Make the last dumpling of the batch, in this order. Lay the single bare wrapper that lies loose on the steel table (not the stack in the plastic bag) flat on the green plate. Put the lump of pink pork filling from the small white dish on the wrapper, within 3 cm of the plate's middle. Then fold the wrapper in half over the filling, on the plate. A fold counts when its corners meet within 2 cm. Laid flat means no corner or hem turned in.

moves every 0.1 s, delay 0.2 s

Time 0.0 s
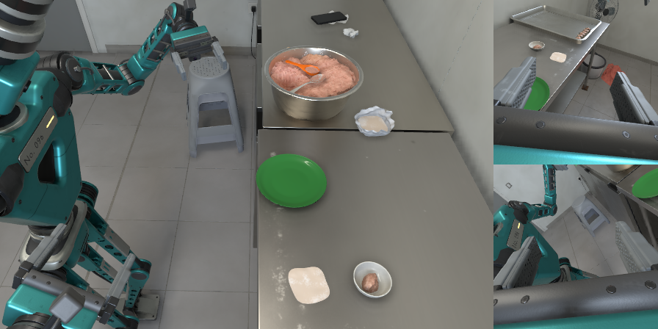C546 R444616322512522597588542479094e392662267 L473624448537520409407507464094e403668504

hold
R500502500 L500502500
R500507500e500507500 L500507500e500507500
R500514500e500514499 L500514500e501515500
R500520500e500520500 L500521500e500520500
R500525500e499524502 L500525500e498523499
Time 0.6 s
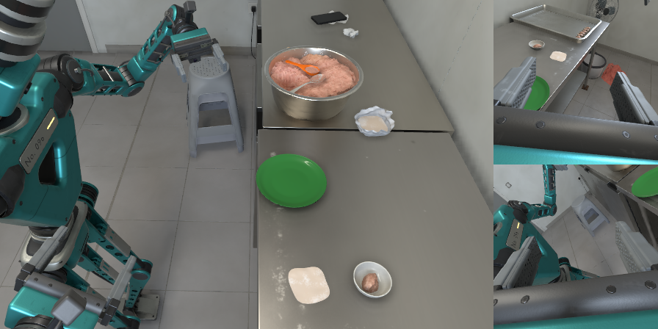C546 R444619322512522597588542479094e392664267 L473627448537520409407507464094e403669504

R500525500e499524502 L500524500e498523499
R500521500e500521501 L500521500e500521500
R500521500e500521500 L500521500e500521500
R500521500e500521500 L500521500e500521500
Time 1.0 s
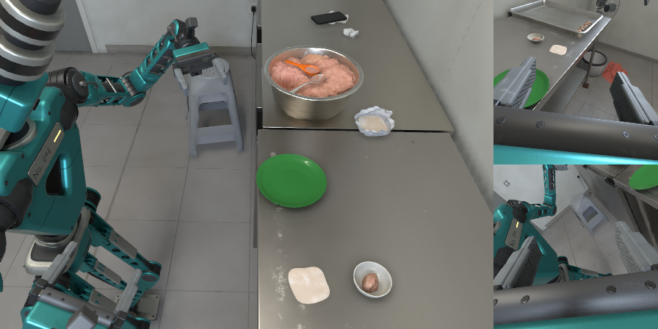C546 R444630322512522597588542479094e392676267 L473638448537520409407507464094e403681504

R500520500e500520500 L500520500e501520500
R500520500e500520500 L500520500e500520500
R500520500e500520500 L500520500e500520500
R500520500e500519500 L500519500e500519500
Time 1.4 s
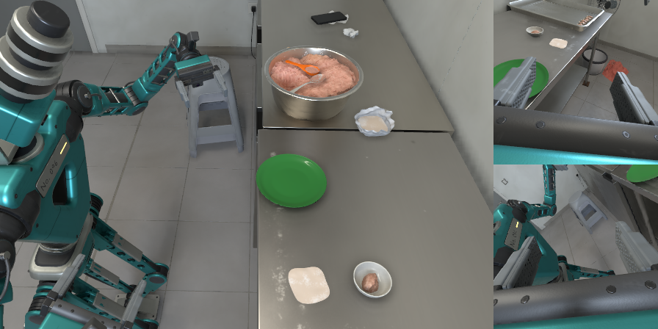C546 R444639322512522597588542479094e392683267 L473646448537520409407507464094e403688504

R500519500e500518499 L500518500e501518501
R500516500e501517498 L500516500e502517502
R500510500e502512497 L500511500e503513502
R500504500
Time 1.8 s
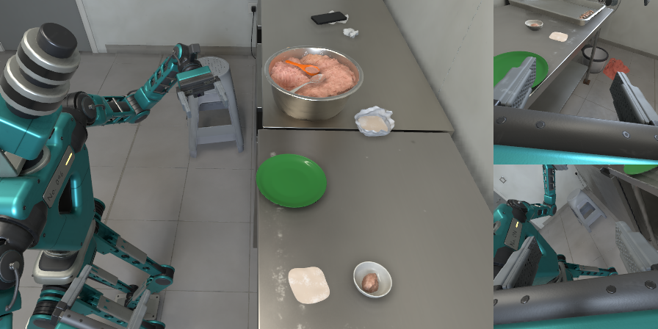C546 R444647322512522597588542479094e391692267 L473655448537520409407507464094e403697504

hold
hold
hold
hold
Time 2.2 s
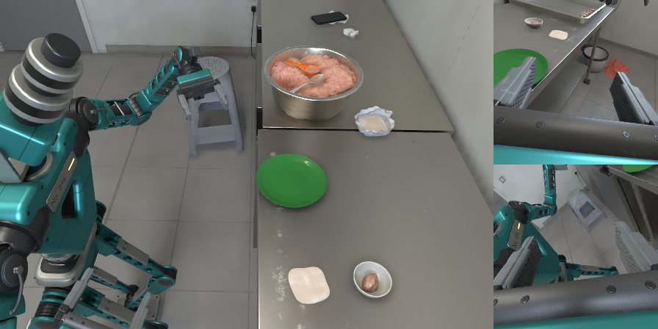C546 R444649322512522597588542479094e392695267 L473657448537520409407507464094e404700504

R508504502498503500476
R518508505497506500500
R528512507495509499500
R535515509493512499500
R539517510493514499500
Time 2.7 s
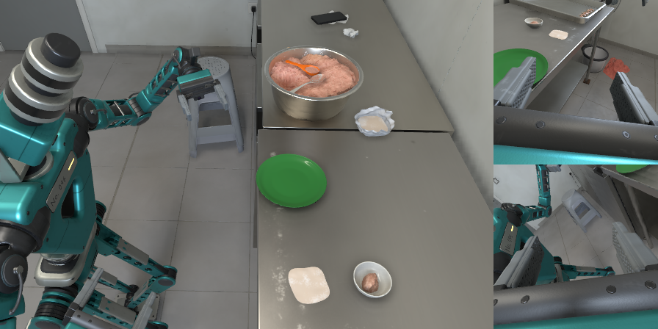C546 R448651323517525595587542474082e392694266 L473657448537520409407507464094e403700504

R540517509493514499500
R541517509493514499500
R541517509492515498500
R540517509492515498500
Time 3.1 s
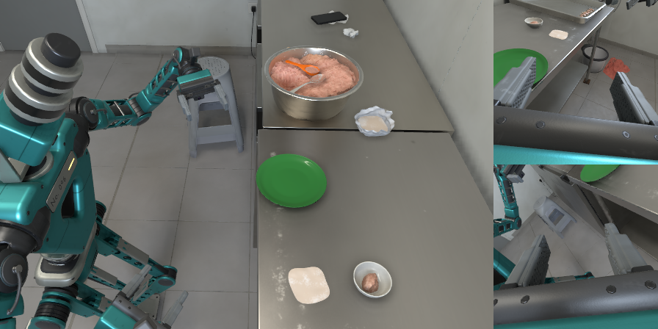C546 R464658327534534588581537454070e394689264 L473657448537520409407507464094e403700504

R540517509493515499500
R540517508493515499500
R540517508493515499500
R540517508493514499500
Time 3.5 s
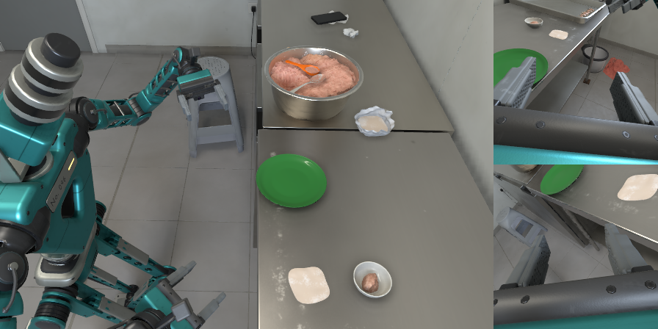C546 R484666332554544572568528432070e401682263 L473657448537520409407507464094e403700504

R540517508492514499500
R540516508492515499500
R539515509493515498500
R539516508493514498500
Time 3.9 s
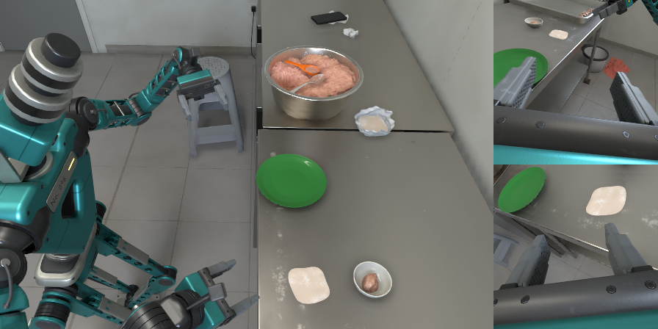C546 R501674336568550553552518416070e416685270 L473657448537520409407507464094e403700504

R539516508492514499500
R537515508492514499500
R534514507493514499500
R527511505495511499500
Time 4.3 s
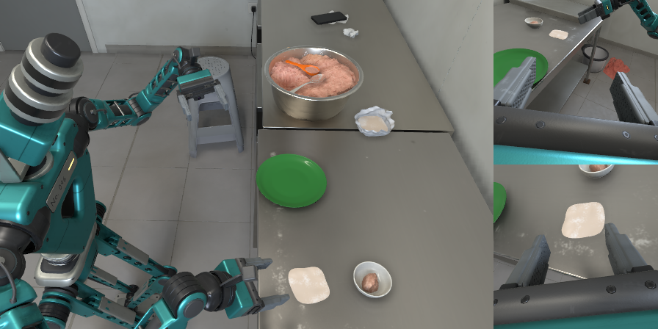C546 R519681339578554532533507406070e429688281 L473657448537520409407507464094e403700504

R519508504497507499500
R509504502498504499500
hold
R500500500
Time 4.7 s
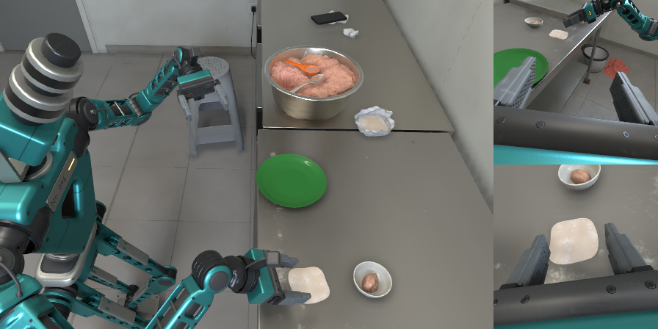C546 R528685341582554518521501402070e435689288 L473657448537520409407507464094e403700504

hold
R501501500500500501460
R506505500500499501460
R512511500500499500460
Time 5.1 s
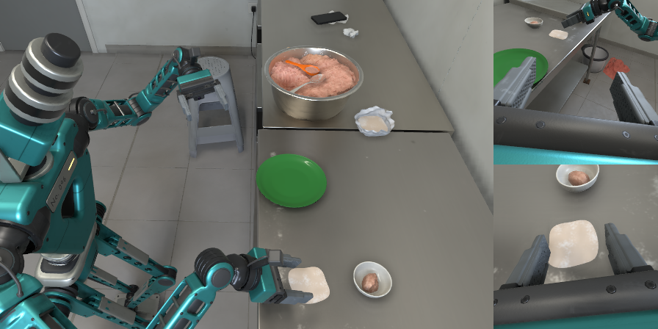C546 R529685342582554516520500402070e435689289 L473657448537520409407507464094e403700504

R517517499501499500460
R519519499
R513518500500499500500
R506515500
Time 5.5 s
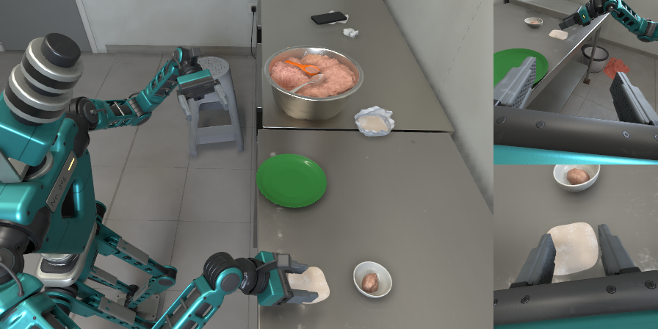C546 R534689341582555518521500402050e436690291 L473657448537520409407507464094e403700504

R502508499
R500503500
hold
hold
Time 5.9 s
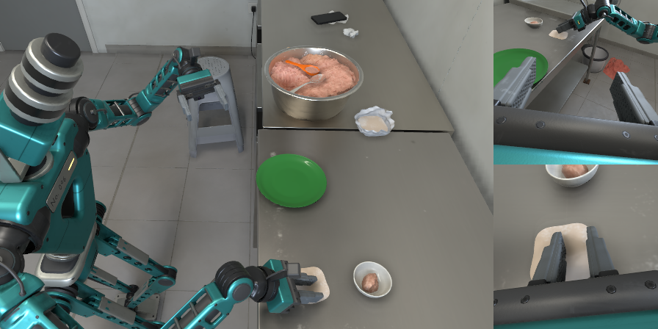C546 R538696341582555518522500402028e436692292 L473657448537520409407507464094e403700504

hold
R500501500
R500503500
R500505500
R500506500
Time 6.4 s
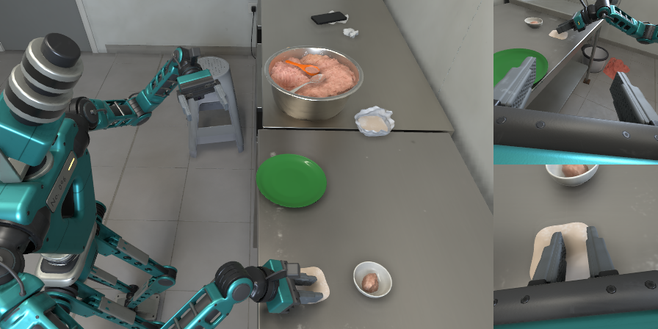C546 R538696341582555518522500402028e436692292 L473657448537520409407507464094e403700504

R500500500500500500497
R500500500500500501496
R501501500500500501509
hold
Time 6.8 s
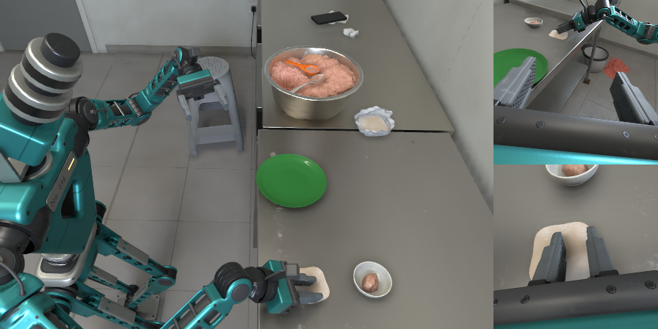C546 R538696341582554518522500402028e436692292 L473657448537520409407507464094e403700504

hold
hold
R499501501500500500495
R499502502500500500490
R499502503
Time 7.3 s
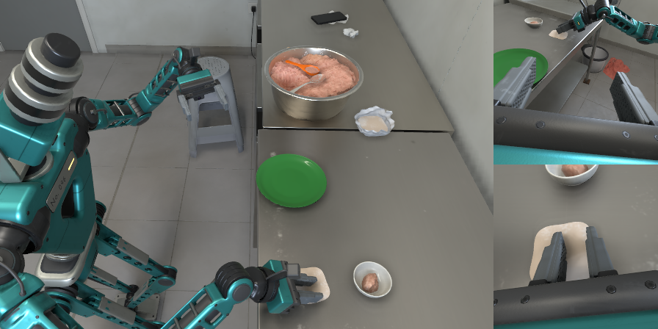C546 R538696342582555518522500402027e436692292 L473657448537520409407507464094e403700504

R500502504500500501490
R500502504500500501494
R499502504500500500492
R499502503
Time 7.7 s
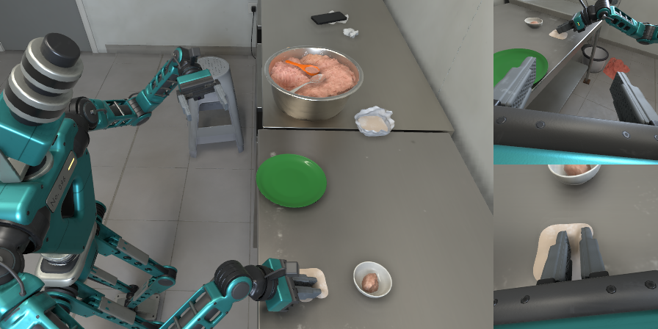C546 R537696343582555518522500402016e436692293 L473657448537520409407507464094e403700504

R500502503500500501495
R500502504
R499502504
hold
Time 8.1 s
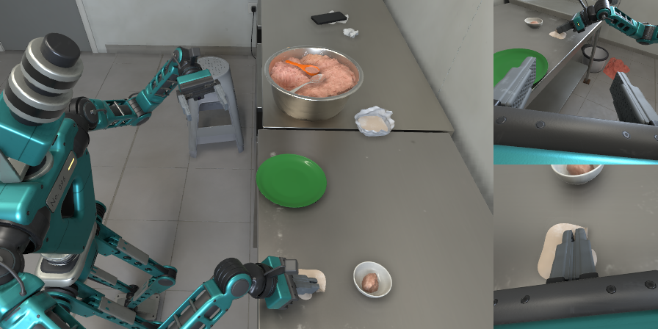C546 R537696344582555518522500402002e437693293 L473657448537520409407507464094e403700504

hold
hold
R500493502 L507502503501497502460
R500482504500500500500 L515504506503493503460
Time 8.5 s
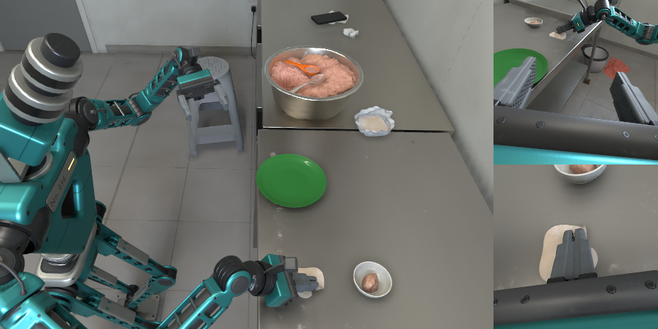C546 R537696345582555518522500402002e437693294 L473657448537520409407507464094e403700504

R500469507 L522506510504490505460
R500463511 L528507513505487506460
R499464521 L532509515507485507460
R498470530500501500500 L533510516507484508460
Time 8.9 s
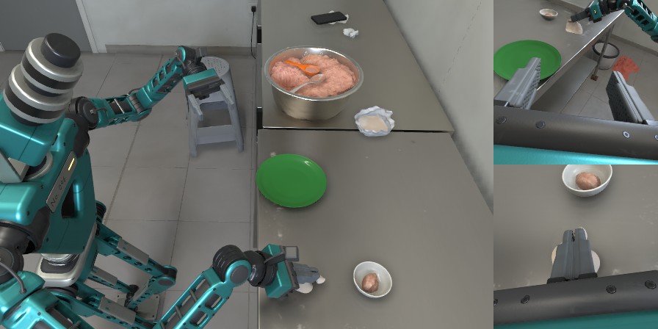C546 R537685348582555518522500402002e441688296 L482659452548528417413503451075e404695507

R498481540 L534509517506483508460
R498490546500501499500 L533509517506484508466
R497497549500502499500 L532509516507484508500
R497499550e514485529 L532509516507484507500
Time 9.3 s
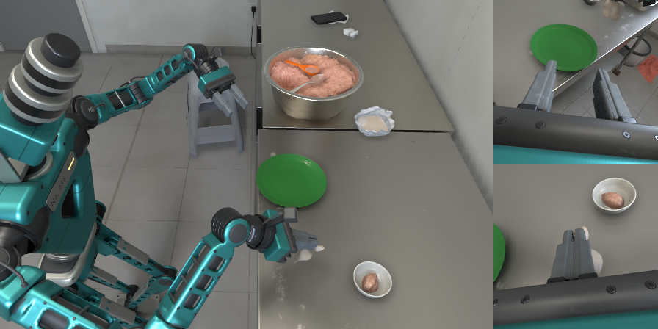C546 R536676362582555518521500402002e447683304 L495663459560541431425499434043e406688511

R497500551500501500500e514475524 L531509516506484507500
R497500550500501500500e514469525 L529508515506485507500
R496500550500501500500e512468529 L522506511505489505500
R496499549500501500500e509472535 L514504507503493503500
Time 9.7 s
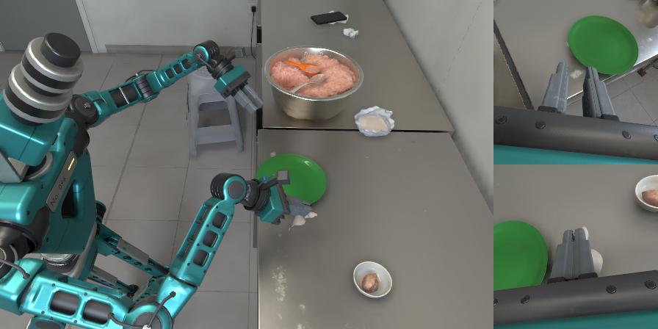C546 R534675384583554515518500402002e453677317 L509667466569554451443499418023e413681511

R496500550e506472538 L507502504502496502500
R497501550500501500500e502475541
R497501548e498481542
R496503547e495480543 Le500501500
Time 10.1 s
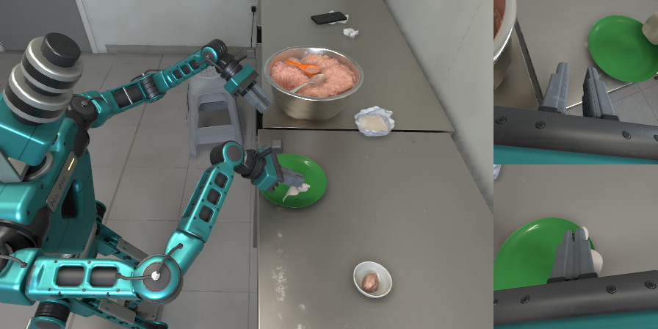C546 R533676409583554513516500401002e457661336 L514668468570559460451500413023e419679509

R497506543501500500500e493481543
R498507539e490488541
R498507531500500500500e489494535
R498505521e491496525
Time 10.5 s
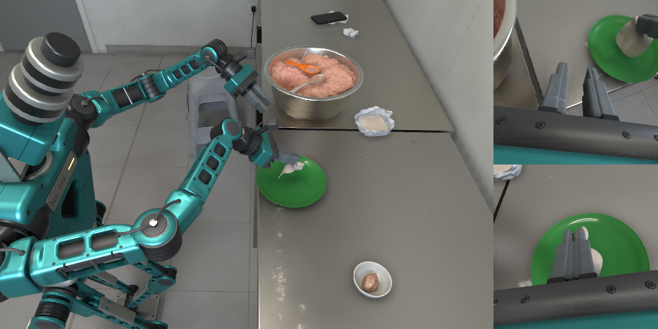C546 R532677426583554513515500401002e455655351 L514668468570559460451500413023e419679509

R499503510e495498511
Re499501503
hold
hold
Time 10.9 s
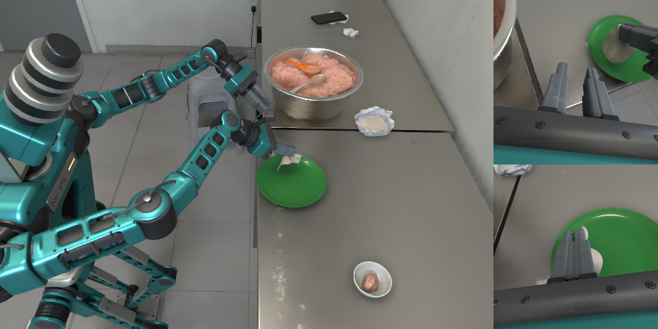C546 R531679434583554513515500401002e451653362 L514668468570559460451500413023e419680509

R500500500
hold
hold
hold
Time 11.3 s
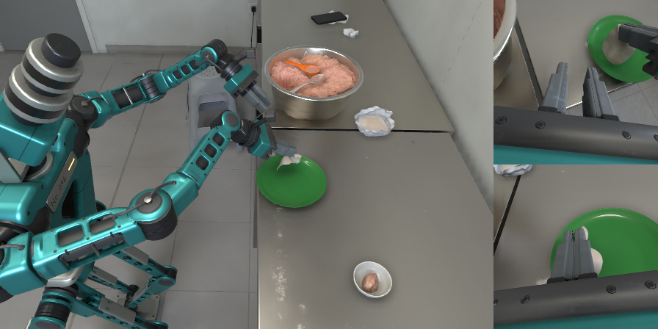C546 R531679434583554513515500401002e451653362 L514668468570559460451500413023e419679509

hold
hold
hold
hold
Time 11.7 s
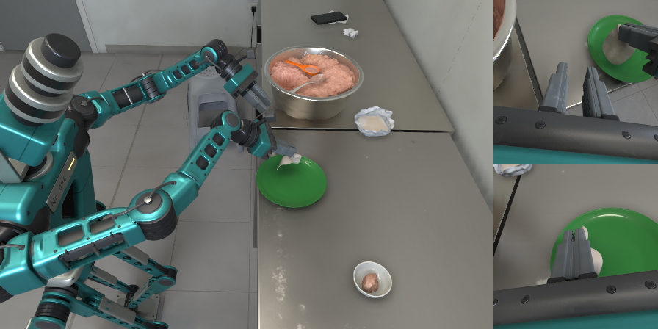C546 R531679434583554513515500401002e451653362 L514668468570559460451500413023e419679509

hold
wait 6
R499506495
R499511490
R500515487
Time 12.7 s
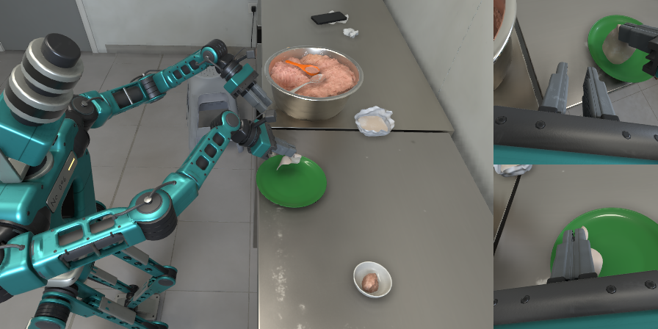C546 R531679434583554513515500401002e451653362 L514668468570559460451500413023e419679509

R500516486
R500515487500500501500
R501514489
R501514491
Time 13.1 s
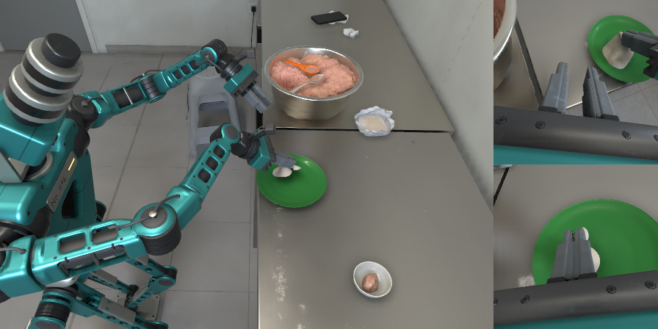C546 R531686428583554513515500401002e454656355 L514668468570559460450500413023e419679509

R501513491
R501511493
R501510495
R500506498
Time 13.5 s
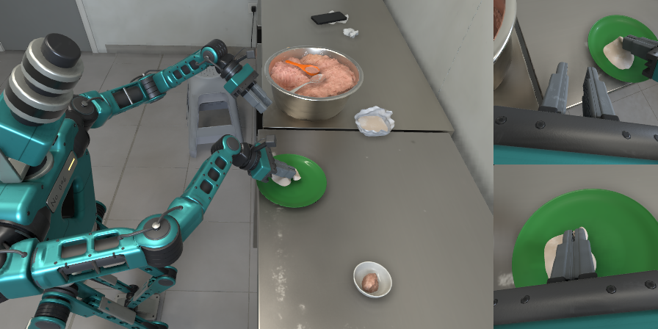C546 R532692424583555513515500401002e455660350 L514668468570559460451500413023e419679509

hold
hold
R500501500
R500502500
R500504500
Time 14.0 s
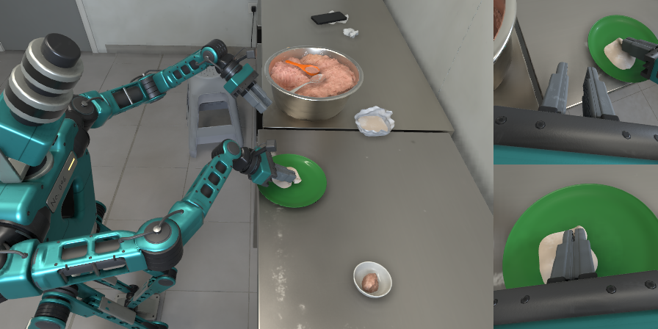C546 R532694423583555513515500401002e455661349 L514668468570559460451500413023e419679509

R500505500
R500505500
R500507500
R500500500
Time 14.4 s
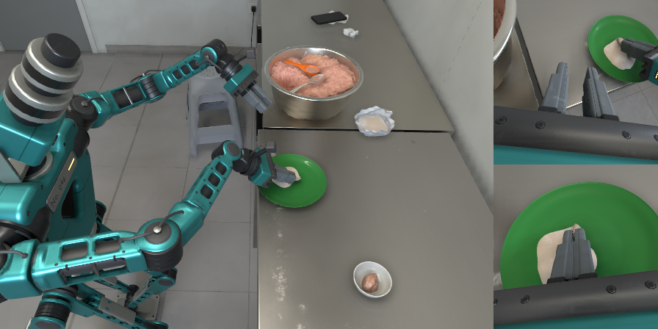C546 R532695423583554513515500401002e455661349 L514668468570559460451500413023e419679509

hold
hold
hold
hold
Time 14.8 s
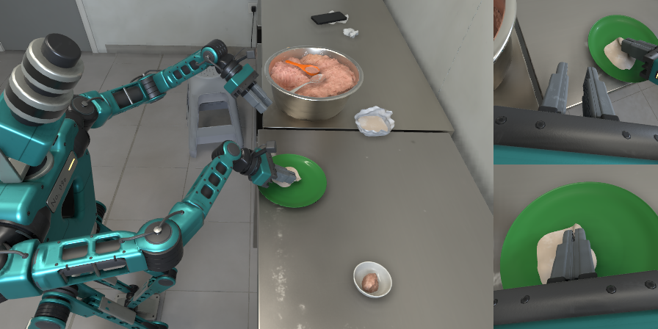C546 R532695423583555513515500401002e455661349 L514668468570559460451500413023e419680509

hold
R500501498500500500510
R501501496500500500515
R501501494
R501501494500501500517
R501501495
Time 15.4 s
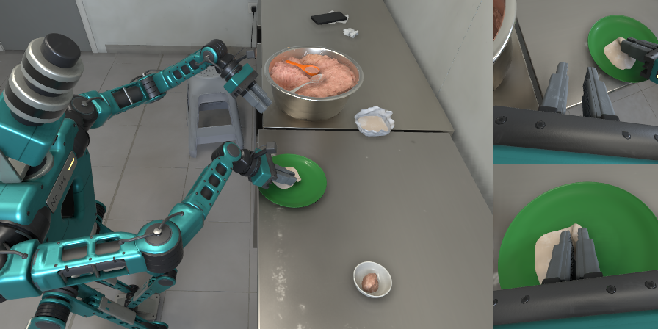C546 R532695422583555513515500401017e456661347 L514668468570559460451500413023e419679509

R501501496500500500509
R501501495
R501501496
R501501497
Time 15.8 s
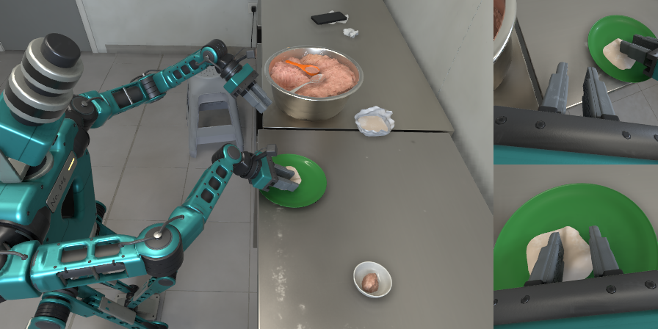C546 R532695420583554513515500401034e456661346 L514668468570559460451500413023e419679509

hold
hold
hold
R503501499499500500500
R506501498498500500500
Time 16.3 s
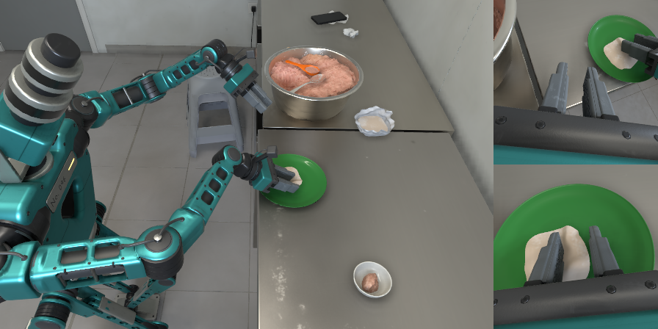C546 R532695419583554513515500401034e456661345 L514668468570559460451500413023e419679509

R508501498
R508501497
R508501497
R508501497
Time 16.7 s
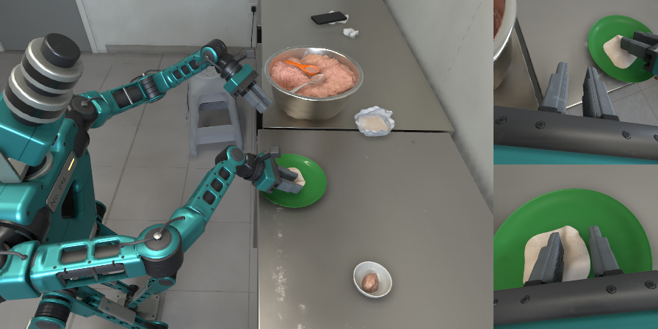C546 R535695418583554512515499401034e456661346 L514668468570559460451500413023e419679509

hold
hold
hold
R501492499
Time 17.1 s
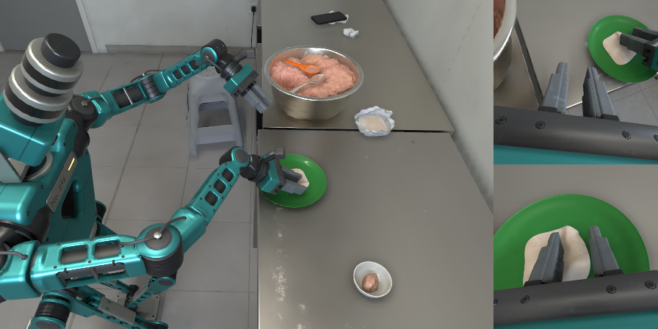C546 R537695417583555512515499401034e456661346 L514668468570559460451500413023e419679509

R503482496500500500514
R506472488
R510470478501500501500
R515480466
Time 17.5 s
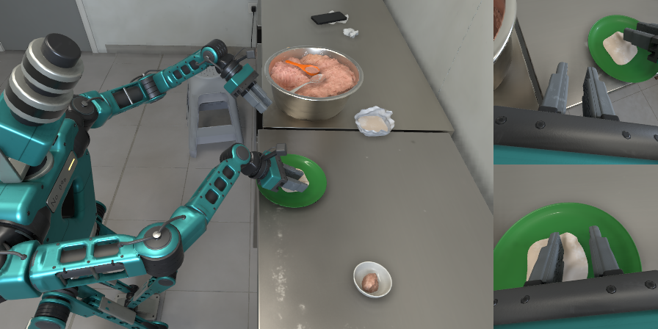C546 R538688414583555512515499401039e457658344 L514668469570559460451500413023e419679509

R519492458
R521498454500500501500
R521499453
R521499453500500501500
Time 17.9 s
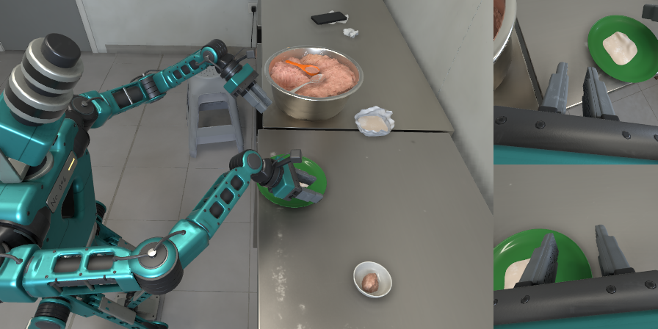C546 R545682400582555512515500401048e457656334 L514668468570559460450500413023e419679509

R521500453
R521500453500500501500
R521500453
R521500453500500501500
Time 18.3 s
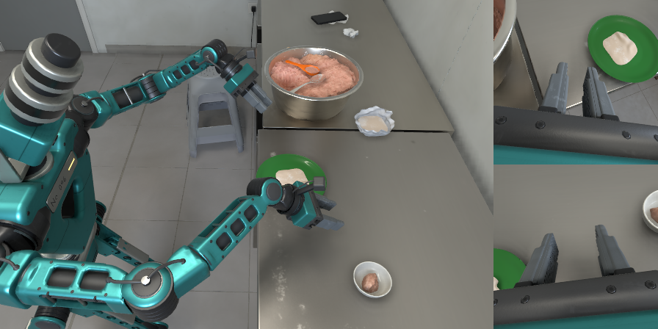C546 R555682376581557512515500401048e457656320 L514668468570559460450500413023e419679509

R520500453499500501500
R519499456499500501500
R518499460500500501500
R514499469
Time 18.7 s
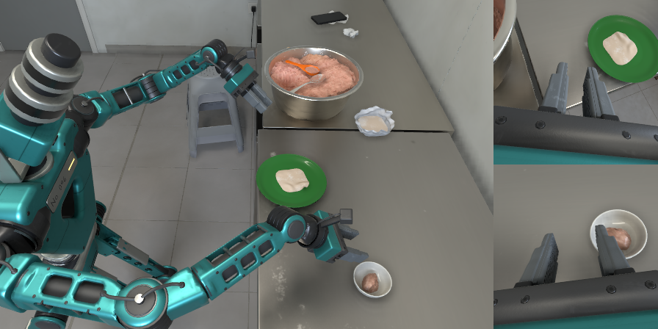C546 R564682356580558512515499401048e456657315 L514668468570559460451500413023e419679509

R509500480
R504500491
hold
hold
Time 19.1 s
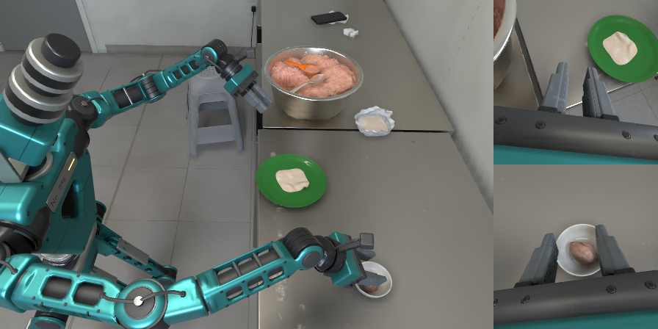C546 R569682346580559512515500401048e456657315 L514668468570559460451500413023e419679509

R502503500500497500497
R505506500500495500500
R506511501500493500500
R506514502500492500500
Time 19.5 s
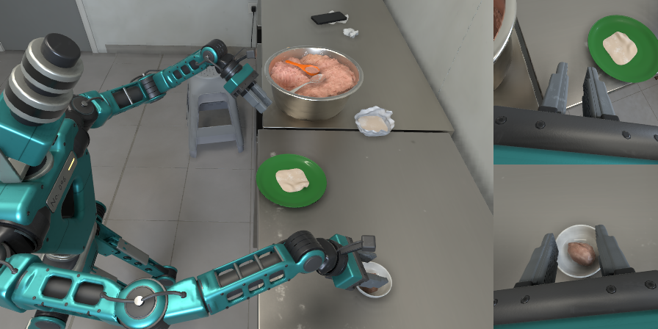C546 R570683346580559515518500402045e456657316 L514668468570559460451500413023e419679509

R505516501500494500500
R503515501500496499500
R502513501
R501512500500500500490
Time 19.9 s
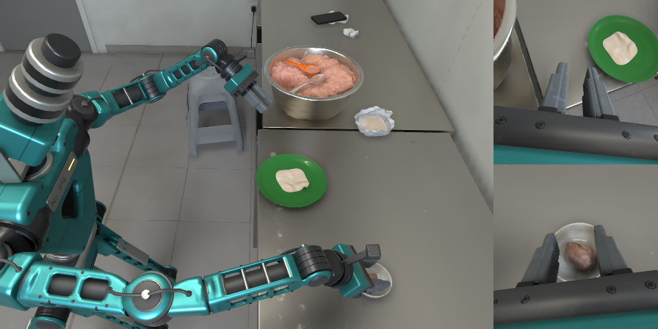C546 R572689347578559522528500404045e457660321 L514668468570559460451500413023e419679509

R500507500
R500504500500500500485
R500503500
R500503500
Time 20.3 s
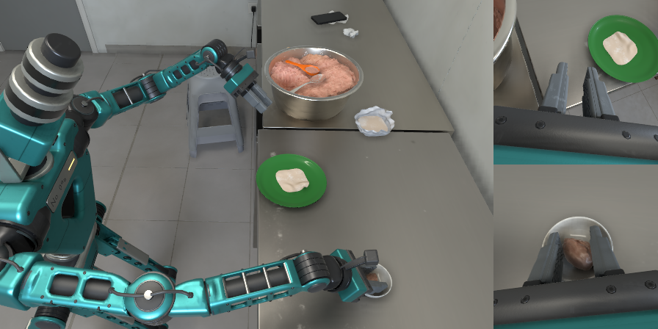C546 R572693347578558523528500404031e457662322 L514668468570559460451500413023e419679509

hold
hold
R500501500500500500494
hold
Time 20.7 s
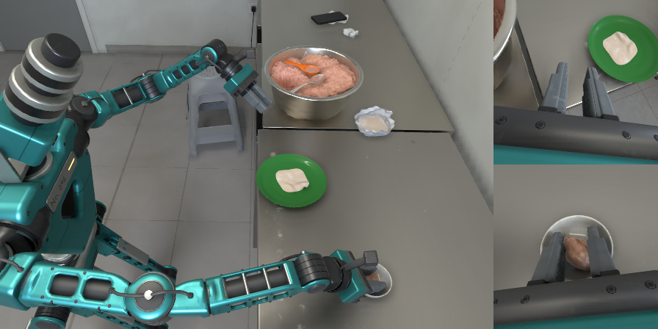C546 R572694347578558523528500404030e457663322 L514668468570559460451500413023e419679509

R500501500500500500497
hold
R500500499
R499495499
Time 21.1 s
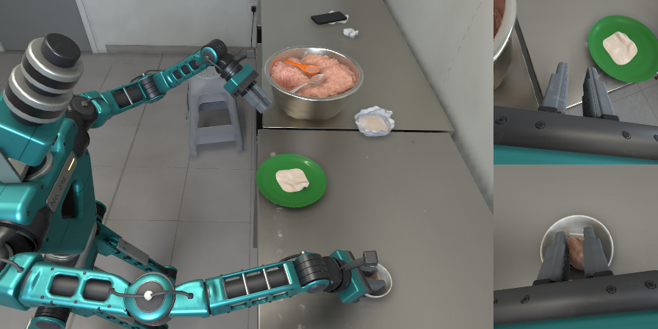C546 R572694347578558523528500404021e457663322 L514668468570559460451500413023e419679509

R499488500
R499481500
R499478501500500500503
R499481500
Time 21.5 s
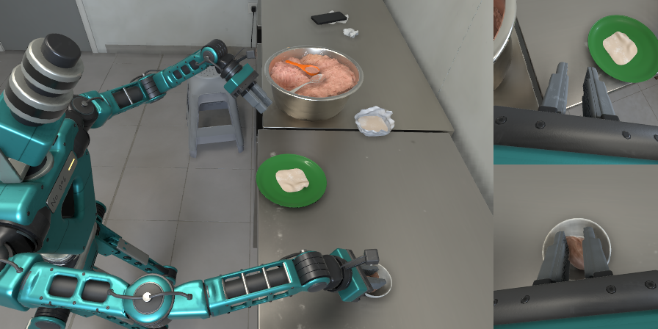C546 R572690347578558523528500404021e456662321 L514668468570559460451500413023e419679509

R499487500
R499493499
hold
hold
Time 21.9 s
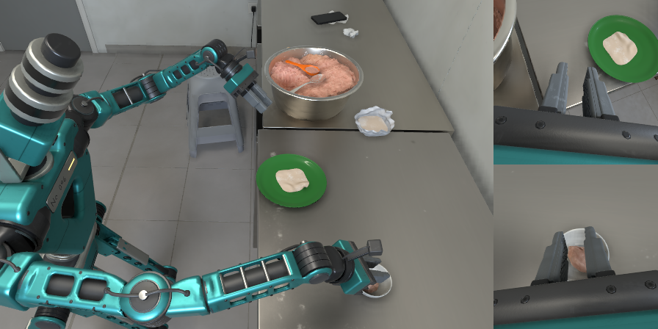C546 R571683347578558523528500404024e456658319 L514668468570559460451500413023e419679509

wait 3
R501506500499500502521
R501511500499501504500
R501513501499501504500
R500514500499501503500
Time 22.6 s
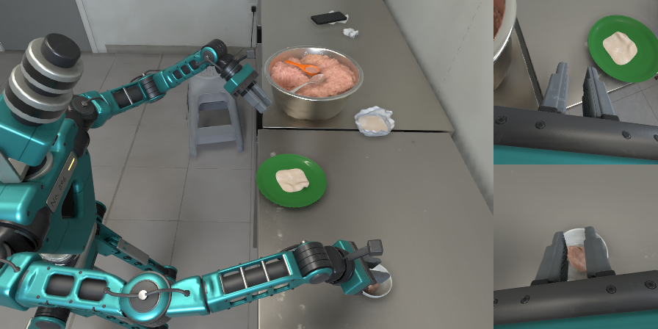C546 R571684346577559523528500404024e457658321 L514668468570559460451500413023e419679509

R500513500
R500511500500500501500
R500509500
R500507500500500500496
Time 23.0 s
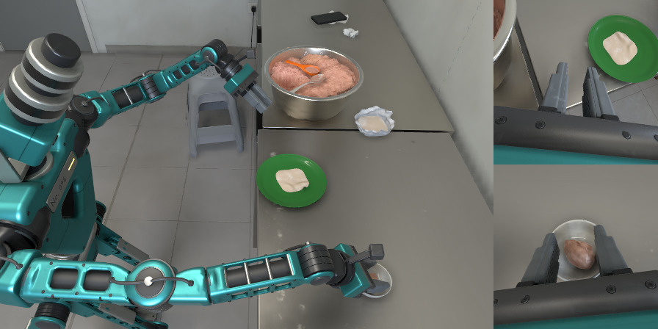C546 R572690347575563521527500404045e457659326 L514668468570559460451500413023e419679509

R500506500
R500504500500500500490
R500504500
R500504500500500500490
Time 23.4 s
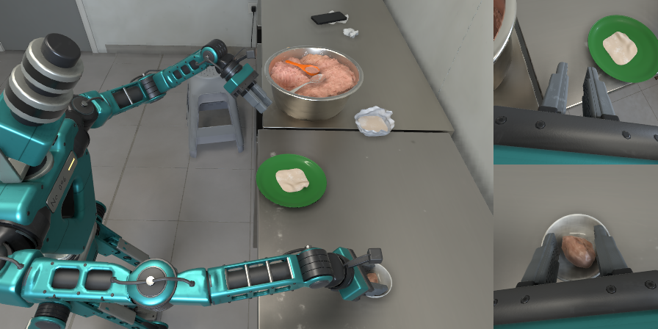C546 R572693347575563521527500404045e457660327 L514668468570559460451500413023e419679509

R500505500
R500505500500500501490
R500504499500500501495
hold
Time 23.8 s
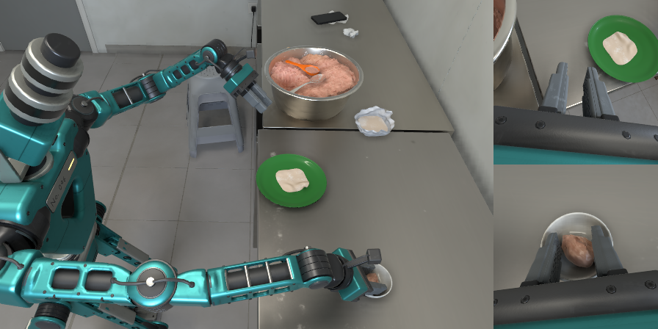C546 R572694347575563521527500404034e457660328 L514668468570559460451500413023e419679509

R500503499499500500497
R500503499499500500491
hold
hold
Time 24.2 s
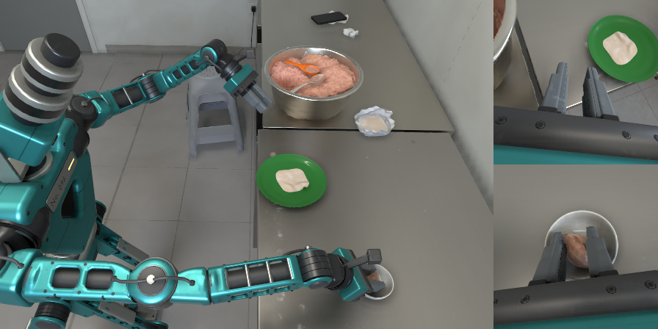C546 R572694347575563521527500404024e457660327 L514668468570559460451500413023e419679509

hold
hold
R500498499
R500492498
R499483499
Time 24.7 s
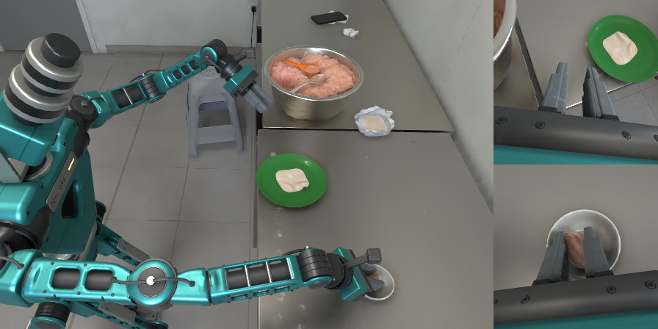C546 R572694347575563521527500404022e457660327 L514668468570559460451500413023e419679509

R498478500500500499500
R498479499
R498484499501500499500
R499490500
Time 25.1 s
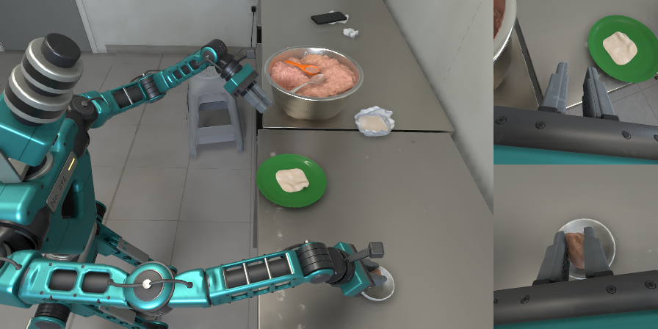C546 R571687347575563521527500404022e457658324 L514668468570559460451500413023e419679509

hold
hold
hold
R496498508500501500500
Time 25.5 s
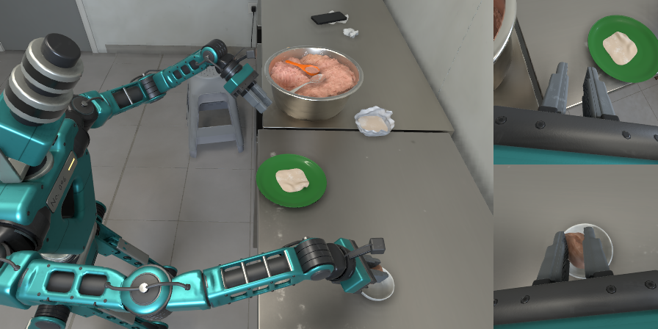C546 R571683346576562521527500404022e457656322 L514668468570559460451500413023e419679509

R491495519500502500500
R486494530500504499500
R482496538500505499500
R479499543500505500500
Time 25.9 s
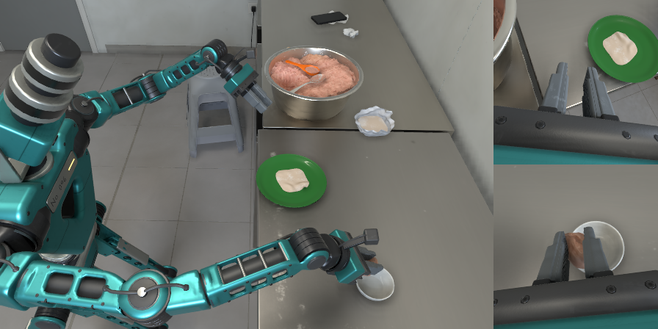C546 R568682352576562520525500403022e456656319 L514668468570559460450500413023e419679509

R477501546500506501500
R477502547500506500500
R477503547500506500500
R477503547500506500500
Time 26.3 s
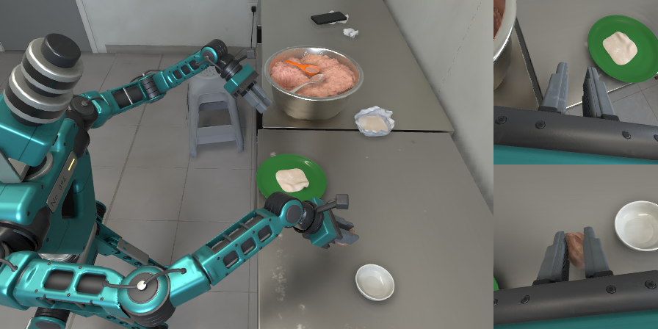C546 R558681371578561513517500401022e456655320 L514668468570559460451500413023e419679509

R477502547500506500500
R477502547501507500500
R478502546501507500500
R479502544500506500500
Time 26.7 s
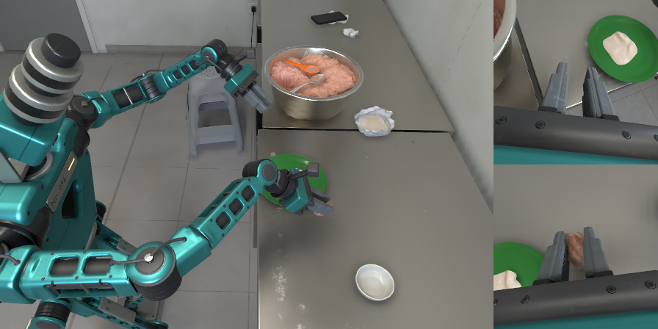C546 R548683392579561505507500400022e457653331 L514668468570559460451500413023e419679509

R480502541500505500500
R484502532500504500500
R489501521
R495500509500501500500
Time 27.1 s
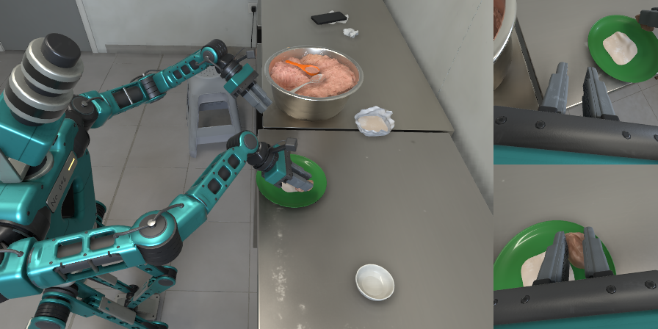C546 R538684412579561498498500400022e455653351 L514668469570559460451500413023e419679509

R499500502
hold
R500500501
R500501501
R499507504500502501500
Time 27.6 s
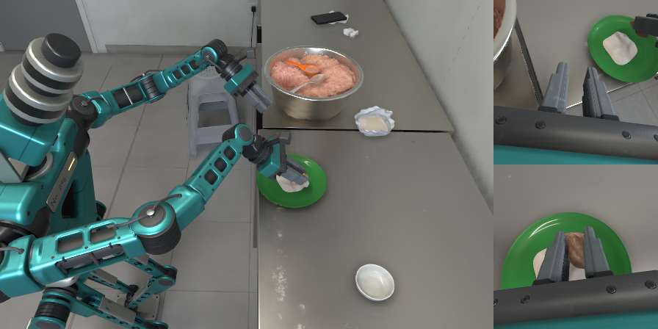C546 R537684414579561497497500400022e454653354 L514668468570559460451500413023e419679509

R498514508500504501500
R498517509500504500500
R499518507500504500500
R499516504
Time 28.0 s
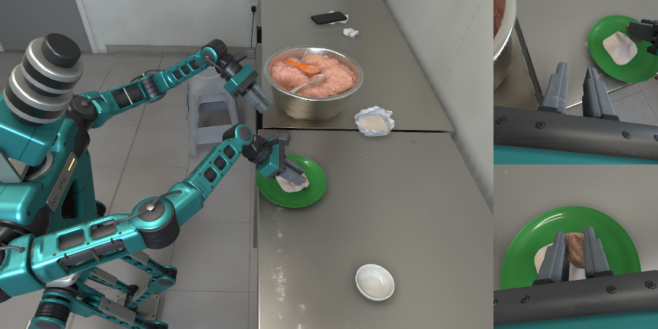C546 R536688417578562494493500400022e453654358 L514668469570559460451500413023e419679509

R499512502500501500524
R500507499500500500500
hold
hold
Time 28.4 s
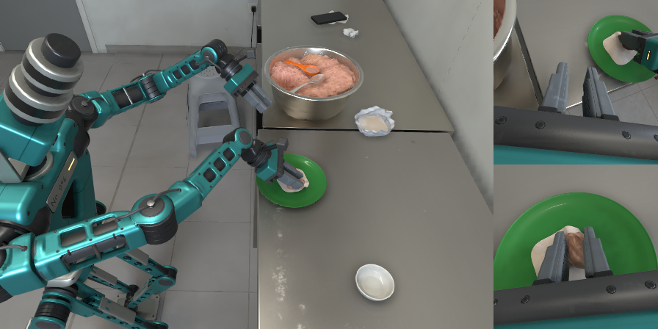C546 R536694418578562492490500401022e451658362 L514668468570559460451500413023e419679509

hold
hold
R500498500
R499489501500498499500
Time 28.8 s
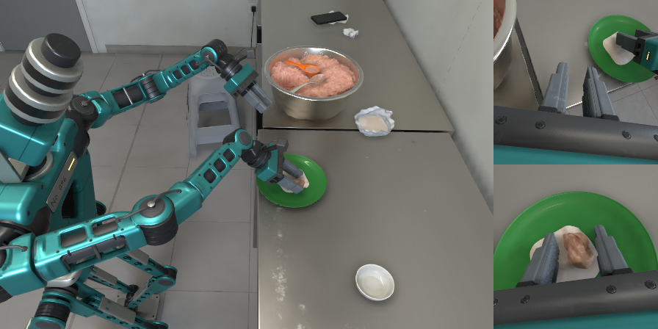C546 R536694418578562492490500400046e451658362 L514668468570559460451500413023e419679509

R497480500500496499524 L500500499
R493476492500492499500 L502502496500497502500
R490476484500487498500 L504505491500494504500
R487483474501484497500e512488435 L507508484501491506500
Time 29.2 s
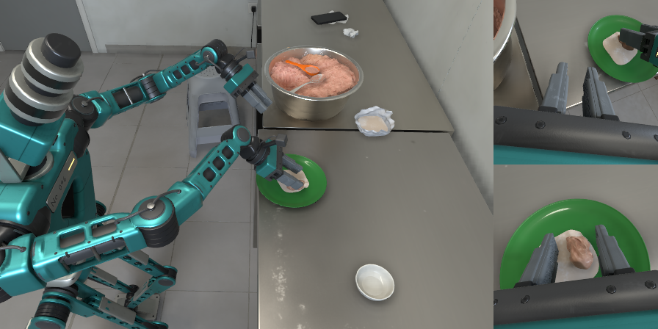C546 R534687417579561498497500400057e454654355 L515669468570560461452499412023e420679508

R484491468501483497500 L509511481501489508500
R482496464501482498500 L510512479501487508500
R482496464501481498500 L510513478501486509500
R482496464502481498500 L509513477501485510500
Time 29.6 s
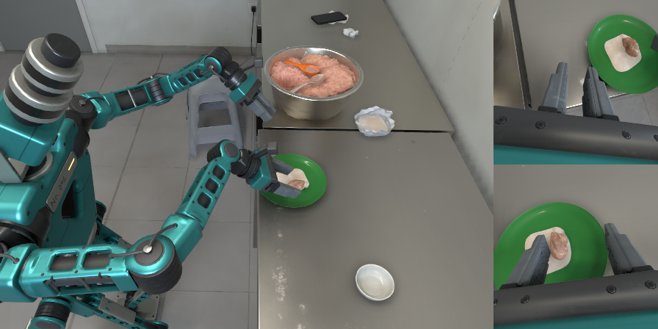C546 R529682406581557516519501402070e457651333 L518673461569567471465496407023e426680505

R482496465502482498500 L510513478501485510500
R481495465501482497500 L509512477501486509500
R481495465501481497500e472499446 L509512477501486509500
R482496465501482498500e470497452 L509513477501486509500
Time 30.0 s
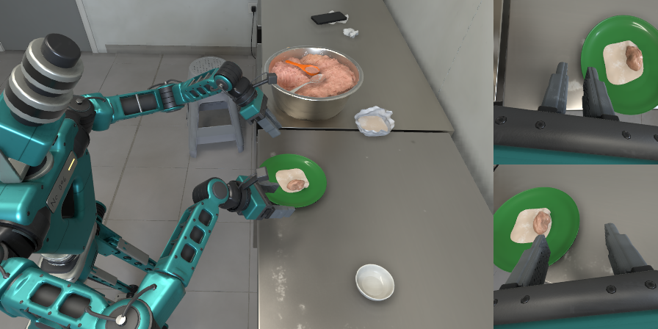C546 R520679388574553541548501412070e449653298 L523679450562578489490494401023e440678492

R483496468501484498500e470495460 L509513477501486509500
R487497475501487498500e476496472 L508515477501486510500
R492497483501491499500 L508516478501487510500e518487472
R496498492 L507518482500489509500e512489478
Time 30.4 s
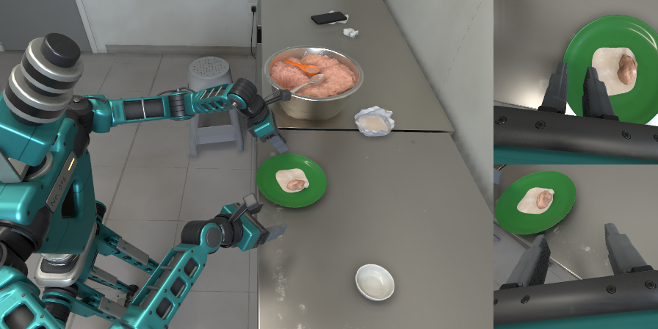C546 R512677375564549559568500426070e437651281 L526685440550586502512496401023e450676478

L505520486499491508500
R500501501500500500500 L503519490499494506500
R501501500 L502515494499496504500
L501508497499498502500
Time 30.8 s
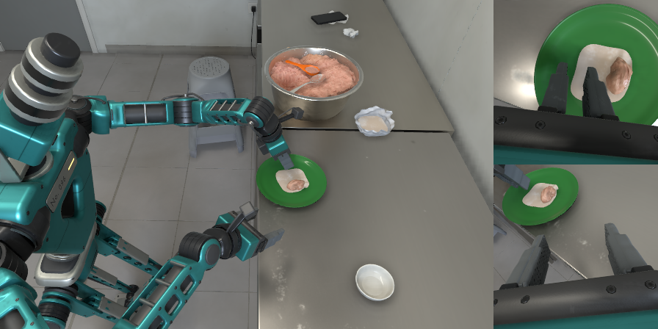C546 R511677373562549561570500429070e435651278 L529693433538592508527498404023e454674469

hold
hold
L500500500
L500501499
L500502498
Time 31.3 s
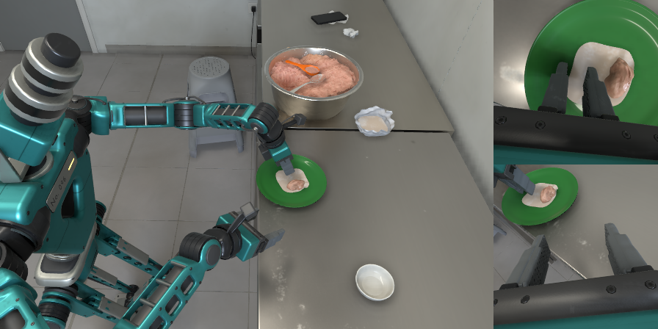C546 R511677373562549561570500429070e435651278 L529695432537593508528497404023e455674468

L500503498
L500504500
L500504500
L500504500
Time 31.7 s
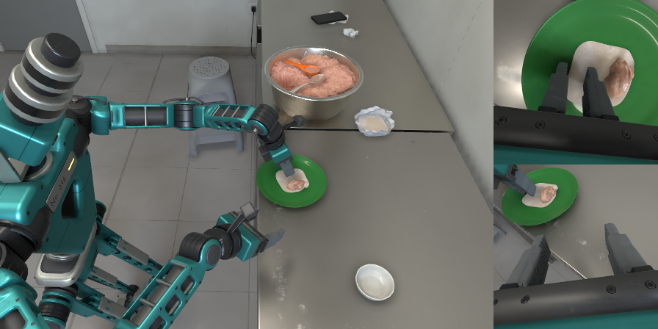C546 R511677373562549561570500429070e435651278 L529697432537593508528497404023e455675467

L500506500
L500508500
L500500500
hold
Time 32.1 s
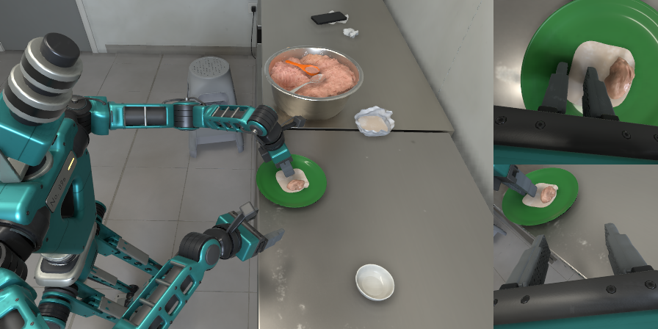C546 R511676373562549561570500429070e435651278 L529697432538592508528497404023e454675468

L501501500
hold
hold
hold
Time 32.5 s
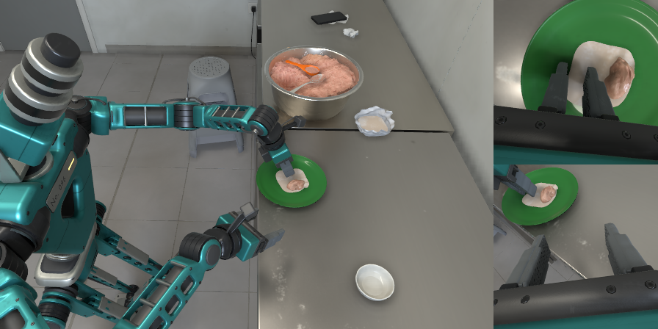C546 R511677373562549561570500429070e435651278 L529697432537593508528497404023e455675467

L500501499500500500494
L501502498500500500490
L501502497
L501502497500500500490
L501502498500500500496
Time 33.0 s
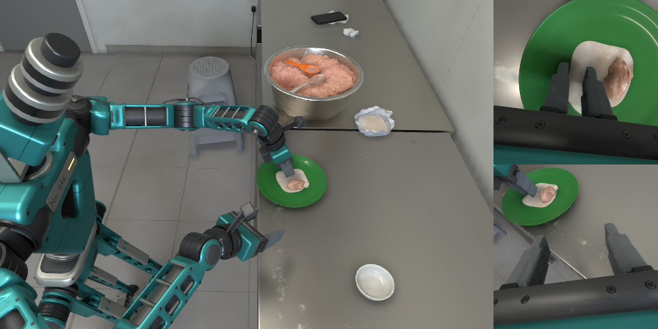C546 R511676373562549561570500429070e435651278 L530697431537593508528497404016e455675467

L501502498500500500495
L501502498
L501502498
hold
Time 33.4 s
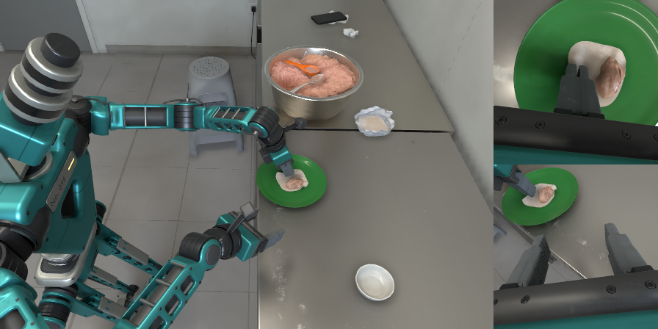C546 R511676373562549561570500429070e435651278 L530697430537593508528497404003e455675466

L501502499
hold
hold
hold
L501498500503500502500
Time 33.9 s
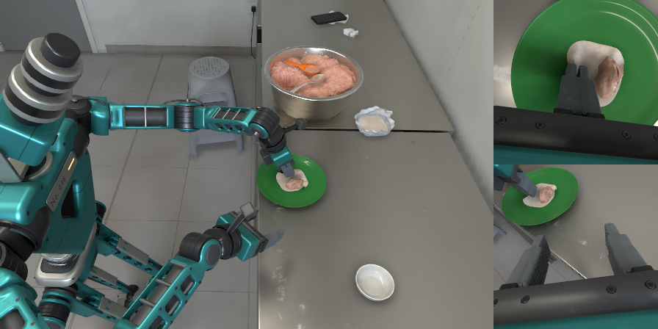C546 R511676373562549561570500429070e435651278 L530697429537593508528497404003e455674466

L501494499507501503500e505486492
L502490495511503503500e507477488
L502488492515505503500e508473482
L503490489516506504500e507474476
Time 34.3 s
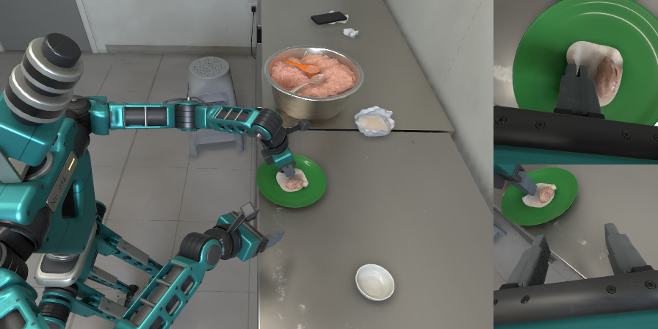C546 R511677373562549561570500429070e435651278 L530695429534593514527505404003e457672464

L503493488516506504500
L503496488516505503500
L503499488515505502500e503485473
L503501490511504501500
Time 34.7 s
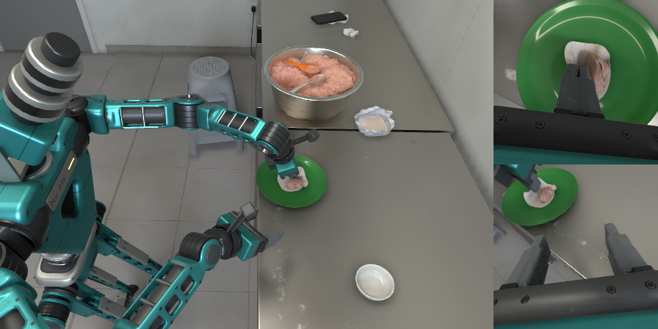C546 R511676373562549561570500429070e435651278 L532691424531589534517529406003e460661453

L503502493507503501506
L502503495
L501502496501500500510
L500502497
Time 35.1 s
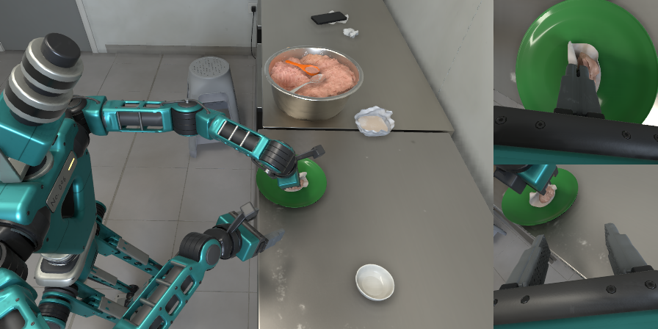C546 R511677373562549561570500429070e435651278 L533692420531584545512544411007e460657442

L500501497
L501496496498503499500
L502489494496506498500
L502484493494509499500
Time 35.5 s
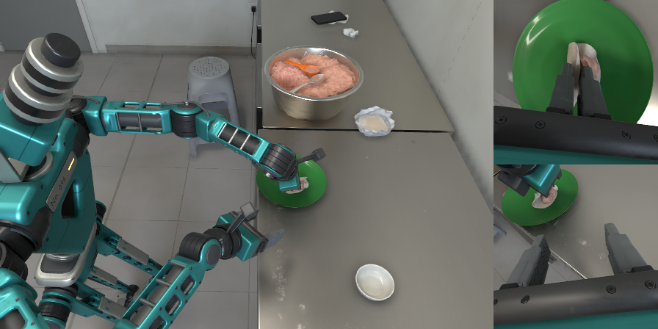C546 R511677373562549561570500429070e435651278 L533692418532584545512544411012e460657441

L502483493493513500540
L502489496494515502540
L501495500496517504540
L501499501497517505540
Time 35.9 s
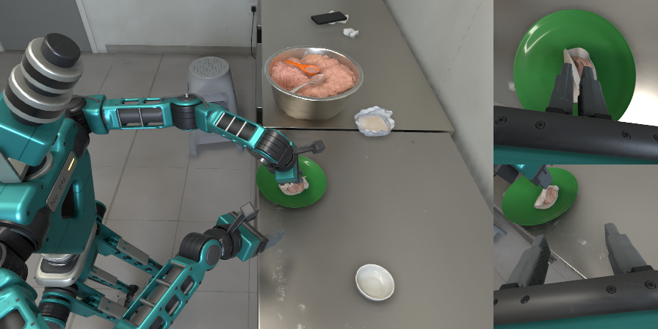C546 R511677373562549561570500429070e435651278 L534686416539587532497535407018e460655446

L500500502497517505540
L500500502497517505534
L500500503497517506500
L500500503498517506500
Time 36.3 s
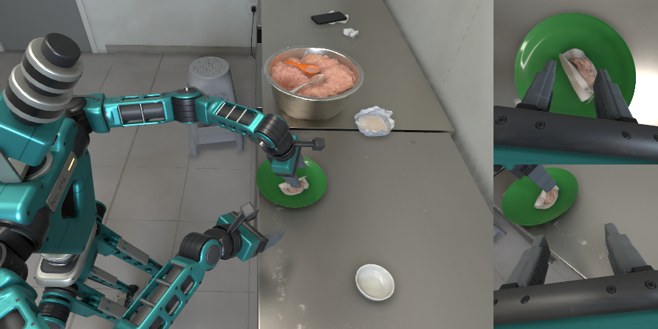C546 R511677373562549561570500429070e435651278 L534685416539591517470530409054e460655453

L500500503498516505500
L500499503497516505500
L499499502497517506500
L499500502498517506500
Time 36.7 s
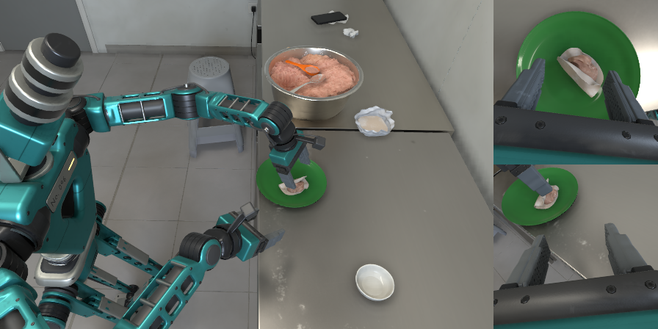C546 R511677373562549561570500429070e435651278 L534685417534594504446523419074e459655457

L499500502498517505500
L499499503497517505500
L499499503497517506500
L499499503497517506500
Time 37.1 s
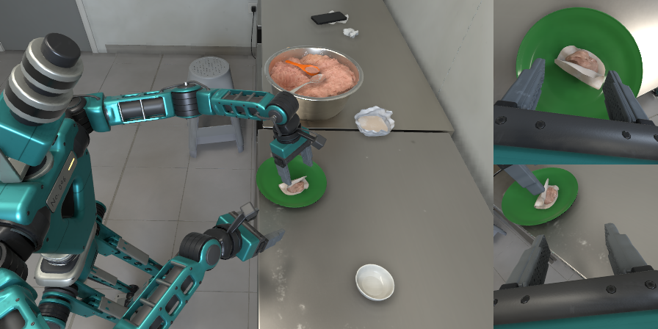C546 R511677373562549561570500429070e435651278 L534685418525597493425515436074e459654458

L499499503498517505500
L498499504498516505500
L499499503498514505500
L499499502498511504500
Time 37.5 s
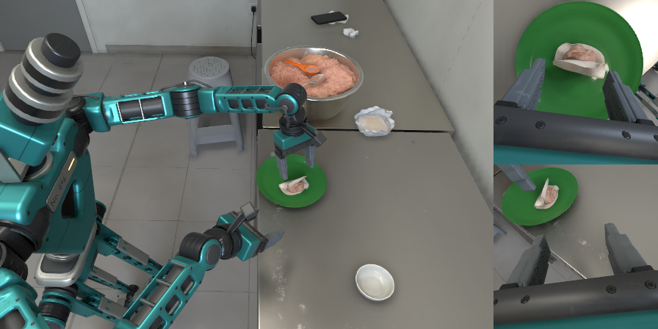C546 R511677373562549561570500429070e435651278 L533684420512598483409504460074e460651453

L499500501499508502500
hold
hold
hold
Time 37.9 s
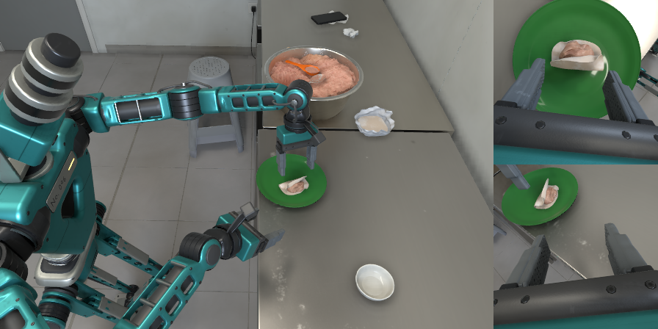C546 R511677373562549561570500429070e435651278 L533684421506598480404500471074e460648448

L500503502501499497460
L498507503501497494460
L495512505501495492460
L493513505502495490460
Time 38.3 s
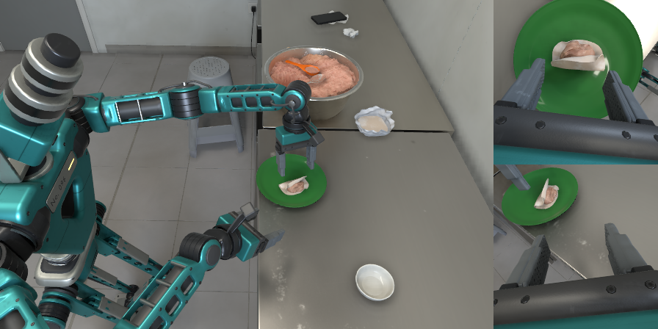C546 R511677373562549561570500429070e435651278 L533685421509598481405503470074e460649450

L494513504502495490460
L495512502501496493460
L497512500
L500510498500500499500
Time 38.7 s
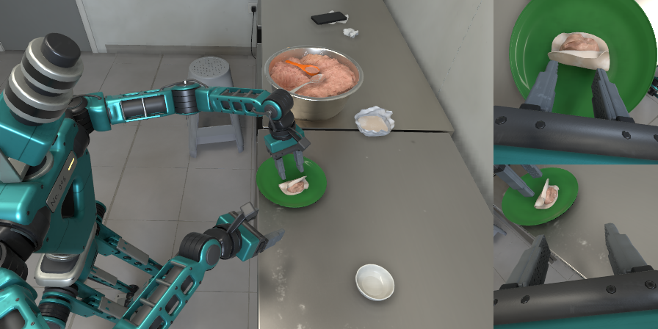C546 R511676373562549561570500429070e435651278 L530691423525596485409518463036e456660469

L502506495
L502502493
L502499493
L503497494
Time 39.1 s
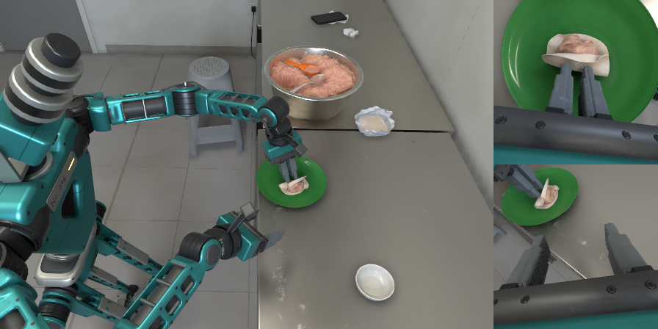C546 R511677373562549561570500429070e435651278 L530694421526595485409519462014e456662468

L503498494
L502499493
hold
hold
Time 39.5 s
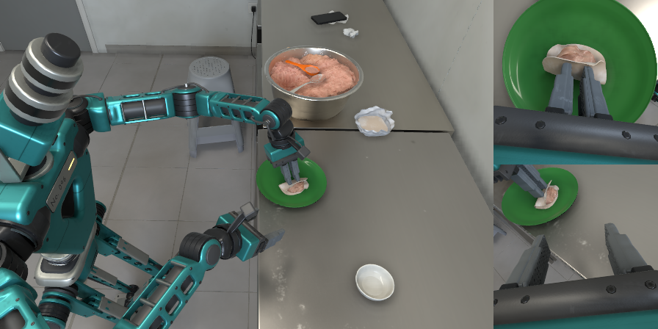C546 R511677373562549561570500429070e435651278 L531693419526595485409519463014e457661466

hold
hold
L502501497499500500500
L504502494
L503503494
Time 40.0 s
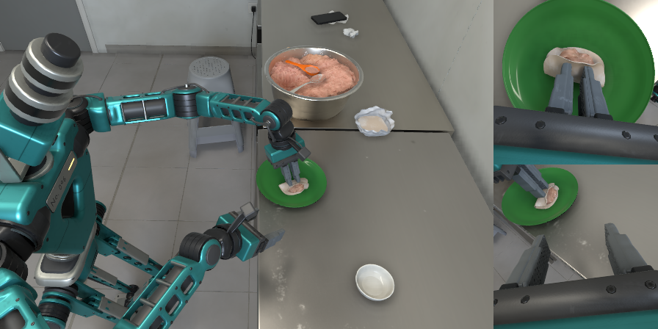C546 R511677373562549561570500429070e435651278 L531693418526595485409519462014e457661465

L501504496
hold
L500501500
L501495501
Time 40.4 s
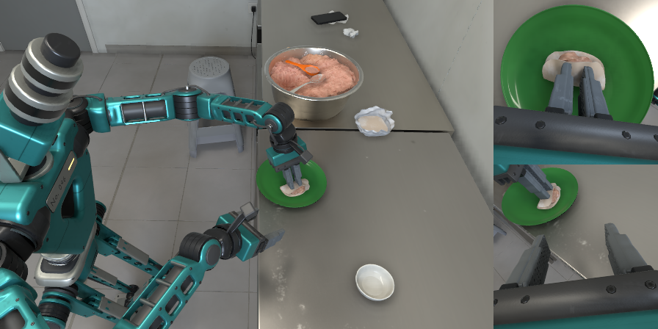C546 R511676373562549561570500429070e435651278 L532694416526595484409519462014e458661463

L501488501498500501540
L500487502494500502540
L500490504491501504540
L501493506489501506534
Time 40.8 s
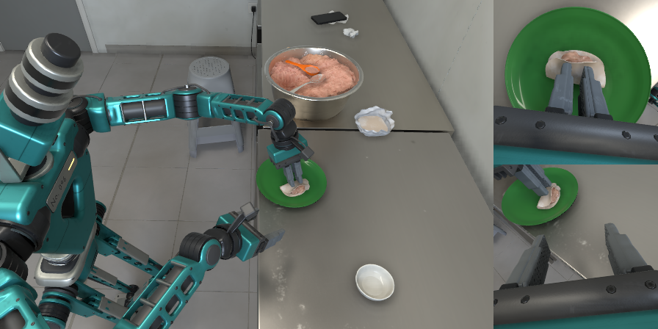C546 R511677373562549561570500429070e435651278 L533691416525595481409516462022e458659463

L501494505488501506500
L500495504490501504500
L500497503493500503500
hold
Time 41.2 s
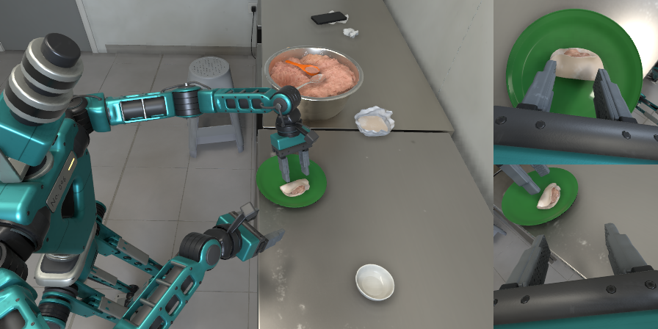C546 R511677373562549561570500429070e435651278 L533688419517592465408502462056e458659464

hold
hold
hold
L501503498503500501497
L502506496505499502500
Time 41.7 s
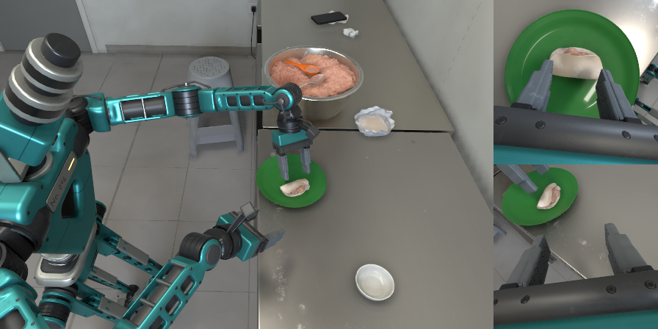C546 R511677373562549561570500429070e435651278 L533687419516591462408500461056e458659464

L503508493508498503500
L503510492510498504500
L503511493508499504500
L503512495506499503500
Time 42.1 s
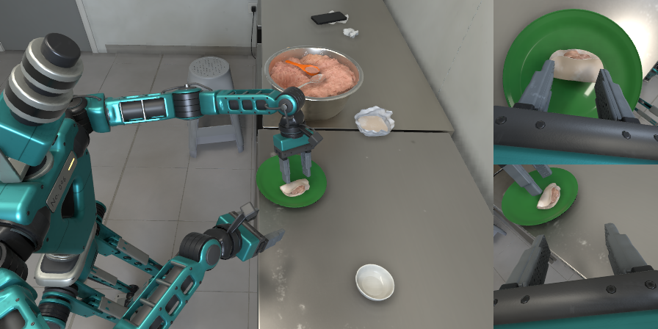C546 R511677373562549561570500429070e435651278 L534690417513595471408500460053e460656455

L502511496504499501500
L501509496502500500500
L501508498501500500500
L501506499
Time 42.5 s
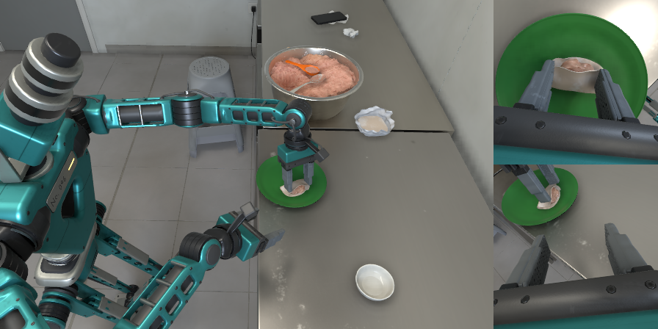C546 R511677373562549561570500429070e435651278 L535695415509597479409500458053e460655448

hold
L500502500
hold
hold
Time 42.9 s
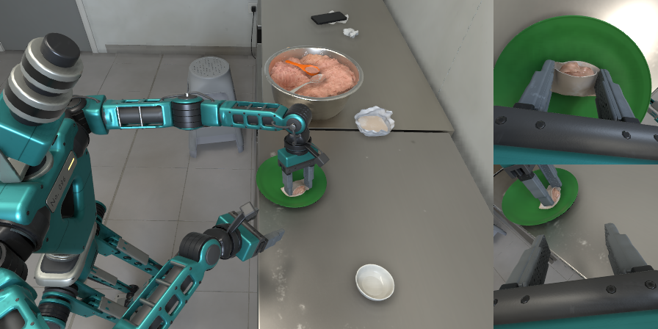C546 R511676373562549561570500429070e435651278 L535697414510597480409500459053e460655447

L499502501
L499502503
L497501506
L495501508
L495502509
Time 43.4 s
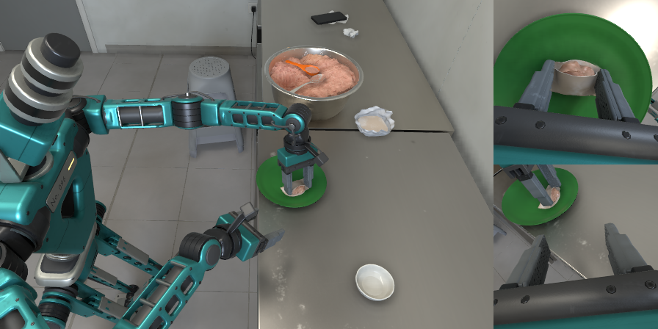C546 R511677373562549561570500429070e435651278 L535697415510597480409500458053e460656448

L495501508500500501508
L497499505
L499496502499500500522
L500488501497500499500
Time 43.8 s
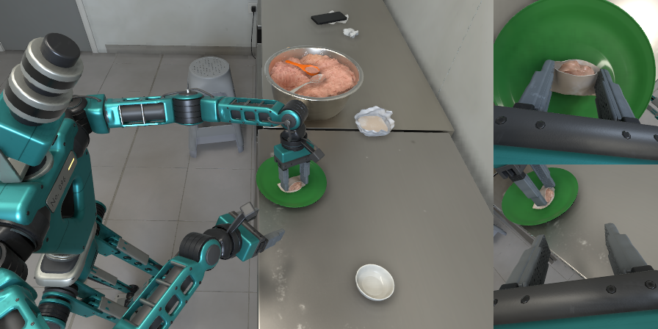C546 R511677373562549561570500429070e435651278 L532697418509597480409500458053e460658454

L500481501494500497533
L498477504490500495500
Re500500500 L496477509487500495500e493509530
L495479513485500494500
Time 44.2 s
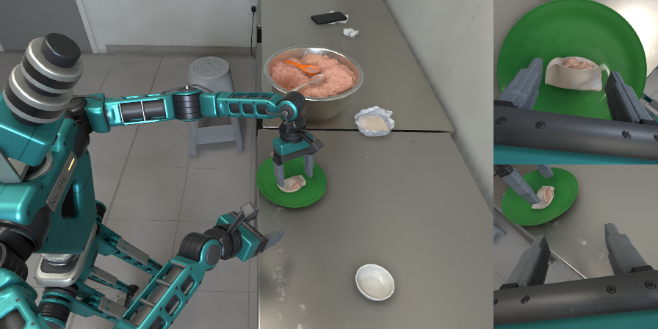C546 R511677373562549561570500429070e435651278 L532691419512596473409500458084e459657457

L494481515485500493500
L493483515485500493500
L494484513486500494500
L495488510490500496500
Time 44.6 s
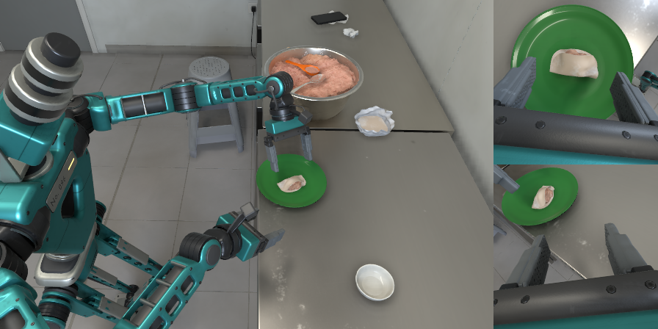C546 R511677373562549561570500429070e435651278 L529681426523584451409500458094e453663476

L497492507494500498500
L499496503497500499500
hold
L500500500
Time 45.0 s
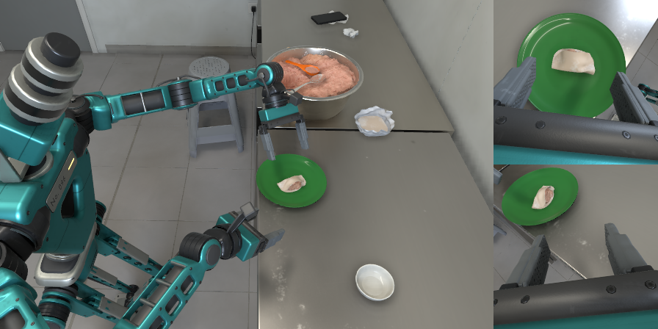C546 R511677373562549561570500429070e435651278 L528677429526577442409500458094e450666481

hold
hold
hold
hold
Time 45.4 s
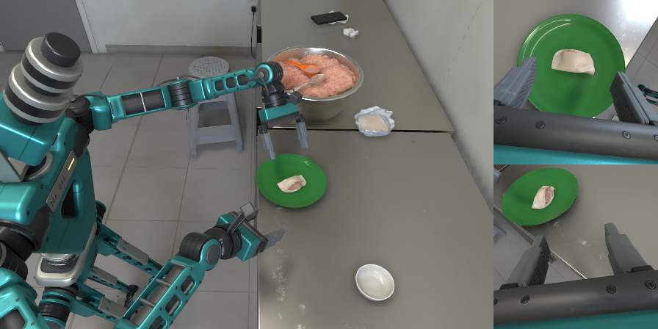C546 R511677373562549561570500429070e435651278 L528676429526577442409500458094e450666481

hold
hold
hold
hold
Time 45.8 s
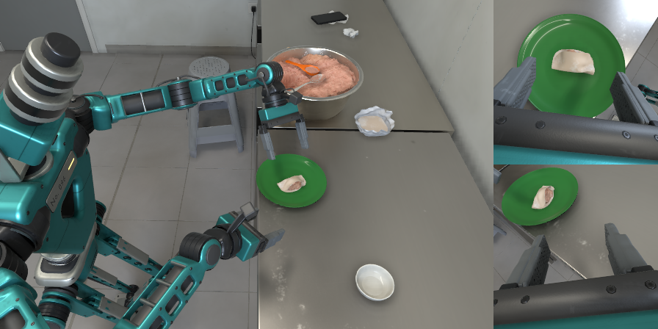C546 R511677373562549561570500429070e435651278 L528677429526577442409500458094e450666481

done
